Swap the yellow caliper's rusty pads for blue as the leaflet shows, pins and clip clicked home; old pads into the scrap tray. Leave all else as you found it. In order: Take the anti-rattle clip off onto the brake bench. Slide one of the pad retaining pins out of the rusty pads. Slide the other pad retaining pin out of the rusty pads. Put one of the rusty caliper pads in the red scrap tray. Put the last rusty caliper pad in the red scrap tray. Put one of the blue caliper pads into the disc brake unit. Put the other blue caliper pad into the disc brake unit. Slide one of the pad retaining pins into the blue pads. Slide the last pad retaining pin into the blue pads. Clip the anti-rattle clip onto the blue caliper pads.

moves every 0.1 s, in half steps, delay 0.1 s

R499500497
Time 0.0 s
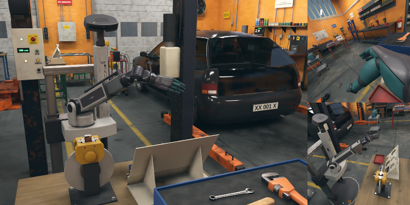C515 R528582637560551562576490436093t515490622i521603619m504605623r487605619l472601598e459574636

Rm500499500
Ri498500500m500485501r500493502l500498501
Ri496500500m500461494r500464501l501481507
Ri495500500m501443477r501442485l504457503
Rm502450466r503440464l509440482
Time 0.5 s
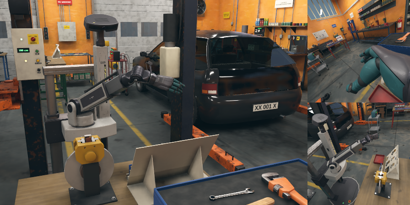C515 R528582637559551562576490436085t515490622i518603619m504577621r487582623l472590604e459574636

Rm502471471r504463462l509453467
Rm501490484r503485473l507476471
Rm501497494l502494488
Rr500499495l501499498
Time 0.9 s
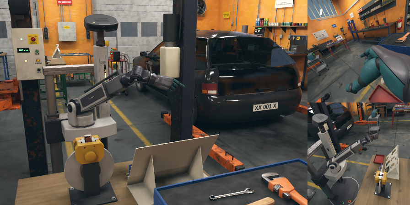C515 R528582637559551562576490436065t515490622i516603619m506537588r491532582l481534575e459574636

R497496496l501499497
R497486496r500499498e498486499
R499474497e500474500
R499464497r500500499e502464501
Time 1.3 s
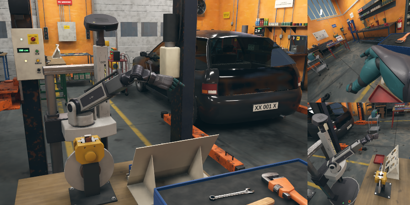C515 R528580637559551562576490436065t515490622i516603619m507536587r491531579l481532572e459573636

R499456497e500456500
R499446497e502448501
R498450499e500452500
R498456499e500456500
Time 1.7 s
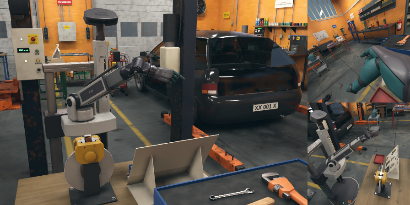C515 R528570637559551562576490436065t515490622i516603619m507536587r491532578l481532571e460563636

R497454496e500456500
R497460496e499462497
R499462497e500462500
R499458497e500458500
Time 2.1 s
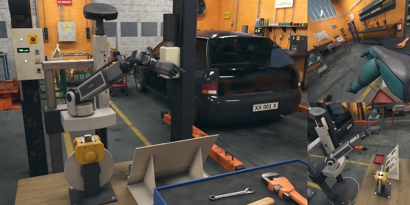C515 R528561637559551562576490436065t515490622i516603619m507536587r491532578l481532571e459554636

R499456497e500456500
R497458496e500458500
R499456497e502456501
R499456497e500456500
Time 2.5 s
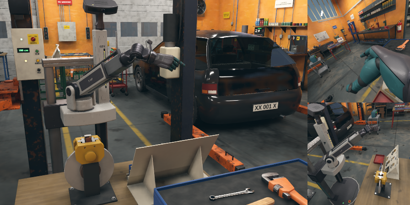C515 R528552637559551562576490436065t515490622i516603619m507536587r491532578l481532571e459545636

R499456497e500456500
R497456496e500456500
R497456496e498456499
R497464496e500464500
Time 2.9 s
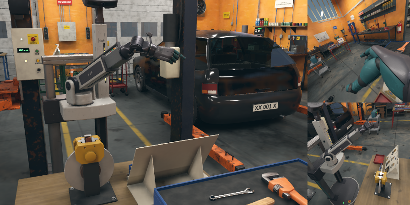C515 R528542637559551562576490436065t515490622i516603619m507536587r491532578l481532571e460536636

R499476497e501474503
R499488497
hold
hold
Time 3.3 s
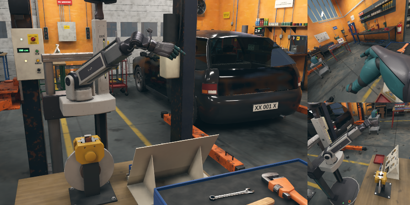C515 R528538637559551562576490436065t515490622i516603619m507536587r491532578l481532571e459530636

hold
hold
B498501500
B491507500
B482514500
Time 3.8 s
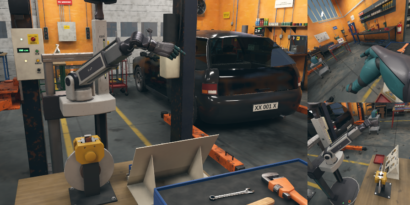C515 R528538637559551562576490436065t515490622i516603619m507536587r491532578l481532571e459530637

B476518500
B478517500
B486510500
hold
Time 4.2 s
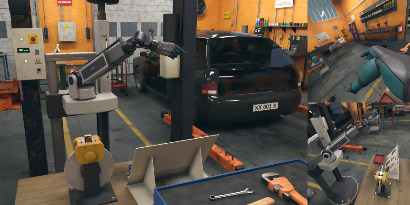C515 R531538649559552562576489436065t515490622i516603619m507536587r491532578l481532571e462530647

hold
hold
hold
hold
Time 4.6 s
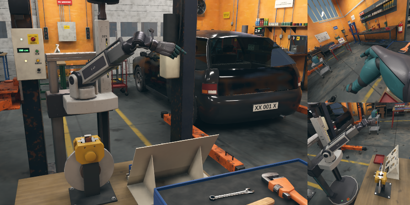C515 R531538648560551562576490436065t515490622i516603619m507536587r491532578l481532571e462530648

hold
hold
hold
R498500495
R493506487496500500500t500504500i499497501
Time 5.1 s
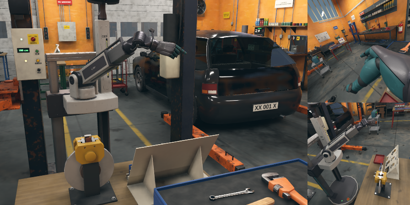C515 R531538649559551562576490436065t515490622i516603619m507536587r491532578l481532571e462530649

R488512476490498502500t500508500i499494502
R478524457482496504500t500510500i500491503
R469536439477496506500t500511500i500490503
R462546426469496507500t500511500i500490502
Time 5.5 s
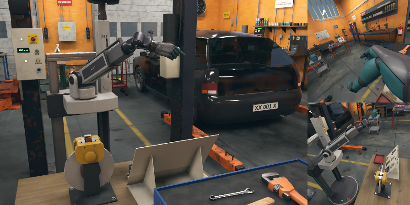C515 R529541644558557559577486438054t515497622i515597620m507536587r491532578l481532571e461531645

R456548420467494507500t500511500i500490502
R450550418466492509500t500510500i500489501
R448550419466492509500t500507500i500494501
R446548422466492509500t500505500i500496500
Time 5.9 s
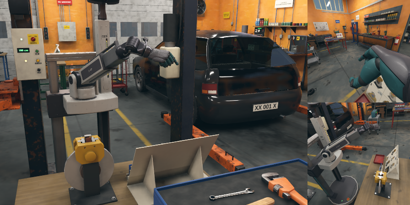C515 R519552628552572546580476446034t515511622i515584623m507536587r491532578l481532571e455536634

R442548425468492510500t500504500i500496500
R441548424469490511500t500504499i500488499m500499498r500499498l501500498
R440548426469490511500t500495500i499500500m499500500r500500499l501500500
R436548428471488512500t500497500i500502500
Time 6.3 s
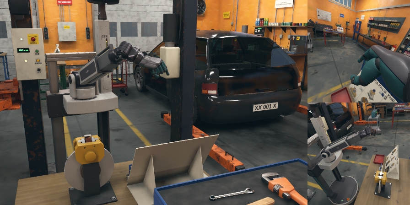C515 R507563611545584530585470457024t515517622i515576623m507536587r491531578l481532571e447540624

R432546431471488512500t500501500i500501500m500501501
R430546432471488512500i500501500
R429546433471488512500
R427544437473486513500t500501500
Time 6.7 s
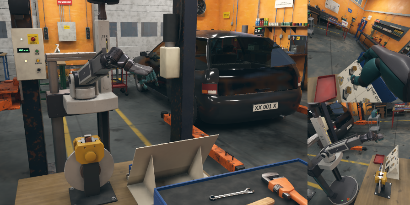C515 R493573596536592515591469472025t515516622i515577623m506537587r491532578l482532571e438545614

R424546438474486511500
R421546439474486511500
R420544442476484512500
R418544446476484512500
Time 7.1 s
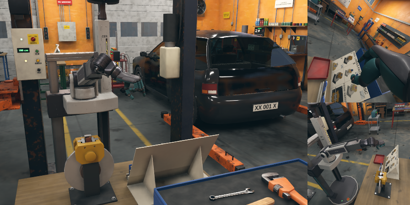C515 R477583583528596499595472487025t515517622i515578623m506537587r491532578l482532571e427550605

R417542448476484512500
R413542450477484513500
R412542452477482513500
R412542456477480513500
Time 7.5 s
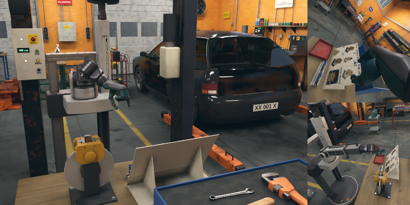C515 R459593571521597485598480504025t515517622i515578623m506537587r491532578l482532571e415556597

R411542458478480511500
R408542461478482511500
R407542463478482511500
R413540468481480510500
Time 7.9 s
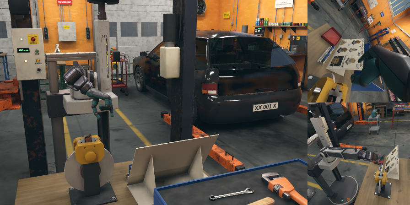C515 R439602562516594471597489520025t515517622i515578623m506537587r491532578l482532571e401561591

R424534474484482510500
R443524479487488507500
R466516487493494505500
R485508494
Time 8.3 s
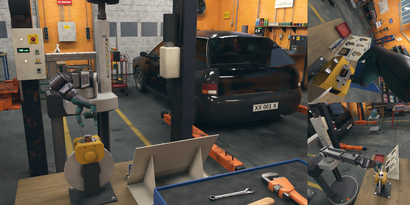C515 R423609556515591461594498533025t515517622i515578623m506537587r491532578l482532571e389566587

R495502497499498502500
hold
hold
hold
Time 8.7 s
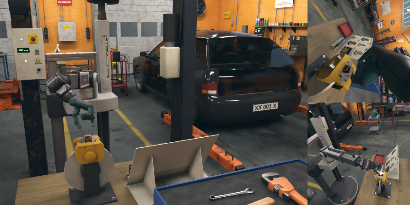C515 R421610555515591460594500535025t515517622i515578623m506537587r491532578l482532571e387567586

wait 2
R504508493
R507520483
R509536478
R510548476
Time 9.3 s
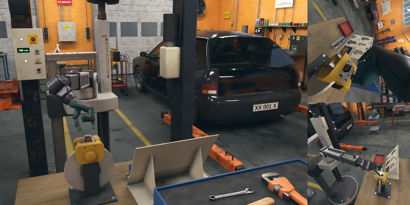C515 R422612553515591460594500535025t515517622i515578623m506537587r491532578l482532571e388568585

R507542483
R502528492
R500516500
R500508500502500501500
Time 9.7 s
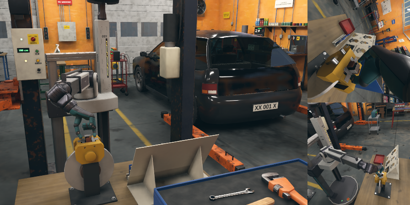C515 R423620550515591460594500535025t515517622i515578623m506537587r491532578l482532571e389575582

Rt500504500i500496500
R501502498500500500500t500507500i500493500
R500500500498500499500t500510500i500490500
Rt500510500i500493500
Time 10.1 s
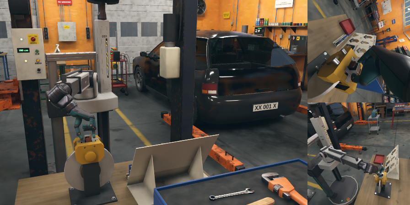C515 R423621550515591461594500535018t515522622i515573623m506537587r491532578l482532571e389576582

Rt500503500i500493499
R499500497502500501500t500498500i500497500
Rt502516494i503481496m500499498r500499498l501500498
R499500497500500500500t504533485i507464487m500498496r500499496l502499496
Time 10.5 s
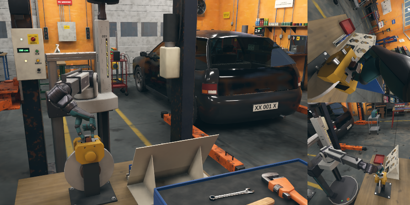C515 R423621550515591461594500535012t515526622i515568623m506537587r491532578l482532571e389576582

Rt506543475i510452476m500498496r500499496
Rt506542476m500498496r500499496l502499496
Rt506542476m500498496r500499496l502499496
Ri510452475m500498496r500499496l501499496
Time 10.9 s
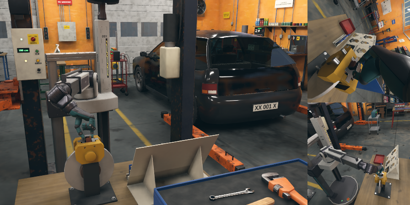C515 R423621550515591461594500535006t516529621i515567623m506534582r492530574l483531566e389576582

Rm500499496r500499496l501500496
R500494500m500499496r500499496l501500497
R500486500m500499496r500499496l501500497
R500478500m500499496r500499496
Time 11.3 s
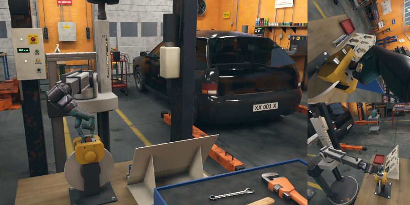C515 R423620550515591461594500535006t516529621i515567623m507533577r492529569l483530561e389576582

R499478502m500499496r500500496l500501498
R493474519
R485472542m500500497r500500497l500501499
R474482572
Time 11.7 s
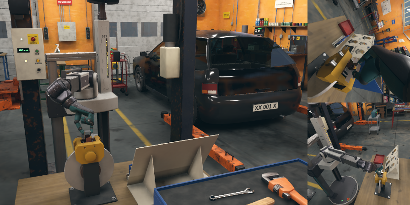C515 R422615553515591461594500535005t516529621i515567623m507532573r492529566l483531558e389572583

R465498592m500500497r500500497
R462522598
R466546586
R479578557
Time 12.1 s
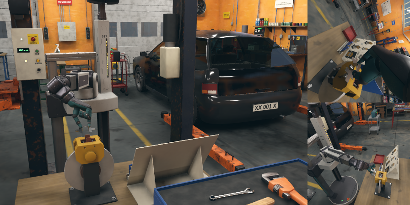C515 R415617572515590460594500535005t516529621i515567623m507532570r492529564l483531557e383572601

R490600528
R496612507
R499614502
R500612500
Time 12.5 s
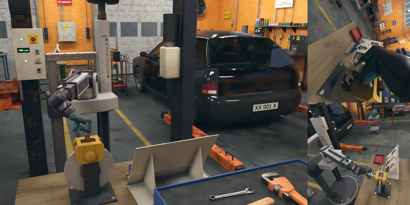C515 R413638578515591460594500535005t516529621i515567623m507532570r492529564l483531557e380588610

R500612500
R500612500
R500612500
R500608500
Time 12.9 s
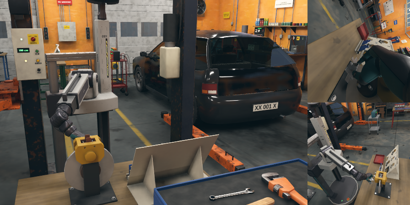C515 R413662578515591461594500535005t516529621i515567623m507532570r492529564l483531557e380608609

R500600500
R500580500
R500558500
R500538500
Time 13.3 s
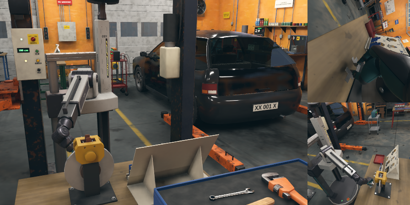C515 R413682578515591461594500535005t516529621i515567623m507532570r492529564l483531557e380626608

R500524500
R500512500
R501508498t504532485i507461484
Rt501512496i502486497r500500499
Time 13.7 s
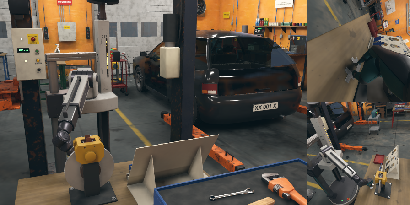C515 R413687578515591461594500535005t516529621i515567623m507532570r492529564l483531557e380631608

Rt500500499i500501500r500500501
R499504497500500500500t500500499r499500500
Ri500501500r500500499
Rt501500500r500500499
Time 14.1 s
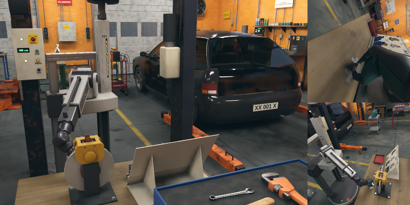C515 R413687578515591460594500535009t515527621i515569623m507532570r492529565l483531557e380631608

Rt500498500i500502500
Rt500493501i500506500m500500503r500500503l500500503
Rt500489501i500511500m500501506r499501506l500499506
Rt500491501i500509500m500503512l500501509
R500494500t500496500i500504500l500501505
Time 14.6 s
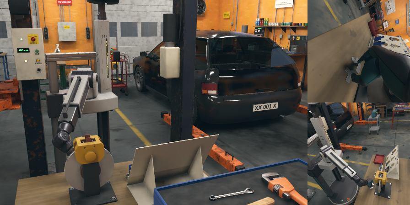C515 R413687578515591460594500535021t515519622i515578623m507532574r492529569l482530561e380632608

R501482498i500499500m500502505r500501503l500501503
R501462498m500501503r500501503l500501502
R501434498i500498500m500501503r500501503l500501503
R503412499t500503500i500498500m499502505r500501505l500501506
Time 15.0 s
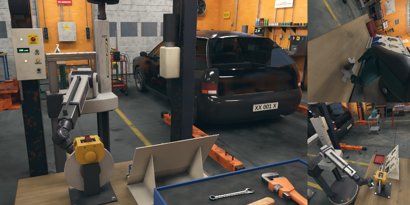C515 R413681578515591460594500535025t515517622i515579623m507535583r492530574l482532565e380628608

R507398499t500506500i500496500
R510392498t500508500i500495500
R512390499i500495500
R513390498t500501500i500494500
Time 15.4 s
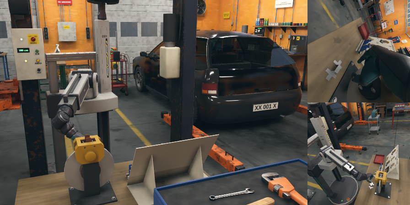C515 R414659578515591460594500535018t515523622i515574623m506537587r492531579l482532570e382610609

R513390498t500502500
R513392496t500507499i500490499m500499499r500500498l501500499
R515392492502500501500t500499500i500499500m501500500r500500499l501500500
R519398476504500500500t499500500i500499500
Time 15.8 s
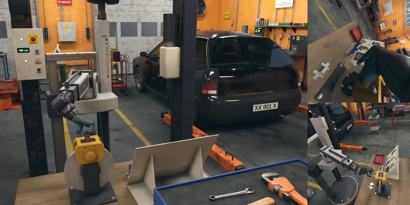C515 R417636578514591460594500535009t515527621i515566623m506536587r492531578l482532570e384591610

R522412453508500502500i500504500l500500501
R522448444508500502500
R520500449m499500500
R511532465
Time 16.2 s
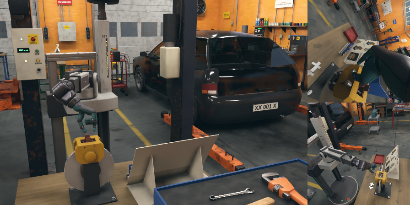C515 R422621570513593465594500535012t515526622i515569623m507537587r492531578l482532570e388576600

R505534482
R501524494500500500500
R501514498
R501506498t500502500
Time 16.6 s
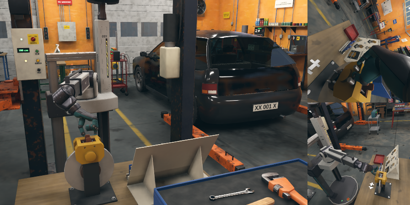C515 R423628566513593465594500535012t515526621i515569623m506537587r492531578l482532570e389581596

Rt501506500i500497500
Rt500509501i500494500
Rt500509500i500491499
Rt500503500i501492499
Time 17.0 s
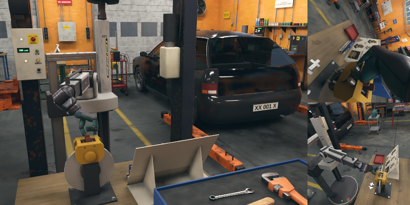C515 R423628566513593465594500535003t515532622i515565623m506537587r492531578l482532570e389582596

Rt500503500i500498500
Rt500498500
Rt502514494i503485496m500499498r500499498l501500499
Rt504531483i506468486m501498496r500499496l501500497
Rt507543471i509456473m501498496l502499496
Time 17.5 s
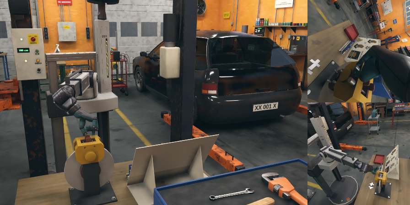C515 R423628566513593465594500535000t515536621i517559622m506536586r492531577l482532570e389582596

Rt507541472m500498496r500499496l502499496
Rt507542472m500498496r500499496l502499496
Ri509457473m500498496r500499496l501499496
R499500502m500499496r500499496l501499496
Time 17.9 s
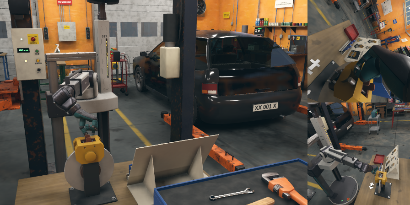C515 R423628566513593465594500535000t515537621i517558622m506533581r492530573l484531564e389582596

R497500505m500499496r500499496l501500497
R496500512t508541472m500499496r500499496l500500497
R493500517m501499496r500499496
R492500523m501499496r500499496l500500498
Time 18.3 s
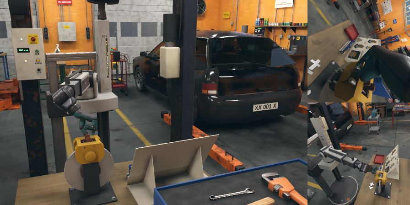C515 R422628567513593465594500535000t514538621i516558622m506532576r492529569l484530559e389582596

R490498528
R489498530m500500497r500500497l500501499
R490498531
R491498529
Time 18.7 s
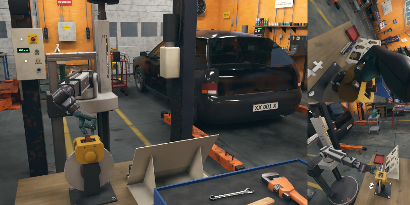C515 R421628571513593465594500534000t513538621i516559622m507532572r492528566l483530557e388582601

R490498528i510456472m500501498r500501498
R489498530
R490498531
R490498533
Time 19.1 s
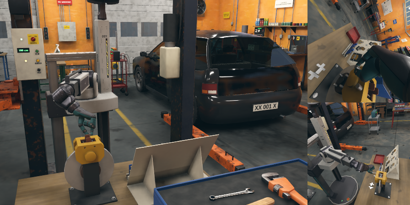C515 R419628576513593465594500534000t513538621i516559622m507533570r492529564l483531557e386582605

R487498534
R486498536
R489498530
R493500521
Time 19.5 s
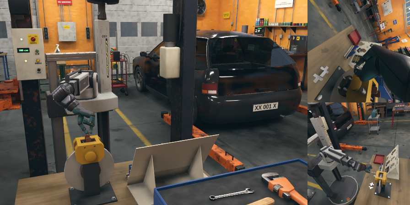C515 R416628583513593465594500535000t514538621i516559622m507533570r493529564l483531557e384582611

R496500512
R497500505t505525488i505473489
Rt500502499i500497499r500500499
Rt500499500i500501500r500500499
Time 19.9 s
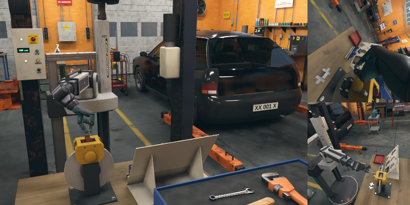C515 R416628585513593465594500535000t515537621i516559622m507533570r493529564l483531557e383582615

Rr499500500
Rt500500499i500500501r499500500
Rt500500499r500500499
Rt500497499i499503500r501500500
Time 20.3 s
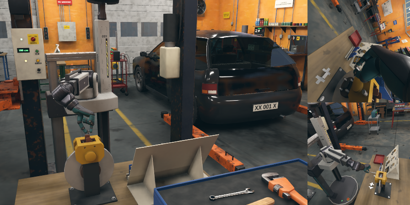C515 R416628585513593465594500535000t514535621i516562622m507533570r492529565l483531557e383582615

Rt500491501i499508501m500500506r500501506l500500506
Rt500490501i499510501m500501506r499501507l500500505
Rt501493501i500506500m499502508r499500504l500501509
R501490498i500501500m499501504r499501503l500501505
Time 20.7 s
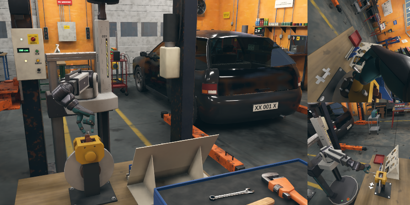C515 R416628585513593465594500535010t514527621i515570623m507533575r492529571l483531562e383582614

R500478496m499500507r500501503
R494466477m500501507r500501503l500501502
R490462450m500502507r500501503l500501502
R485470420m500501503r499501503l500501502
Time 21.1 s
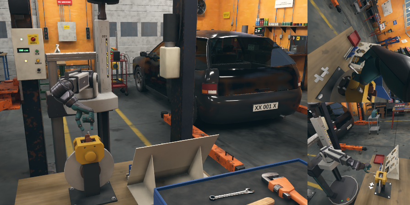C515 R415623582513593465594500535012t515525622i515569623m506534584r492530575l482532566e383578613

R481488402m500501502l500501502
R488514415m500501501r500500502l500500504
R500536444
R505540473l500500501
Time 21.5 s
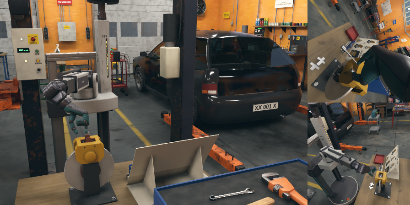C515 R412622565513593466594500535013t515525622i515569623m506536587r491531578l482532569e381576595

R503530490l500500501
R501518498
R500510500i500499500
Rt500504501i500496500
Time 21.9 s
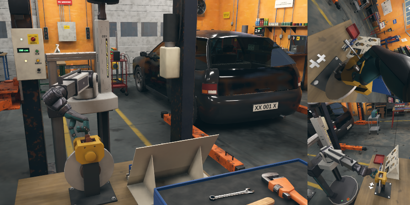C515 R413628563513593465594500535013t515525622i515569623m506536587r491531579l482532570e381581592

Rt500507500i501492499
Rt500510500i501495499
Rt500505500i501497500
Rt500504500i500499500
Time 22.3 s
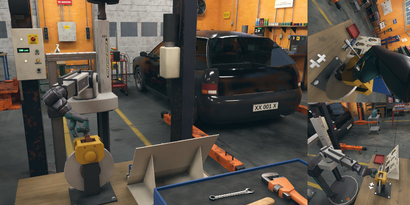C515 R413628563513593465594500535002t515533622i516563622m506536587r492531579l482532571e381582592

Rt499504500i499501500
Rt500504500i500499500
Rt500502500i500497500
Rt500498500i500501500
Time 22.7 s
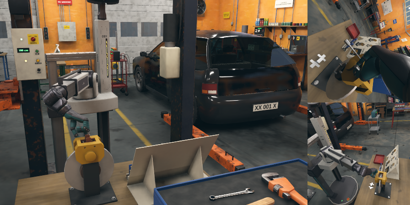C515 R413628563513593465594500535000t515536622i516562622m506536587r492531579l482532571e381582592

Rt500501499i500501500
R501502498t501516494i502486496m500499498r500500498l501500499
Rt504533483i506468487m500498496r500499496l501499497
Rt508543471i510456475m500498496l502499496
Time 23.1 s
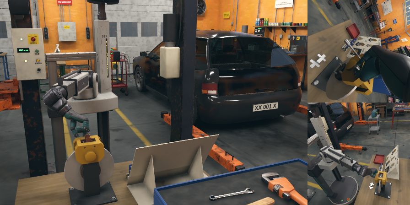C515 R413628563513593465594500535000t515538621i516560622m506536586r492531578l482532570e381582592

Rm500498496r500499496l502499496
R500500500m500498496r500499496l502500496
R499500506m500498496r500499496l501499496
R496500512i509457474m500499496r500499496l501499496
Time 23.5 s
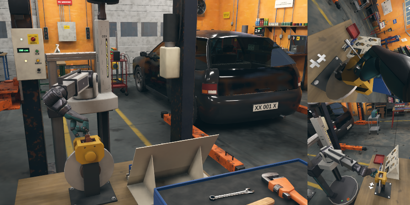C515 R413628563513593465594500535000t515539621i516560622m506534582r492530573l484531564e381582592

R495500518i510457474m500499496r500499496l501499496
R492498523m501499496r500499496
R492498528m501499496r500499496l500500498
R491498529m500499496r500499496
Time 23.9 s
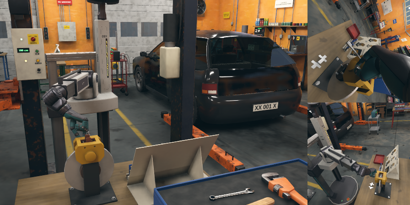C515 R412628565513593465594500535000t514539621i516560622m507534578r492529569l484530560e380582595

R490498531m500499496r500500496l500501499
R489498530m500499496l500501499
R489498530m500499496r500500497l500501499
R490498531
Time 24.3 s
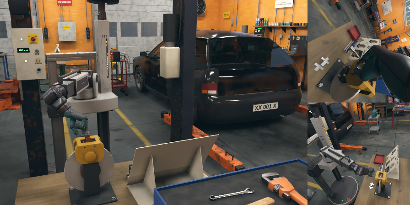C515 R410628570513593465594500534000t514539621i516560622m507533574r492528566l483531557e379582599

R491498529m500500497r500500497
R489498530
R487498534
R488498536
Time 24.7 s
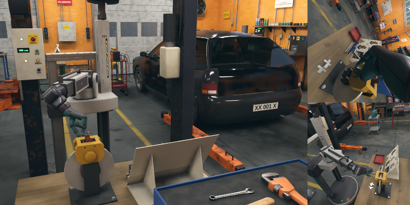C515 R408628575513593465594500534000t514539621i516560622m507532571r492528564l483531557e377582604

R490498533
R491500522
R494500511
R497500505t504527486i505471488
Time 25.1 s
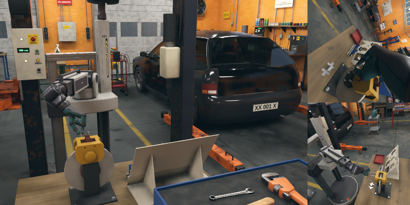C515 R406628581513593465594500535000t515539621i516560622m507533570r492528564l483531557e376582610

Rt501505498i501495499r500500499
Rt500499500i500501500r500500501
Rr499500500
Ri499500500r500500499
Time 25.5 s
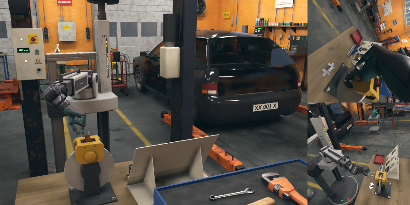C515 R406628582513593465594500535000t515537621i516562622m507532570r492528565l483531557e375582611

Rt500500499r500500499
Rt500497499i499503500
Rt500489500i499508501m500500503r500501505l500500502
Rt500488501i499510501m500502511l500500509
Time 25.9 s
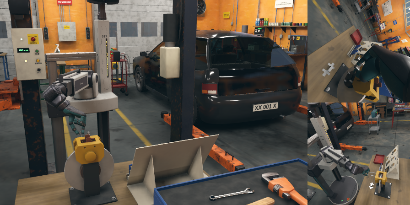C515 R406628582513593465594500535000t515535621i515564622m507532570r492528565l483531557e375582611

Rt500492501i500506500m500501507l500500506
R501494498i500501500m500500507r499502507l500500506
R501480498i500498500m500501506r499502506
R507462486i500498500r499502506
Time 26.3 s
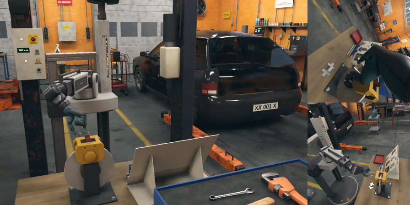C515 R406627582513593465594500535012t515525622i515571623m507533580r492530573l483531564e375581611

R518448466498500499500i500499500l500501502
R532448442496500498500t500496500i500503500m499501502l499502505
R546460420496500498500t500494500i500506500m499501502
R551470411495500497500m500501502
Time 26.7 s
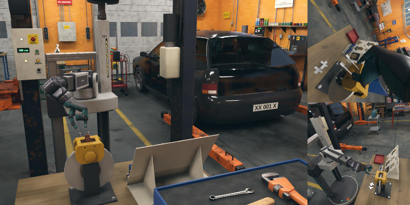C515 R411617573514592464594500535015t515523622i515572623m506535585r491531578l482532568e378573605

R548476417495500497500m500501502
R538480436m500501501
R527486458496500498500
R513494475
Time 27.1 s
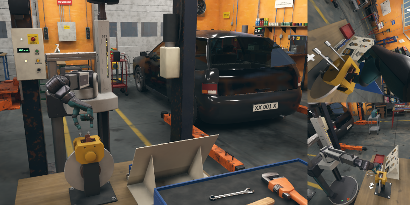C515 R420612558515591462594500535021t515519622i515576623m506536587r491532578l482532570e386569589

hold
R501500498
hold
hold
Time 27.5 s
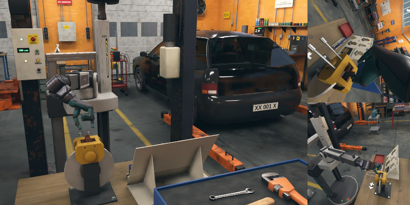C515 R421611556515591461594500535022t515519622i515576623m506536587r491532578l482532570e387568587

hold
hold
R499510497
R500522496
R501538494
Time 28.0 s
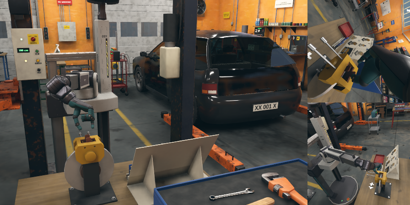C515 R421612556515591461594500535022t515519622i515576623m506536587r491532578l482532570e387569587

R501546494
R502538496
R501524498
R500514500
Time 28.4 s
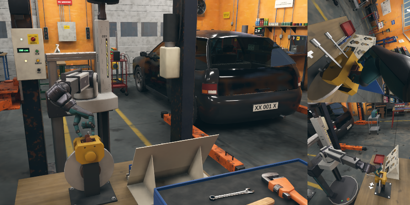C515 R421621555515591461594499535022t515519622i515576623m506536587r491532578l482532570e387576586

R501508498t500502500i500497500
R501504498t500505500i500494500
Rt500509500i500491500
Rt500510500i500490499
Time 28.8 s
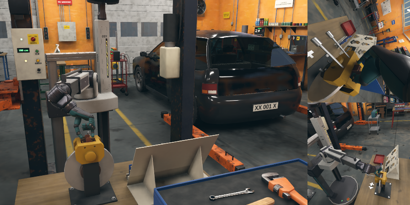C515 R421622555515591461594500535016t515522622i515572623m506536587r491532578l482532570e388577586

Rt500510500i500494499
Rt500503500i500496499
Rt500499500i500502500
Rt502516494i502485497m500499498r500499498l501500499
Rt505533484i506467488m500498496r500499496l501499496
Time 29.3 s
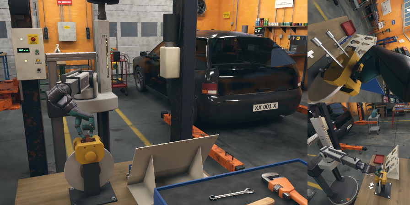C515 R421622555515591461594500535006t515530622i515565622m506536587r491532578l482532570e388577586

Rt507542474i509457477m500498496l502499496
Rm500498496r500499496l502499496
Rt507543473i510456475m500498496r500499496l502500496
Rm500498496r500499496l501499496
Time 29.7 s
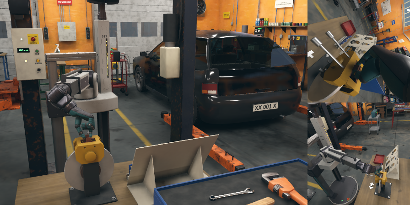C515 R421622555515591461594499535001t516533621i516563622m506534583r491531575l483531565e387577586

Rm500499496r500499496l501499496
Ri510455475m501499496r500499496l500499496
R500498500t506541475i509456477m501499496r500499496
R500488500t506539477i509458479m500499496r500499496
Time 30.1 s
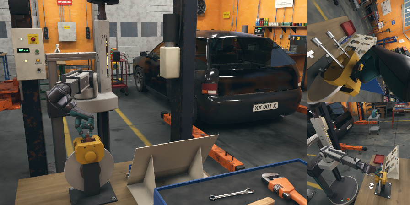C515 R421622555515591461594499535000t516533621i516563622m507532577r492529569l484530559e387577586

R498472499t505537478i508459480m500499496r500500496l500501499
R501446498t505535480m500500497r500500496l500501499
R501424498i508459481m500500497
R500412500t505534481i508460481r500500497
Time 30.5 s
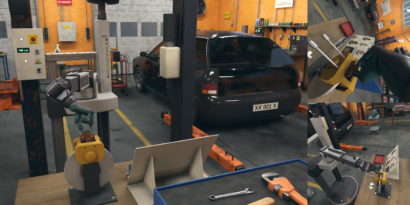C515 R421614555515591461594500535000t515534621i516564622m507532573r492529566l483531557e387572586

R504412502
R528434519i508461482m500501498
R557462539
R580484555t505534482
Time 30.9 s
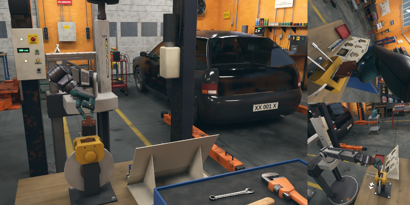C515 R425598558515591461594500535000t515534621i515564622m507532570r492529565l483531557e389558587

R588496560500502500500
R591502563
R589508562
R587518562
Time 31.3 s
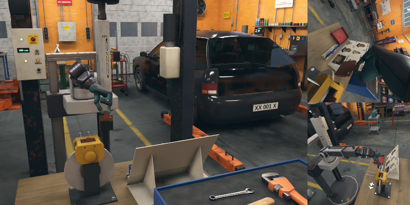C515 R444598571514591460594500534000t515533621i516563622m507533570r492529565l483531557e405557599

R587528562
R584538560
R580546558
R578552554
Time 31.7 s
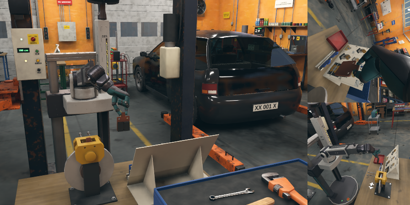C515 R463605584514591460594500534000t515533621i516563622m507533570r492529565l483531557e420562612

R578554554
R578554554
R578554554498502499500
R578554554
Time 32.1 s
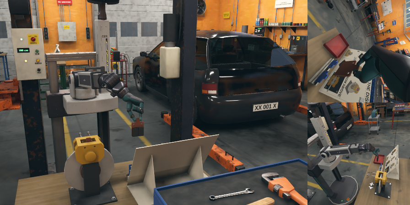C515 R479616595514591460594500534000t515533621i516563622m507533570r492529565l483531557e433572623

R577554556
R578554554501500498500
R578554554
R576554553
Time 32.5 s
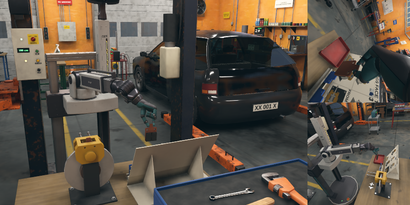C515 R497628607513591460594500533000t515533621i516563622m507533570r492529565l483531557e447581633

R576554553
R578554554
R578554554
R578554554
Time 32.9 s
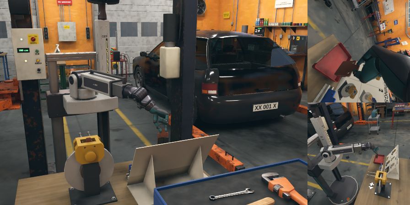C515 R513640619513591460594500533000t515533622i516563622m507533570r492529565l483531557e461591643

R577552551
R572550549
R563546544501502498500
R545532530
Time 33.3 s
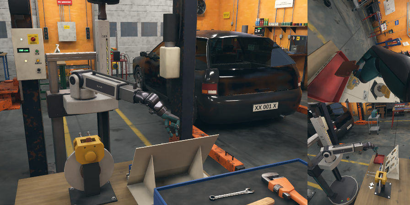C515 R529651631513591460595500533000t515533622i516563622m507533570r492529565l483531557e475600651

R527520518
R512506506
Rt503534482i507462483
R499498497
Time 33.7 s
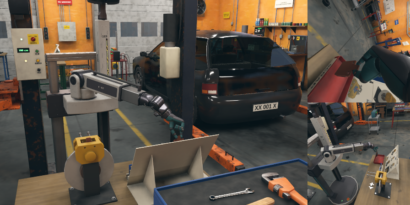C515 R535655634514591460595500532000t515533622i516563622m507533570r492529565l483531557e482605655

hold
hold
hold
Rt508534482
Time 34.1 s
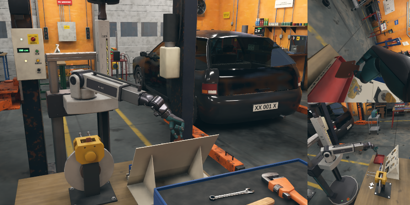C515 R535655634514591460595500532000t512533621i517563622m507533570r492529565l483531557e482605655

hold
hold
R497498496
hold
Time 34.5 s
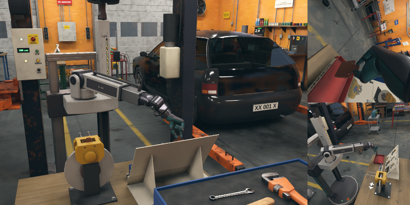C515 R535655634514591460595500532000t513533622i517563622m507533570r492529565l483531557e482605655

hold
R498498499
R498500499
R500510500500498500500t508535481
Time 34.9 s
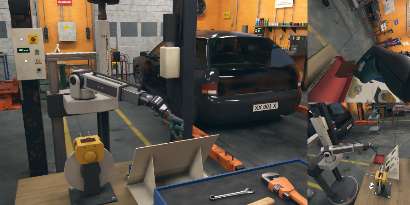C515 R535655634514591460595500532000t513533622i517563622m507533570r492529565l483531557e481605655

R500524500500496500500
R500544500500494500500
R501556494
R508550477500498500500
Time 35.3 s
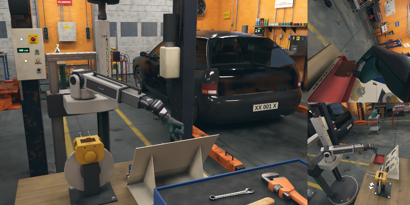C515 R535662634515591460594500535000t516533622i517563622m507533570r492529565l483531557e482609655

R513538457
R518532444
R520534440
R521548443
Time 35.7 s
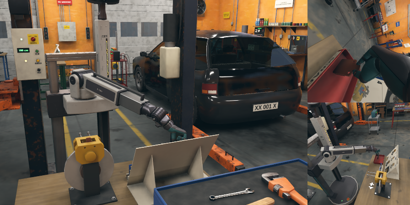C515 R538670625515591460594500535000t515533622i516563622m507533570r492529565l483531557e485617647

R517558450
R511560465
R506546476
R503536486
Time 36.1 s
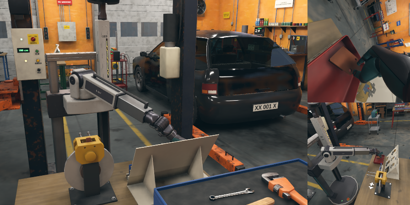C515 R542681616515591461594500535000t516533622i516563622m507533570r492529565l483531557e490627638

R502524492
R501514494500500500500
R500508496t503528487i504471489
Rt501510497i501490498r500500499
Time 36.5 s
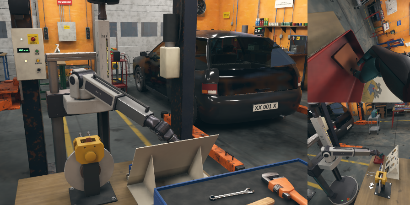C515 R542686614515591461594500535000t517533622i516563622m507533570r492529565l483531557e491632636

Rt499500500i499500500r500500501l500500501
Rt499500500i499501500r499500500l500500499
Rt500500499r500500499l501500500
Rt500500499i500501500r500500499l501500500
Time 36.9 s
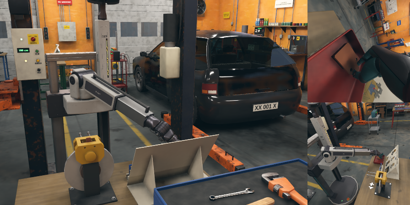C515 R542687614515591461594500535003t516530622i516565623m507533570r492528565l483531556e491632635

Rt500498499i499503500l500500501
Rt500494499i499507500m500500504r500500503l500499504
Rt499490500i499511500m500501505r500501506l500500509
Rt499490500i500510500m499502511l500500506
R498494499t499494501i500505500m499501506l500501504
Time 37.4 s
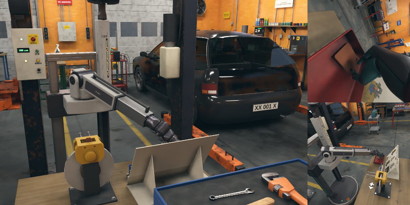C515 R542686614515591461594500535013t516524621i515571623m507533573r492529569l483530560e491632635

R498482499i500501500m500501504r500501503l500502507
R496460498m500501503
R494438495t500501500r499501503l500501506
R478428486m500501503r499501503l500501502
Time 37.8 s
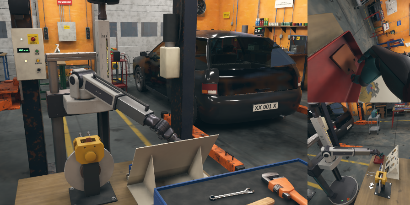C515 R542682615515591461594500535022t515518622i515577623m507534580r492530574l482532567e491629636

R458430473m500501503l500501502
R436438462m500501503
R423446453m500501503
R416450449
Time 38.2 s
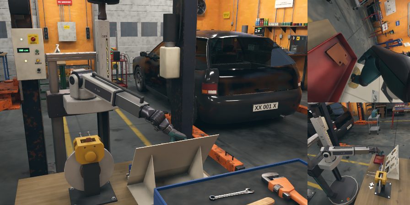C515 R534668610515591461594500535022t515519622i515577623m507535584r491531578l482532570e483616632

R414450448m500501502
R414452448
R416452449
R416452449
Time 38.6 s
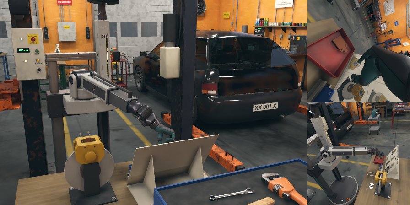C515 R516657600515591461594499535022t515519622i515576623m507536586r491531578l482533570e467607624

R414450448
R414452448
R417452448
R415452447
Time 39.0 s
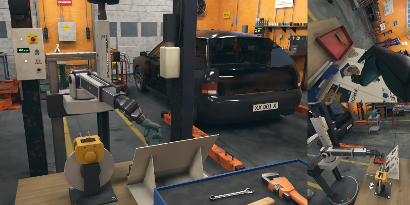C515 R498647589515591461594499535022t515519622i515576623m507537587r491531578l482533570e451598616

R414450448
R416452449
R416452449
R416452449
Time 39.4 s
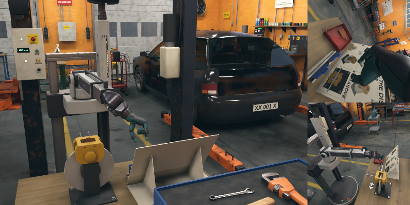C515 R480636579515591460594499535022t515519622i515576623m507537587r491531578l482533570e436589608

R416450449
R417450448
R415452447
R414452448
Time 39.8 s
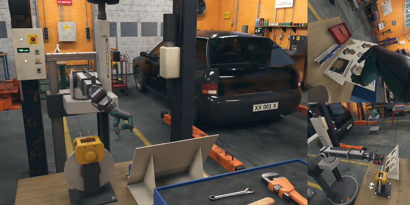C515 R462625569515591460594500535022t515519622i515576623m507537587r491531578l482533570e422580599

R416454449
R414456448
R411462447
R414472448
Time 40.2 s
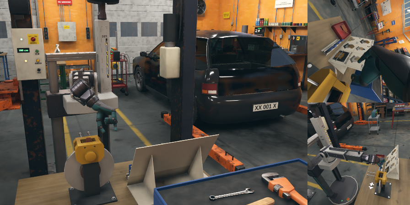C515 R444615558515591460593500536022t515519622i515576623m507537587r491531578l482533570e407572589

R419484451
R435492461
R456496472
R476500485
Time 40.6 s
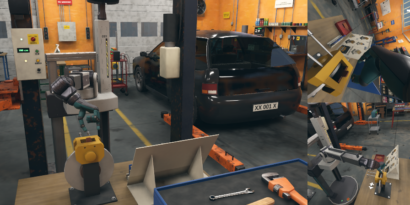C515 R427611548515591461594500535022t515519622i515576623m507537587r491531578l482533570e392568580

hold
R499500497500502500500
hold
hold
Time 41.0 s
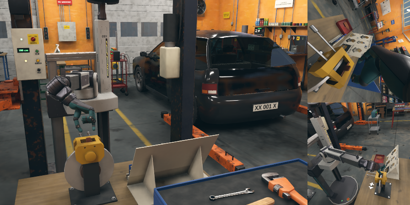C515 R424611547515591460594500535022t515519622i515576623m507537587r491531578l482533570e390568578

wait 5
R502502501
hold
hold
hold
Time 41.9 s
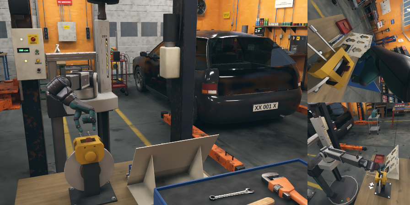C515 R424611547515591460594500535022t515519622i515576623m507537587r491531578l482533570e390568578

R501510498
R502522496
R503538495
R503548495
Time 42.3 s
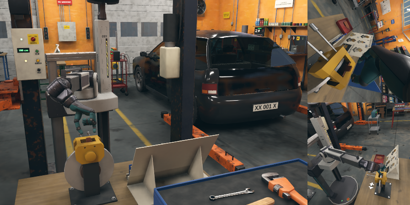C515 R425614546515591460594500535022t515519622i515576623m507537587r491531578l482533570e390570578

R502540496
R501526498
R500512500
R500508500502500501500t500501500i500499500
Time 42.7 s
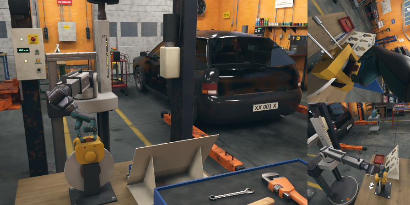C515 R425622546515591460594500535022t515519622i515576623m507537587r491531578l482533570e391577578

Rt500505500i500495500
R500502500500500500500t500508500i500492500
Rt500511500i500490500
Rt500511500i501490499
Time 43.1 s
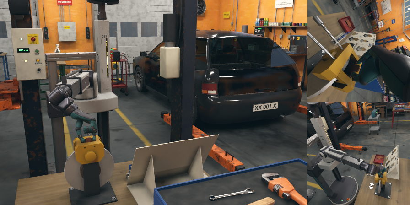C515 R425622546515591461594500535013t515525622i515570623m507537587r491531578l482533570e391578578

R499500497t500505498i500494499m500499500l501500500
Rt502518493i503482495m500498497r500499497l501499498
Rt504532483i506466486m500498496r500499496l501499496
Rt506540475i509457477m500498496r500499496l502499496
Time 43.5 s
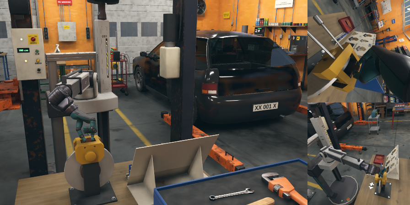C515 R425622546515591461594500535003t515532621i516563622m507535585r491531577l482532569e391578577

Rt506539476m500498496r500499496l502500496
Rt506539476i509457477m500498496r500499496l502500496
Rm500499496r500499496l501500496
Rm500499496r500499496l501499496
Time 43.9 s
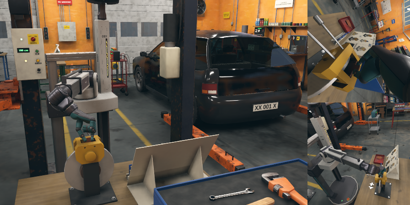C515 R425622546515591461594500535000t516533621i516563622m507533580r491530572l483531563e391578577

Ri509456476m500499496r500499496l500499496
Rm500499496r500499496
R503498499t505536478i509457478m500499496r500500496l500500498
R503488499t505535480i508459480m500499496r500500496l501501498
R500472500t504533481i508460481m500500497
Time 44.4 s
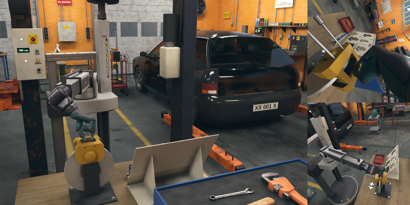C515 R425622546515591461594500535000t516534621i516564622m507532575r492528567l483530558e391578577

R500446500t504533482m500500497r500500497
R500422500t504532482i507462482m500501498r500500497
R501410498t504531483m500501498
R505412503
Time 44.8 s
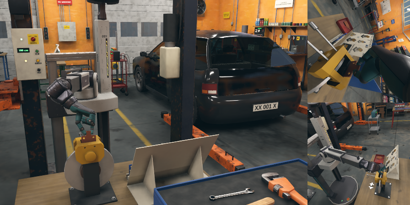C515 R425612546515591461594500535000t515533621i516563622m507532571r492528565l484531556e391569577

R526434523i507463483l500500501
R551460545
R571482562t504531484
R581494569
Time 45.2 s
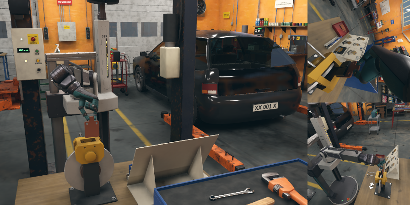C515 R430598551515591461594500535000t515533621i516563622m507533570r492528564l483531556e395557582

R582506572
R580512571
R581520569
R579530569
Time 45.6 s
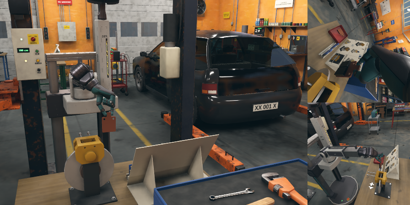C515 R448599566514591460594500534000t515533621i516563622m507533570r492528564l483531556e410558596

R576542567
R572550565
R570556561
R568558560
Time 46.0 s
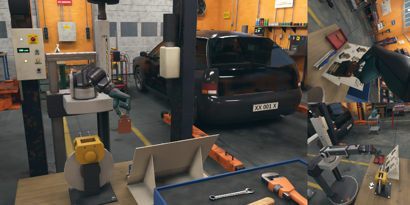C515 R464607580514591460594500534000t515533621i516563622m507533570r492528564l483531556e423565610

R568558560
R568558560
R568560560
R566560559
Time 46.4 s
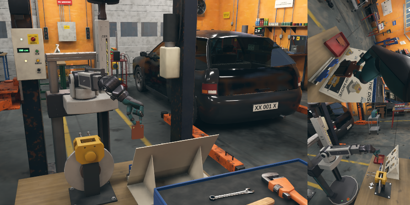C515 R479620594514591461594500534000t515533621i516563622m507533570r492528564l483531556e435576622

R566558559
R568558560
R568558560
R568558560
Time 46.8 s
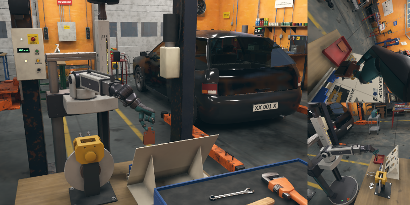C515 R494633607514591461594500534000t515533621i516563622m507533570r492528564l483531556e447587633

R568558560
R566558559498498499500
R562554555
R555548549
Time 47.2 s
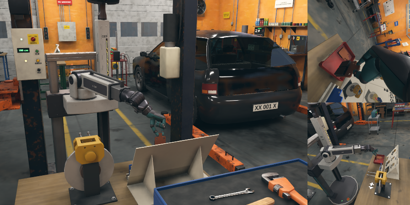C515 R509646620514591460594500535000t515533621i516563622m507533570r492528564l483531556e459597644

R541534535
R525522522
R510508507t504530485
hold
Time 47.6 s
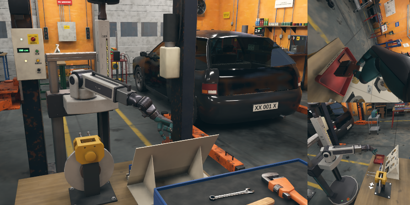C515 R518655628515590460594500535000t515533621i516563622m507533570r492528564l483531556e467604650

R498498499
hold
hold
R499498497
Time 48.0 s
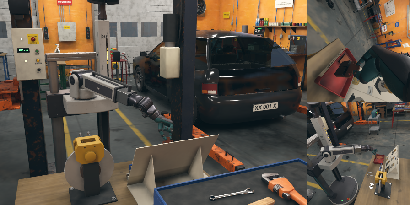C515 R519655628515590460594500535000t515532621i516562622m507533570r492528564l483531556e467604651

hold
hold
hold
R497498496
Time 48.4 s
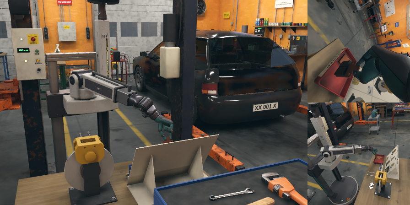C515 R519655628515590460594500535000t515532621i516562622m507533570r492528564l483531556e467604651

hold
hold
hold
R498510499
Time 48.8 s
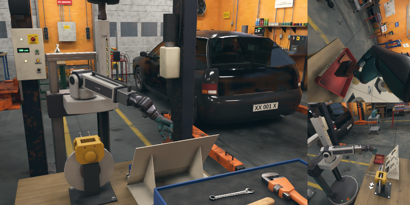C515 R519655628515590460594500535000t515532621i516562622m507533570r492528564l483531556e467604650

R499526497
R500546496
R500558491
R506554476
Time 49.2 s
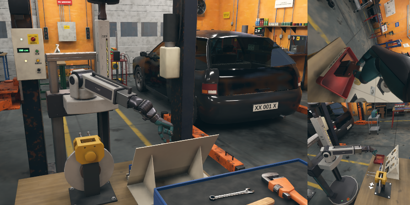C515 R519661628515590460594500535000t515532621i516562622m507533570r492528564l483531556e467609650

R515540458
R521532443
R521534439
R519548442
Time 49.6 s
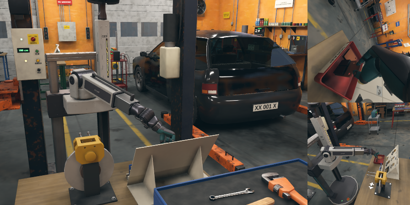C515 R522670620515590460594500535000t514532621i516562622m507533570r492528564l483531556e471617643

R516562452t507532483i507466485
R512560464
R505548478500500500500
R502534488
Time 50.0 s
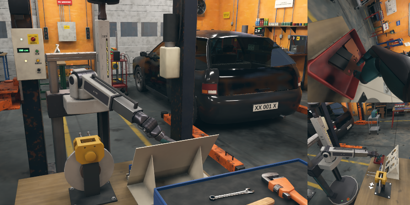C515 R526681610515591460594500535001t514532621i516562622m507533570r492528564l483531556e475627633

R500524491
R501516494
R500508496502500501500t504526488i505473490
R499502497t501509497i501491498r500500499
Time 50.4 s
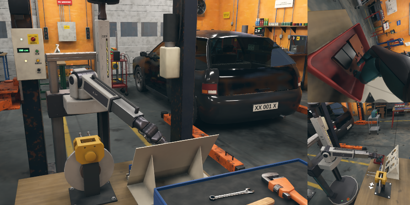C515 R526687608515591460594500535000t514532621i516562622m507533570r492528564l483531556e476632631

R499500497498500499500t500499500i500501500r500500501l499500500
Rt499485504i498516503m500501507r500500503l499500504
Rt500485503i498517503m500501508l500501505
Rt500490501i499512501m500501503r500500503l501500508
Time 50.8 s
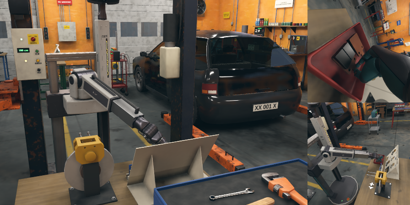C515 R526687608515590460594500535000t514533620i516560622m507533572r492528565l482531557e476632631

Rt501492500i500511500m500501503r500500503l500500505
Rt501493500i500509500m500501503r499502506l500499506
Ri500506500m500501504r499502506l500500505
R498498499i500501500m499501507l500500505
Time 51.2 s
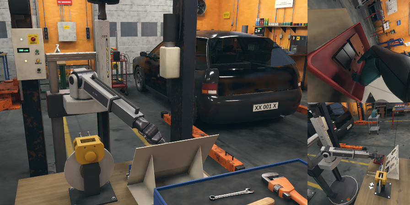C515 R526687608515590460594500535018t515522621i515576623m507534578r492529571l482531564e476633631

R498488499r500501503
R498474499i500498500m500501505r500501503l500501502
R498452499m500501503r500501502l501501502
R493434496m500501502
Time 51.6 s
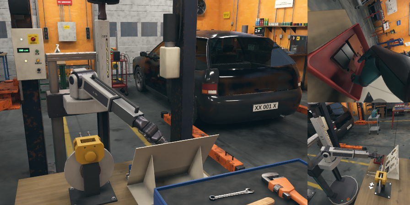C515 R526685608515590460594500535022t515519621i516577623m506535585r491531577l482531569e476630631

R479424489l500501502
R463426481l500501501
R443432470
R426440464
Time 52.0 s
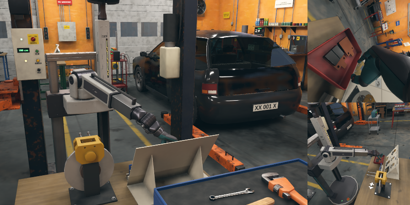C515 R522670606515590460594500535022t515519621i516576623m506536586r491532578l482532570e472618630

R417450461
R413458459
R417472461
R425484463502502501500
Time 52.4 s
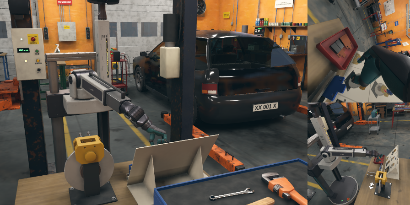C515 R505658598515590460594500535022t515519621i516576623m506536586r491532578l482532570e457608624

R445494471
R466498482
R484500492
hold
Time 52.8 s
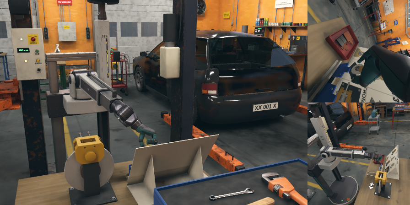C515 R493656593515591461594499535022t515519621i516576623m506536586r491532578l482532570e447606620

hold
hold
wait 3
R500512496
R504524493
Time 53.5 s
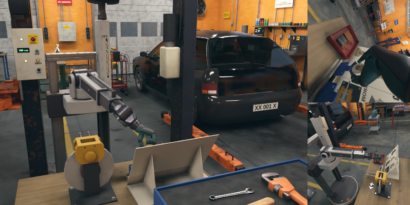C515 R493656593515591461594500534022t515519621i516576623m506536586r491532578l482532570e447606620

R507540490
R510548489500498500500
R506540492
R502526496
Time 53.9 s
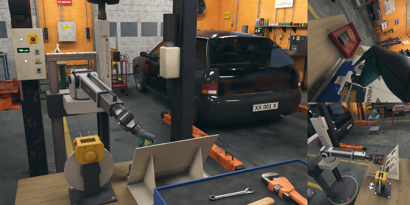C515 R494664591515591461594500535022t515519621i516576623m506536586r491532578l482532570e448612618

R498514499
R498508499t500501500
R498504499t500504500i500496500
Rt500508500i500493500
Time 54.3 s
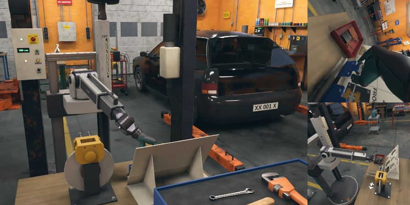C515 R495668591515591461594500535022t515519622i516576623m506536586r491532578l482532570e449616618

R499500497t500510501i500490500
Rt500510500i500490499
Rt500504500i500496500
Rt501510497i502489498m500500499r500499498l501500499
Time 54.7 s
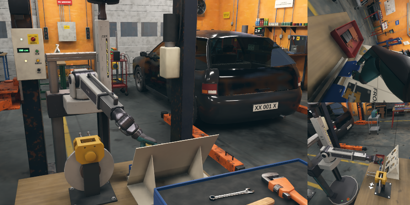C515 R495668591515591461594500535007t515529622i516566623m506536586r491532578l482532570e449616618

Rt503525489i505473491m500498496r500499496l501499497
Rt505538478i508458480l501499496
Rt505540475i509457477m500498496r500499496l502499496
Rt506540475i510456476m500498496r500499496l502500496
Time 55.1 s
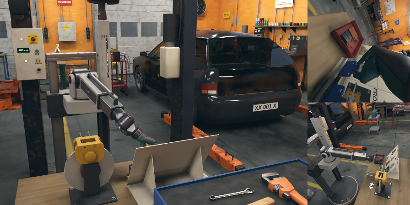C515 R495668591515591461594500535001t516532621i516563622m506535583r492531576l482531567e449616618

Rm500499496r500499496l501500496
Ri510455475m500499496r500499496l501499496
Rm500499496r500499496l500499496
Rm501499496r500499496l500500497
R498498499t505538477i509456477m501499496r500499496l500500498
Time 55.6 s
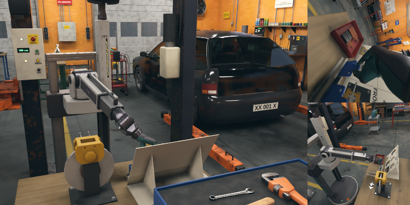C515 R495668591515591461594500535000t516534621i516563622m506533577r492529570l484530560e449616618

R498486499t505536479i509458479m500499496r500499496l500501498
R498470499t504534480i508459480m500500496r500500496
R495444497t504533481i508460481
R491420495t504533482i508461482m500500497r500500497
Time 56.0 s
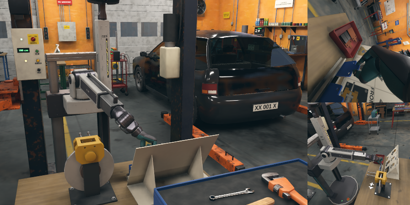C515 R494664591515591461594500535000t516533621i516563622m507532572r492528566l483531557e448614618

R483402489m500500498r500500497l501500500
R474396484
R465394480t504532482
R458398476t504532483
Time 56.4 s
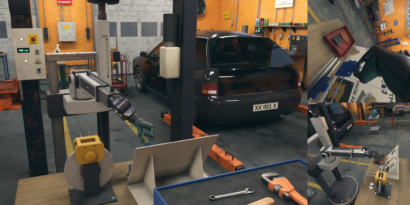C515 R490643589515591461594500535000t516533621i516563622m507532570r492528564l483531556e445597617

R446406470i508462483
R437414465
R428422460
R425428458
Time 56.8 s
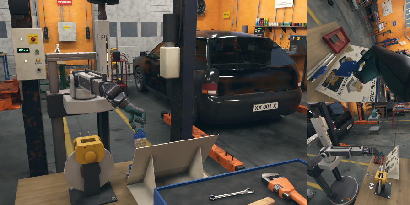C515 R479624582515591461594500535000t516533621i516563622m507532570r492528564l483531556e436581612

R421430457
R421432457
R420432454500502500500
R420434454
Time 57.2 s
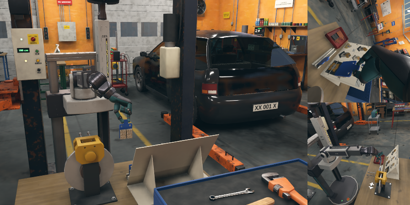C515 R462609574515591461594500535000t516533621i516563622m507532570r492528564l483531556e423568604

R414442453
R409454450
R406472446
R406490446
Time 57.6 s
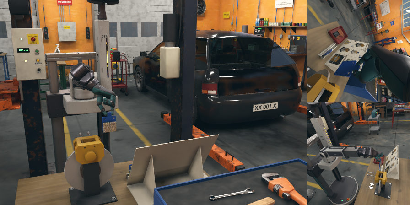C515 R444598564515590460594499535000t516533621i516563622m507532570r492528564l483531556e408558596

R409504450
R419514456
R442514468
R465510480
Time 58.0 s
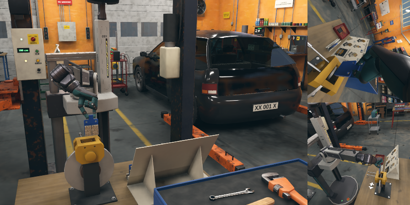C515 R425599554515591460594499535000t516533621i516563622m507532570r492528564l483531556e392557586

R484502492
R495500497
hold
hold
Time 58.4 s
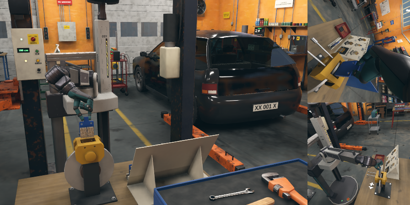C515 R422600552515591460594500535000t516533621i516563622m507532570r492528564l483531556e388558584

hold
hold
hold
hold
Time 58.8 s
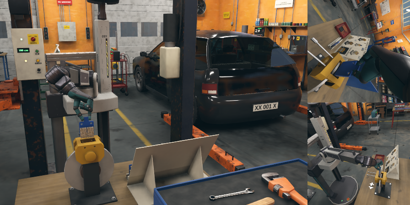C515 R422600552515591460594500535000t516533621i516563622m507532570r492528564l483531556e388559584

hold
R502498501
Rt503532483i507463483
hold
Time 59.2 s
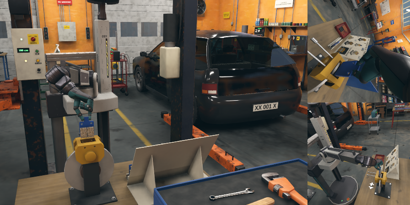C515 R422600552515591460594500535000t516533621i516563622m507532570r492528564l483531556e388558584

hold
R502510501500496500500
R504520502
R501526503500496500500
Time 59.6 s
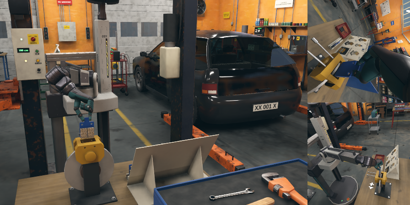C515 R423601553515591460593500536000t515533621i516563622m507532570r492528564l483531556e388559584

R497528505
R494526511
R494524512
R495524509
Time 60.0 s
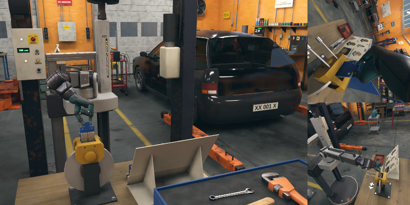C515 R422607554516590461593500537000t515533621i516563622m507532570r492528564l483531556e388564585

R496524503
R498514499
hold
hold
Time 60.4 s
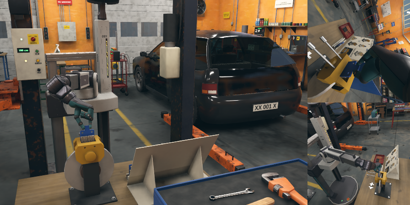C515 R422611555516591461593500537000t515533621i516563622m507532570r492528564l483531556e387568586

R500510500
R501524498
R501540498t505531484
R500546500
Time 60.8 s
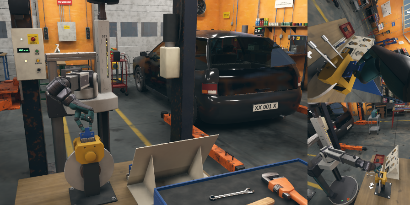C515 R422615555516590461593500537000t515533621i516563622m507532570r492528564l483531556e388570586

R500536500
R500522500
R500512500502500501500
R500508500t502525489i505471489
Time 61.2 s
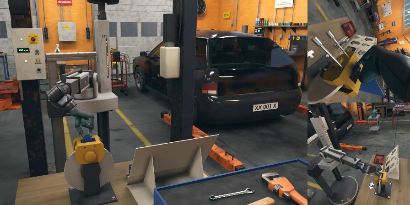C515 R422622555516591461593500537000t516532621i516563622m507532570r492528564l483531556e388577586

Rt500509497i501490498r500500499
Rt501500500i500501500r500500501l500500501
R501502498500500500500t501500500r499500500l499500500
Rt501500499r500500499l500500499
Rt500500499i500501500r500500499l501500500
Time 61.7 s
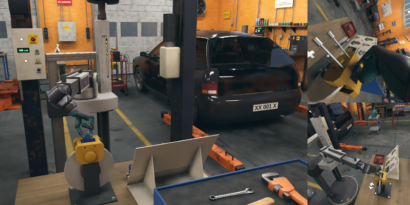C515 R422622555516591461593500537003t516530622i516564623m507532570r492528565l483531556e388578586

Rt500498499i500503500l501500500
Rt500494500i500507500m500500504r500500503l500499504
Rt500490500i500510500m500501507r500501506l500500504
Rt499492501m500500509r500500506l499501507
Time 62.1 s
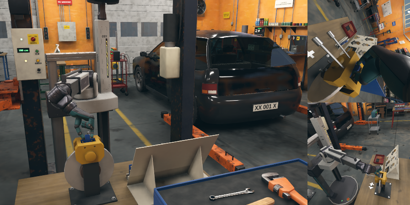C515 R422623555516591461593500537010t516526621i516569623m507532572r492528566l483530558e388578586

R498494499m499503510r499502508l500500506
R498480499t499499501m499503509r499502507l500501509
R505462503501508498500m499503505r499502506l500501508
R517442507504522493500m500501503r500501502l500501502
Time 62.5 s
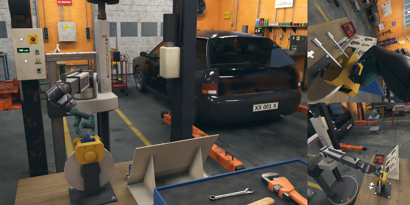C515 R422620555516591461593500537021t515520622i516575623m506535584r491530576l483531567e388576586

R530444516508540489500t500499500m500501502r500501501l500501502
R544460523512556486500m500501502l500501502
R551484527514566482500
R550498526514572482500
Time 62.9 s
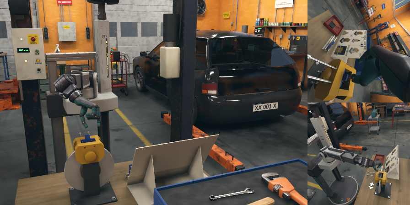C515 R429610559511592463599490504022t515519622i516576623m506536586r491532578l482532569e392569595

R545512526513572484500
R545522526513572484500
R544530523512572486500
R543538522512572486500
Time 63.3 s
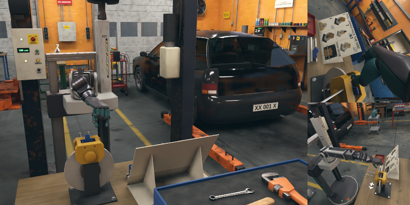C515 R438613565504595470586481452022t515519622i516576623m506536587r491532579l482532570e403572612

R541546521511574488500
R541548521511574488500
R541550521513572489500
R540552519512572490500
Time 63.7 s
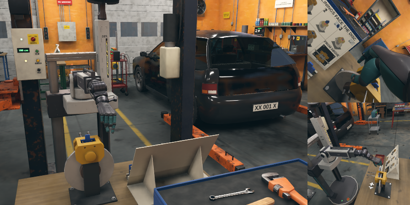C515 R447623570500598479547481414022t515519622i516576623m506536587r491532579l482532570e419580625

R540552519512574495500
R540550519511574497500
R540550519511574501500
R541550517513574505500
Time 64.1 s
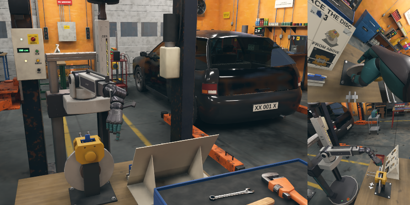C515 R455633575496599489496489401022t515519622i516576623m506536587r491532579l482532570e438586629

R541550517516576508500
R539550516517574511500
R538552518517574511500
R538552518518574509500
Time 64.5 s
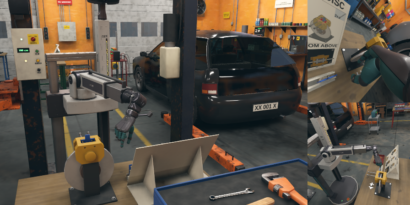C515 R463644579489599503445497417022t515519622i516576623m506536587r491532579l482532570e462593623

R536550517516570508500
R534546513516566508500
R526536511514554507500
R517526507511536506500
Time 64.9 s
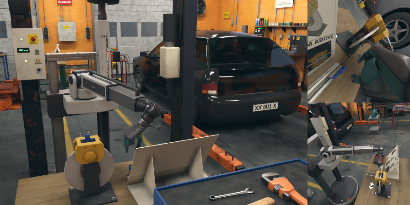C515 R471654584490598519412500453022t515519622i516576623m506536587r491532579l482532570e480601610

R507514504508520502500
R502506501504508500500
hold
hold
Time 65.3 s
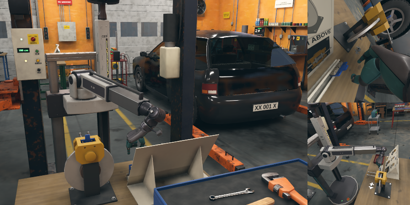C515 R473656585491597524406500465022t515519622i516576623m506536587r491532579l482532570e485605604

hold
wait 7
R499510493
R501522489
R505538487
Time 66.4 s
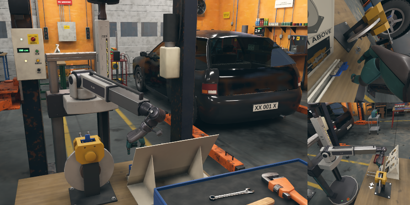C515 R473657585491597524406500465022t515519622i516576623m506536587r491532579l482532570e485605604

R506548485
R504542488
R500528496
R498516499
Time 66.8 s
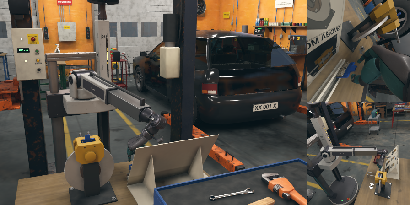C515 R474666582491597524406500465022t515519622i516576623m506536587r491532579l482532570e487613601

R498508499498500499500t500502500i499500500
Rt500506500i499496500
R498500499500500500500t500509500i499493500
Rt500511500i500490500
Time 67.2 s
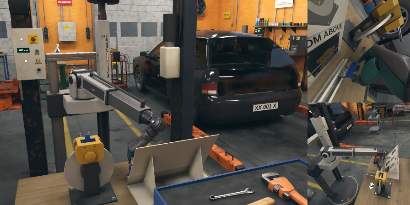C515 R474668582491597524406500465020t515521622i515575623m506536587r491532579l482532570e487615601

Rt500510500i501491500
Rt500504500i501495500
Rt500499500i500497500
Rt501509497i501491499m500500499r500499499
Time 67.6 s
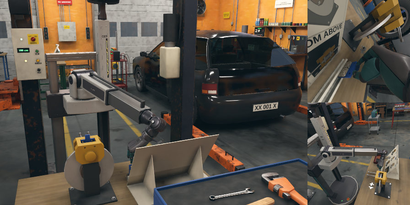C515 R474668582491597524406500465005t515530622i515564622m506536586r491532579l482532570e487615601

Rt503527488i504474492m500499496r500499496l501499498
Rt506541477i508460481m500498496l501499496
Rt507543472i510456476m500498496r500499496
Rt507544472i510455475m500498496r500499496l501499496
Rm500499496r500499496l501500496
Rt507543473i510454474m500499496r500499496l501500496
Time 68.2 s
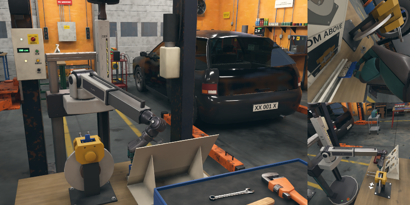C515 R474668582491597524406500465000t515533621i516563622m506534581r491530574l483531565e487615601

Rm501499496r500499496l501500496
R498498499t507541474i510455476m501499496r500499496l501500496
R498486499t506540476i509457478m500499496r500499496l500500497
R499472497t506538477i509458479m500499496r500499496l500500497
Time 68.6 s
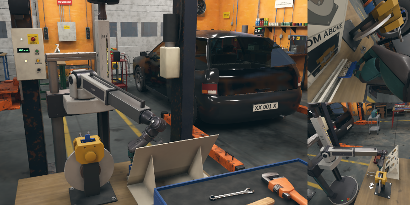C515 R474668582491597524406500465000t515534621i516564622m507533576r492529569l484531559e487615601

R497448496500490500500t505537478i508459480m500499496r500500496
R494428495500476500500t505537479i508460481r500500496
R488418494500456500500m500500497
R484418492502442501500t506536480r500500497
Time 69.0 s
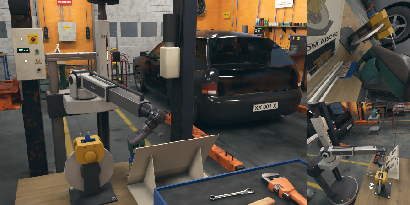C515 R474656581488597523411500454000t515534621i516564622m507532572r492528565l483531556e486606603

R481420488500434500500
R481422485500432500500i508461482
R477424483500432500500
R473424482500432500500
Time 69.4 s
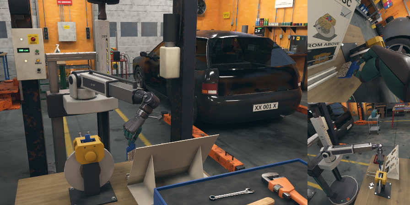C515 R470639579479596515443500418000t515533621i516564622m507532570r492528564l483531556e478591613

R471428478498432499500t505536481i508461482
R466430475498432499500
R461434471500432500500
R459436470501432498500
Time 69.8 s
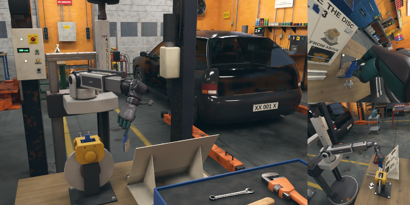C515 R463624574474596503490500400000t515533622i516563622m507532570r492528564l483531556e462578619

R459436467499432497500
R457436466498432499500
R457438466498432499500
R455438465498432499500
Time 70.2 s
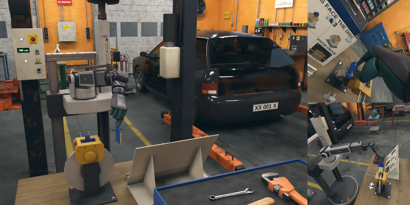C515 R455611567475596490539500408000t515533622i516563622m507532570r492528564l483531556e443567618

R455436465499432497500
R455438465499432497500
R455446465498432499500
R452454466498432499500
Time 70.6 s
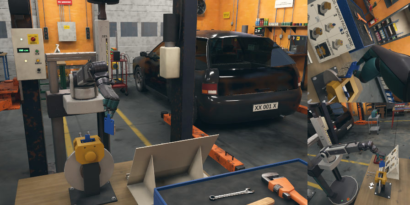C515 R446597560483596477579499439000t515533622i516563622m507532570r492528564l483531556e424557609

R451468468500432500500
R449482469500432500500
R446500469500432500500
R445514471500432500500
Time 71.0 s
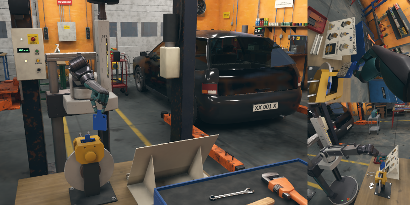C515 R436592553496595470599499484000t515533622i516563622m507532570r492528564l483531556e407550595

R448526475501436498500
R452534479501444498500
R465530484502460501500
R478520491502474501500
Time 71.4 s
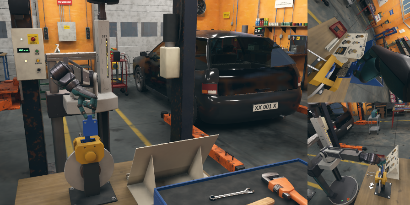C515 R426598549509595470596500527000t515533622i516563622m507532570r492528564l483531556e394554578

R489510494
hold
hold
hold
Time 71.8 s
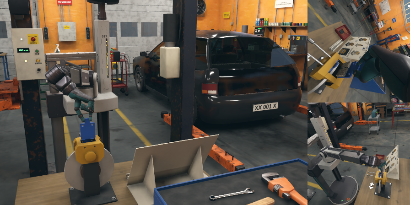C515 R424600548511595471594500535000t515533622i516563622m507532570r492528564l483531556e391556573

R500498500
hold
hold
hold
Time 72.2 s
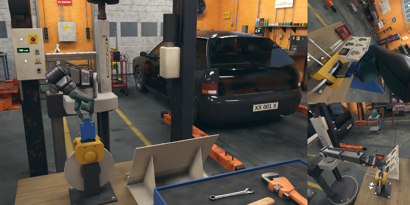C515 R424600548511595471594500535000t515533622i516563622m507532570r492528564l483531556e392556573

hold
hold
R502498501
hold
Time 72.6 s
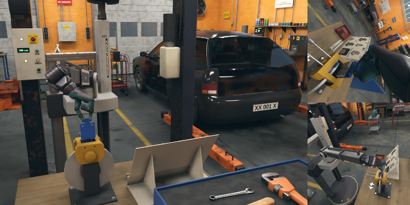C515 R424600548511595471594500535000t515533622i516563622m507532570r492528564l483531556e392556573

hold
hold
R499510502
R498522504
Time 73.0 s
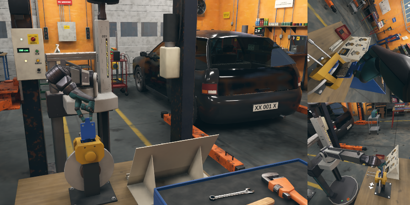C515 R424600548511595471594500535000t515533622i516563622m507532570r492528564l483531556e392556574

R500526500
R501526494
R505526487
R505524482
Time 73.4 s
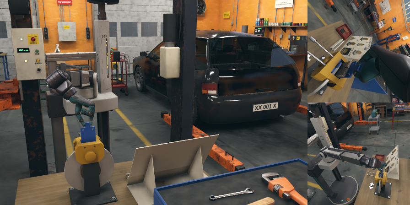C515 R424606548511595471594500535000t515533622i516563622m507532570r492528564l483531556e392561574

R504524488
R500522496
R500514500
hold
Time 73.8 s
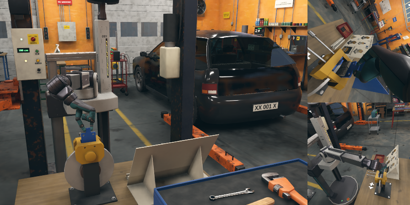C515 R425611546511595471594500535000t515533622i516563622m507532570r492528564l483531556e392566571

hold
Rt506537480i507462483
R500500500
R500510500
R498524499
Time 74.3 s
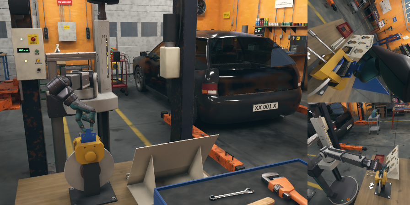C515 R425611546511595471594500534000t515533622i516563622m507532570r492528564l483531556e392566572

R498538499
R500546500
R500536500
R500522500
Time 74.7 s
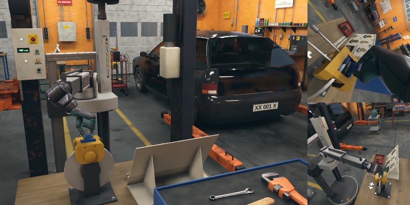C515 R425620546511595471594500534000t515533622i516563622m507532570r492528564l483531556e392573572

R500510500
R501506498t505529487i505471489
R501504498t501510497i501490498r500500499
Rt500499500i501500500r500500501l500500501
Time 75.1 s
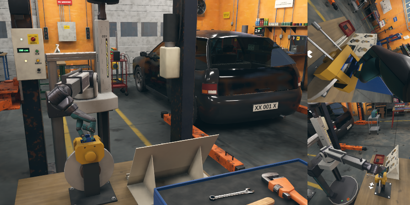C515 R425622546511595471594500535000t515532622i516563622m507532570r492528564l483531556e392576572

Ri500501500r499500500l500500499
Ri500501500r500500499l500500499
Rt500500499i500501500r500500499l501500500
Rt500498499i500503500l500500501
Rt501493499i500507500m500500504r500500503l500500505
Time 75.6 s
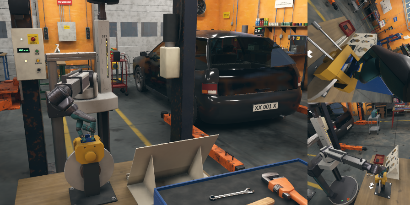C515 R425622546511595471594500534004t515530622i516565623m507532570r492528565l483531555e392576572

Rt500491500i499509500m500501507r500499505
Rt500491500i499509500m500500509r500502508l499501507
Rt500495500i500504500m499503510r500502506l499501510
R500496500i500501500r499503507l500501509
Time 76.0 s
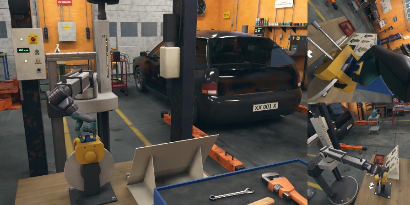C515 R425622546511595471594500534018t515521622i515575623m507532578r492529571l482531562e392576572

R500484500m500502504r499502505l500501506
R494470508m500501503l500501503
R482460529496498498500t500500501m500501503
R471462555492498498500t500502501i500498500m500501503l500500501
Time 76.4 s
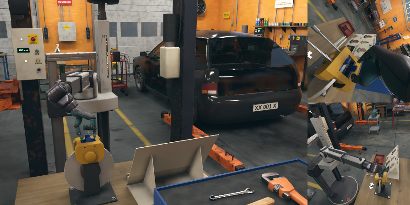C515 R424618547511595471594500535021t515519621i515576623m507535584r491531578l482532570e392573572

R459478578490500497500t500504500i500496500m500501502
R452494592491500495500t500505500
R446502598489500494500t500504500i500496500l501500501
R449510597488500496500t500508498i500493499m500500499l501500500
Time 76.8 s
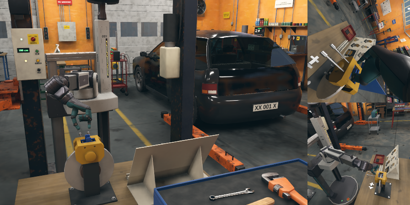C515 R415614564514592464594500535015t515523622i515572623m507536587r491531578l481532570e384570591

R453526590490500497500t499500500i499500500m499500500l501500501
R462546573495500497500t500501500i500499500
R477564544t501511497i502489498m500499498r500499497l501500499
R490564519t500499500i500500501m500500501r500499500l500501500
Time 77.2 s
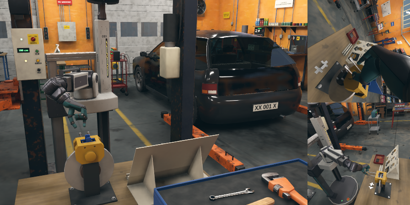C515 R406620582516589457594499535011t515527622i515569623m506536586r491531578l482532570e375576613

R497548505r500500501
R500528500m500501501r500500501
R501514498
R501508498t500502501i500496500
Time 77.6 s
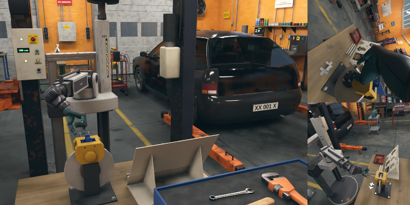C515 R406629583516589458594499535012t515526622i515569623m506536587r491531579l482533570e374584616

Rt500506500i500493499
Rt500510500
Rt500505500
Rt500504500i500499500
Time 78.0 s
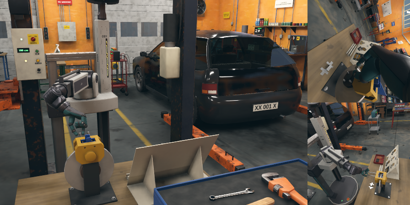C515 R406630583516589458594500535002t515533622i516563622m506536587r491531579l482533570e374585616

Rt500504500i500499500
Ri500501500
Rt500504500i500497500
Rt500499500
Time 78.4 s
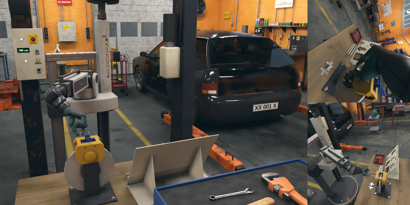C515 R406630583516589458594500535000t515536622i516563622m506536587r491531579l482533570e374585616

Ri500503501
Rt502516494i502490498m500499499r500500498l501499499
Rt504534483i505470489m500498496r500499496l501499497
Rt507544470i509456475r500499496l502499496
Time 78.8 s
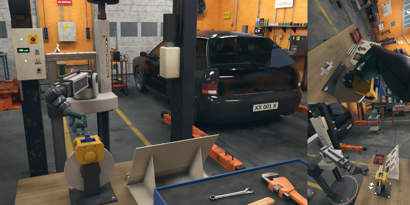C515 R406630583516589458594500535000t515538622i516561622m506536586r491531578l482532569e374585616

R501498498m501498496r500499496l502499496
R501492494t508545469i509457474m501498496r500499496l502500496
R505488487m500498496r500499496l501499496
R507492479m500498496r500499496l501499496
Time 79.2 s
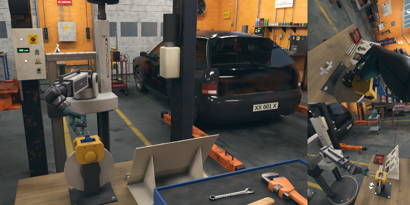C515 R406629582516589458594500535000t515540621i516561622m507534582r491530573l483531564e374584616

R509498473m500499496r500499496l500499496
R510500472t508543470i510455473m500499496r500499496
R511500470498500499500m500499496r500499496l500500498
R511500470t507543470m501499496r500500496l501501498
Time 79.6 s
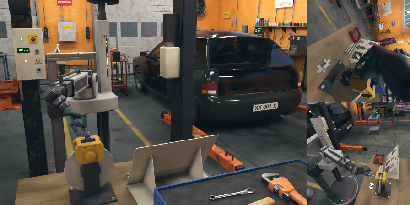C515 R407628578516589458594500535000t517540622i516561622m506534579r492528569l483530559e375583611

R514502464m501499496r500500496
R516502465t506543469m500499496l500501499
R518504462t505544468i509456474m500499496r500500497
R516504461m500499496
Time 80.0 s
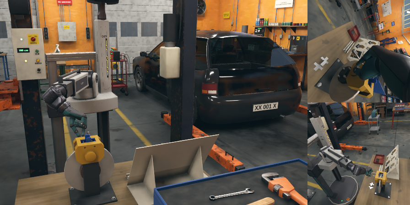C515 R409628573516589458594500535000t518540622i517560622m507533574r492528566l483531557e377583606

R517504464
R517504464m500500497r500501498
R516504465
R515504467
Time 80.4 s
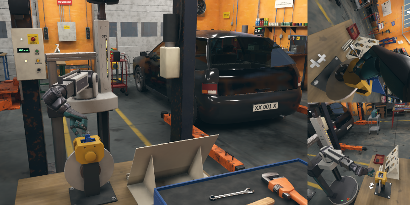C515 R411628567516589458594500535000t518540622i517560622m507532570r492529564l483531556e378583600

R516504470
R515504472
R512504477
hold
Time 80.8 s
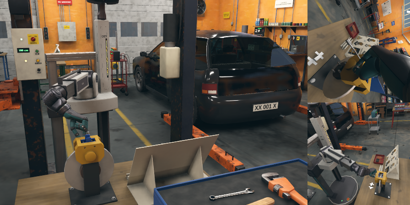C515 R412628563516589458594500535000t519540622i517560622m507532570r492529564l483531556e380583595

hold
R507504490
R506504497
R504504500500500500500
R504504502t502536478i506465483
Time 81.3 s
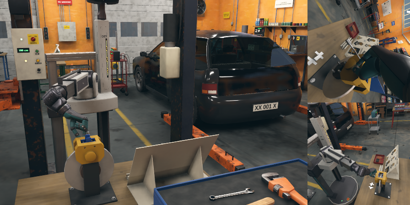C515 R412628563516589458594500535000t519540622i517560622m507532570r492529564l483531556e380583596

R504504502t501513495i502487497r500500499
Rt501500500i501500500r500500501l500501500
Rt501500500i500501500r499500500l499500500
Rt501500499r500500499l500499500
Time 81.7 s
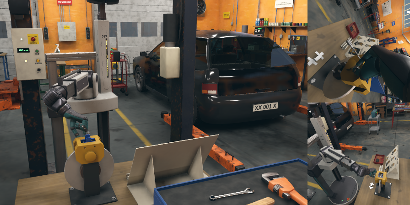C515 R412628563516589458594500535000t518538623i517561622m507532570r492529564l483532556e380583596

Rt501501499i500501500r500500499l501500500
Rt502499499i500503501l501500500
Rt500494499i499507501m500501505r500500503l500500502
Rt498488499i499510501m500502509l500499506
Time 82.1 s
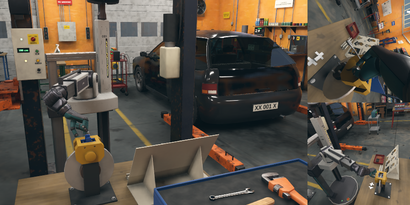C515 R413628564516589458594500535000t519535622i517563622m507532570r492529564l483531556e380583596

Rt497489499m500500508r499501509l500500507
R501496498t497495500i499503500m500500508l500501510
R501486498m499501506r500501504
R501474507i500498500m499501505r500501503
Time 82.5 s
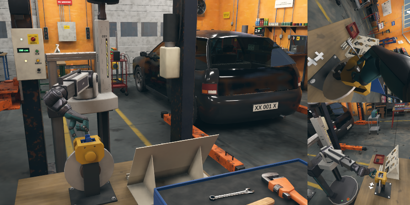C515 R413628564516589458594500535013t516524621i515572623m507533579r491530573l482531564e380583597

R502462522i500498500m500501503r500501503
R505466543m500501503l500501502
R510484571r500501502l500501502
R512502585m500502502l500501502
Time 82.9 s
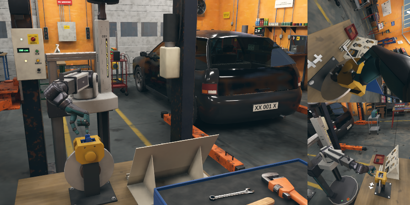C515 R413621569516589458594500535012t516525622i515570623m506534585r492531577l482532568e380577601

R510512580
R506522557500500500500
R502534530l500500501
R501536512
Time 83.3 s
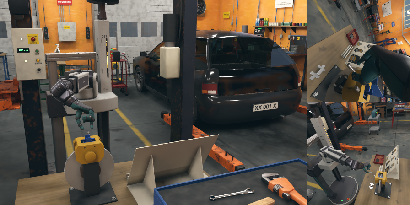C515 R415623585516589457594500535013t516525622i515569623m506536587r492532578l482533570e382579618

R499528502
R500518500
R498512499
R500508500t499503500i500495499
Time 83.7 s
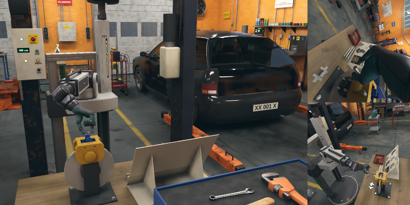C515 R415629587516589457594500535013t516525622i515569623m506536587r492532578l482532570e382584620

Rt499506500i500493499
Rt500509500i501495499
R499500497t500509500i501495499
Rt500504500i501495499
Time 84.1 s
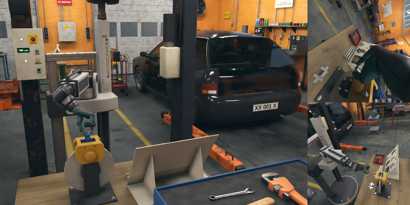C515 R415630587516589457594500535004t515530622i516563622m506536587r492532578l482532570e382585620

Rt500503500i500497500
Rt500499500i499509501
Rt502516494i501493498m500499498r500499498l501500499
Rt504533483i505471489m500498496r500499496l501499496
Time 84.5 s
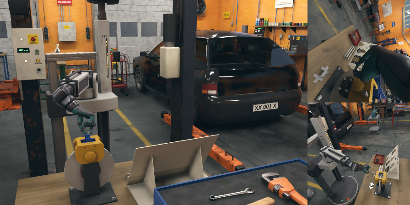C515 R415630587516589457594500535000t515534622i516562622m506536587r492532578l482532570e382585620

Rt507541472i509457478m500498496l502499496
Rt507538474m500498496r500499496l502499496
Ri509459477m500498496r500499496l501499496
Rm500498496r500499496l501499496
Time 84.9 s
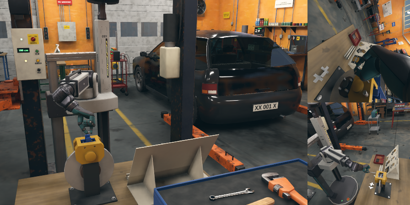C515 R415630587516589457594500535000t515541620i516561622m506535583r492530574l483531565e382585620

R502496496m500498496r500499496l501499496
R504490493m500499496r500499496l501500496
R505488487m501499496r500499496
R507492479m501499496r500499496l500500498
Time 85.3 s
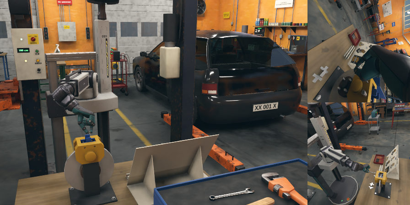C515 R416629586516589457594500535000t516540620i516561622m506534580r492529570l484530560e382584619

R509498473m500499496r500499496l500500498
R510500472m500499496r500500496
R510500472m500499496l500501499
R511500470m500499496r500500497
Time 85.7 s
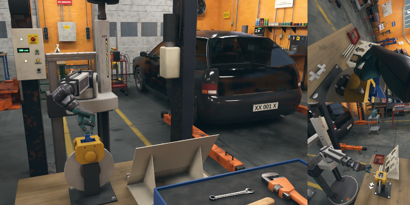C515 R417628581516589458594500535000t516540620i516561622m507533575r492528566l483530557e384583614

R513502466t506538473m500499496r500500497
R516502465
R515502463
R516502461
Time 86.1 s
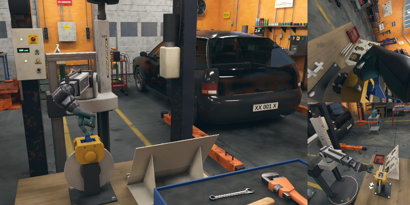C515 R419628576516589458593500536000t519540621i516560622m507532571r492528564l483531556e385583609

R515502463
R516502465
R515502467
R515502467
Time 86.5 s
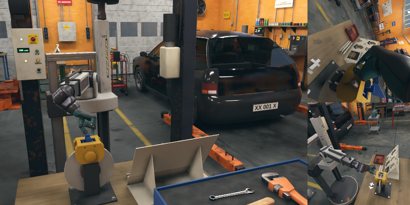C515 R421628570516589458593500536000t518539621i516560622m507532571r492528564l483531556e387583603

R513502471
R512502472t503539473m500501499
R511502479
Rt504539473i508460478
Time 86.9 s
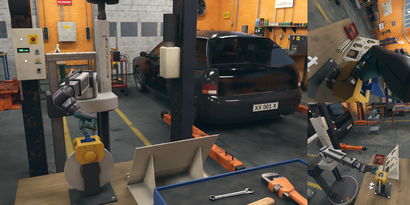C515 R422628567516589458593500536000t520540621i516560622m507532570r492528564l483531556e388583599

hold
hold
R506504492
R504504497
R504504502
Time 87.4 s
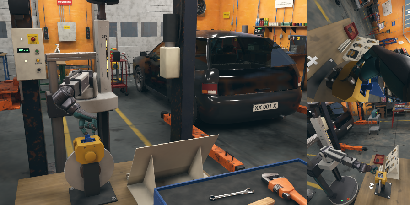C515 R422628566516589458593500536000t521540621i517560622m507533570r492528564l483531556e388583599

R503504504t501531481i505468485
Rt501512495i502489497r500500499
R504502502t501500500i501500500r500500501l501500500
Rt502500500i500501500r499500500l500500499
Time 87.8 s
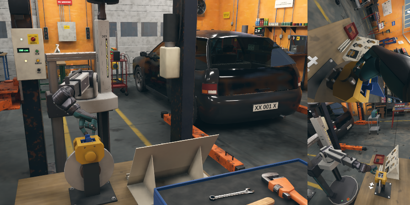C515 R422628567516589457594500535000t519538621i517561622m507533570r492528564l483531556e388583600

Rt501500499i500501500r500500499l499500500
Ri500501500r500500499l500500501
Rt501499499i500503500l500500501
Rt500494500i499508501m500500504r500500503l501499504
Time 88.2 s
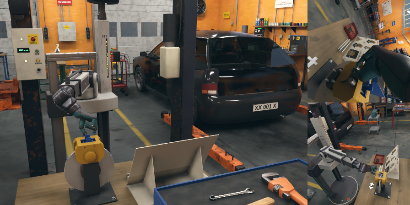C515 R423628567516589457594500535000t519535621i517562622m507533570r492528564l483531556e388583600

Rt498489500i499509501m500501506r500501506l500500505
R499500502t497490501m500502511l500501509
R495500509t497495501i499503500m500501506r499502508l500500506
R490504519t498499501i499500500m500501503l500500506
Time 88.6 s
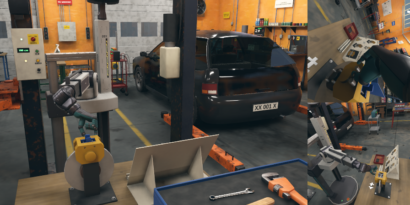C515 R422628568516589457594500535012t517525622i516571623m507534579r492529570l483531563e388583601

R480518535t498501500m499501503r499502506l500500505
R469538542502500501500t499498500i500502500r500501503
R463562537504500500500t499494500i500506500m500501503r500501502
R464584526506500501500t500491500i500508500m500501503l500501502
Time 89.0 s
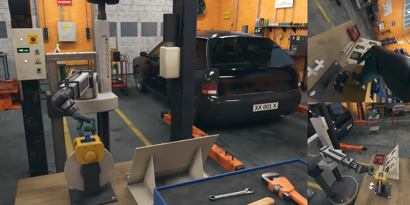C515 R417634575516589458594500535014t515524622i515572623m506535582r491531577l482531568e385586607

R473596517505500503500t500493500i500505500m500501503
R483600511
R493602505m500501502l500501501
R498602504l500501501
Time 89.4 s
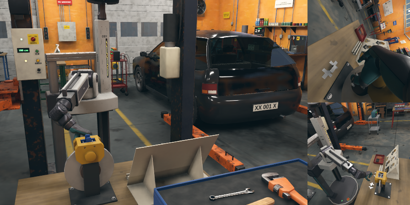C515 R412654579515590460594499535026t515517622i515579623m506536585r491532578l482532570e380602611

R499594502m500500501
R499582502
R499560502
R499536502
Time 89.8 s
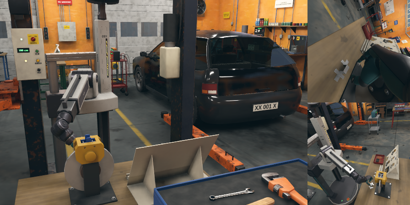C515 R412674580515591460594500535026t515516622i515579623m506536587r491532578l482532570e380619610

R500516500
hold
hold
hold
hold
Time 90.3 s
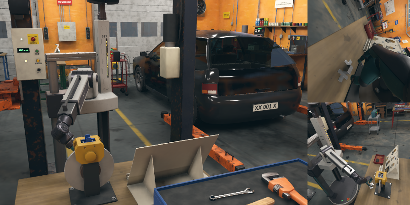C515 R412677580515591460594500535026t515516622i515579623m506536587r491532578l482532570e380623611

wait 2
R502510492
R505524487
R506538485
R504546488
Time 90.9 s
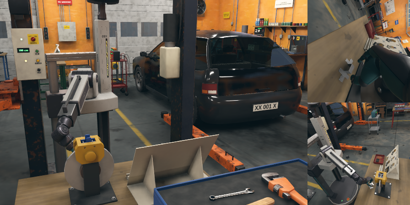C515 R413680578515591460594500535026t515516622i515579623m506536587r491532578l482532570e380625609

R501538494
R501526498
hold
R501504498
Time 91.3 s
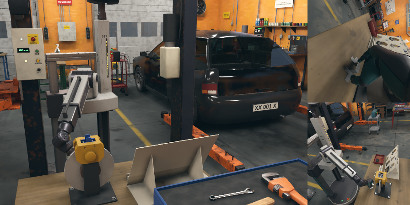C515 R413687577515591460594500535026t515516622i515579623m506536587r491532578l482532570e380631607

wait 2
Rt500501500i500499500
R500500500502500501500t500505500i500496500
Rt500508500i500492500
R501500498500500500500t500510500i500490500
Rt500509500i500494500
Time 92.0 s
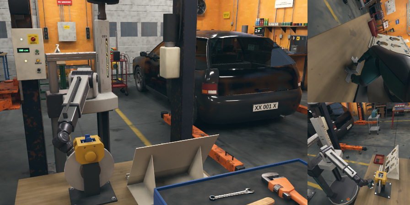C515 R413687577515591461594500535020t515520622i516575623m506536587r491532578l482532570e381632607

Rt500503500i500494500
Rt500498500i500498500
Rt501516495i502480496m500499498r500499498l501500499
Rt504534484i506464487m500498496r500499496l501499496
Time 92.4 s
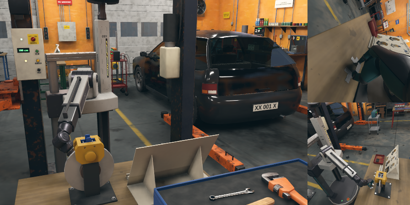C515 R413687577515591461594500535012t515525622i515568623m506536587r491532578l482532570e381632607

Rt507545474i509455477m500498496
Rt507545474m500498496r500499496l502499496
Rt507546474i510454476m500498496r500499496l502500496
R500498500i510453475m500499496r500499496l501500496
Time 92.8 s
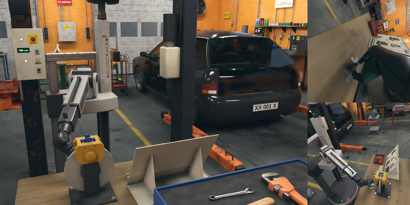C515 R413687577515591461594500535007t515528621i515565623m506534582r492531575l483531566e381632607

R500488500t506543475m500499496r500499496l501499496
R499470497m500499496r500499496l500499496
R499442497m500499496r500499496
R501418498i510451474m500499496r500499496l500500498
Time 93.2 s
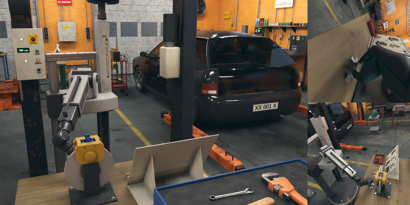C515 R413684577515591461594500535006t515529621i515567623m506533577r492529570l484530560e381629607

R500402500m500499496r500500496l500501498
R500392500
R501388498m500500497r500500496
R501388498
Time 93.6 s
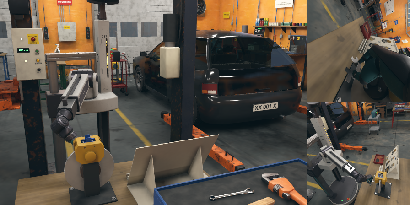C515 R413664577515591461594500535005t515529621i515567623m507532573r492529566l483531557e381612609

R499390497
R499388497m500501498
R501388498
R502390496
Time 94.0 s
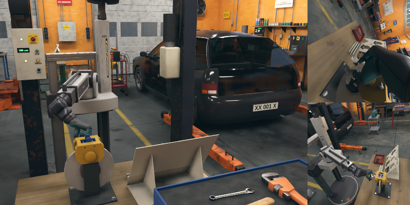C515 R413640577515591461594500535005t515529621i515567623m507532571r492529564l483531557e381592609

R505392482
R512402464
R524432433
R534462409
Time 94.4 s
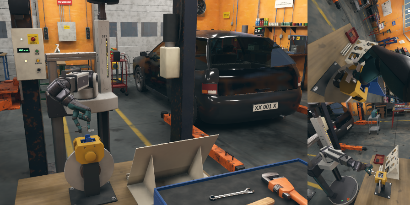C515 R414617575515591461594500535006t515529621i515567623m507533570r492528564l483531557e382574606

R536486401
R534498409
R524502433
R515502458
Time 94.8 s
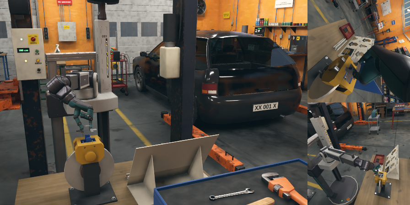C515 R421613556515591461594500535006t515529621i515567623m507533570r492528564l483531557e387569587

R507502481
hold
R501500498498500499500
hold
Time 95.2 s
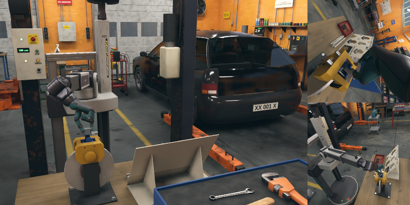C515 R423613550515591461594500535006t515529621i515567623m507533570r492528564l483531557e389569582

hold
hold
hold
R498512499
R498526499
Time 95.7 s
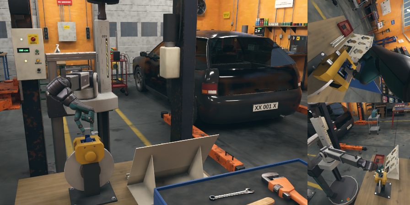C515 R423613550515591460594500535006t515529621i515567623m507533570r492528564l483531557e389569582

R499534497
R499534497
R498532499
R498528499
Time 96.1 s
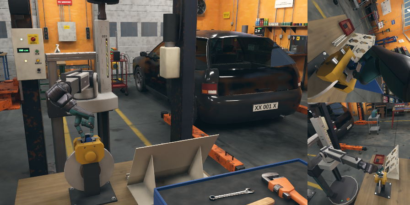C515 R423620550515591460594500535006t515529621i515567623m507533570r492528564l483531557e389575582

R498524499
R501526498
R501518498
R501506498
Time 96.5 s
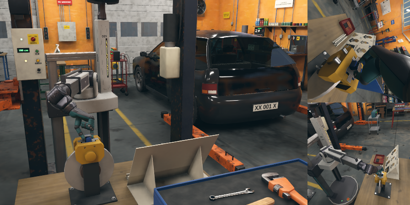C515 R423622550516590460594499535005t512530621i515568623m507533570r492528564l483531557e388578582

R501498498
R501490498
R500490500
hold
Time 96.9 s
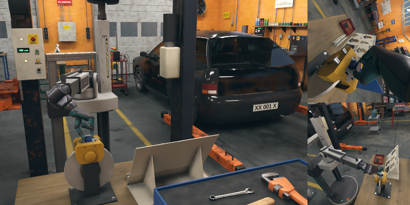C515 R423621550515591461594500535005t514530621i516568623m507533570r492528564l483531557e389577582

hold
R500496500
R500500500t504533484i506460484
Rt501512496i502486497r500500499
Rt500499500i500501500r500500501
Rr499500500
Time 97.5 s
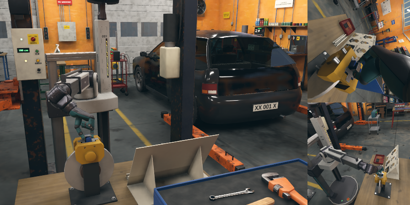C515 R423621550515591460594500535007t514529621i516568623m507533570r492528564l483531557e389577581

Ri499501500r500500499
Rt500500499r500500499
R500498500t500498499i500502500
R500488500t500493500i500506500m500500504r500500503l500500504
R499474502t501489501i500510500m500501505r500501506
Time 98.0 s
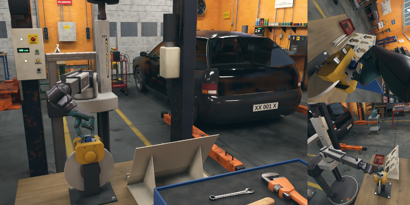C515 R423621550515591460594500535011t514526621i515572623m507533570r492528565l483531557e389576582

R494450512t501491501m500502511l500500509
R488432528t501496501i500504500m500501506l500499507
R481426549i500499500m500500507r499501503l499501507
R476430567m500501506r499501503l500501505
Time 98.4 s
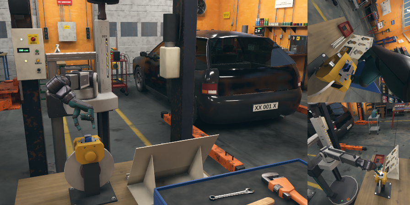C515 R421609554515590460594500535025t515517622i515581623m507534579r492530572l482530565e388568585

R475436570i500498500r499501503l500502504
R476446564r500501503
R481460544m499501502r500501503l500501502
R489476526m499501502
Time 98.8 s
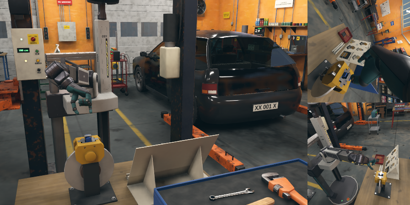C515 R416596569515590460594500535025t515517622i515579623m507535585r491531577l481532569e383557598

R494490511m500501502l501500501
Rm500501501l501500501
R501500498
hold
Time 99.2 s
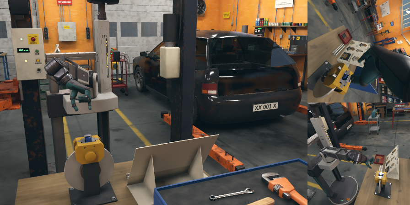C515 R415594571515590460594500535025t515517622i515579623m506536587r491532578l482532570e382554602

hold
hold
hold
hold
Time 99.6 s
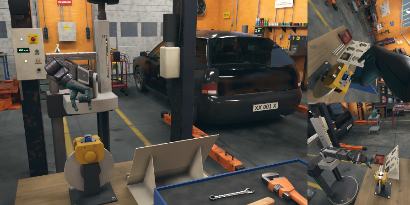C515 R415594571515591460594500535025t515517622i515579623m506536587r491532578l482532571e382554602

hold
hold
hold
hold
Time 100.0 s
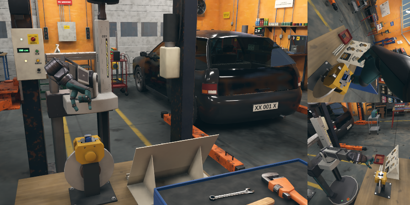C515 R415594571515591460594500535025t515517622i515579623m506536587r491532578l482532571e382554602

done
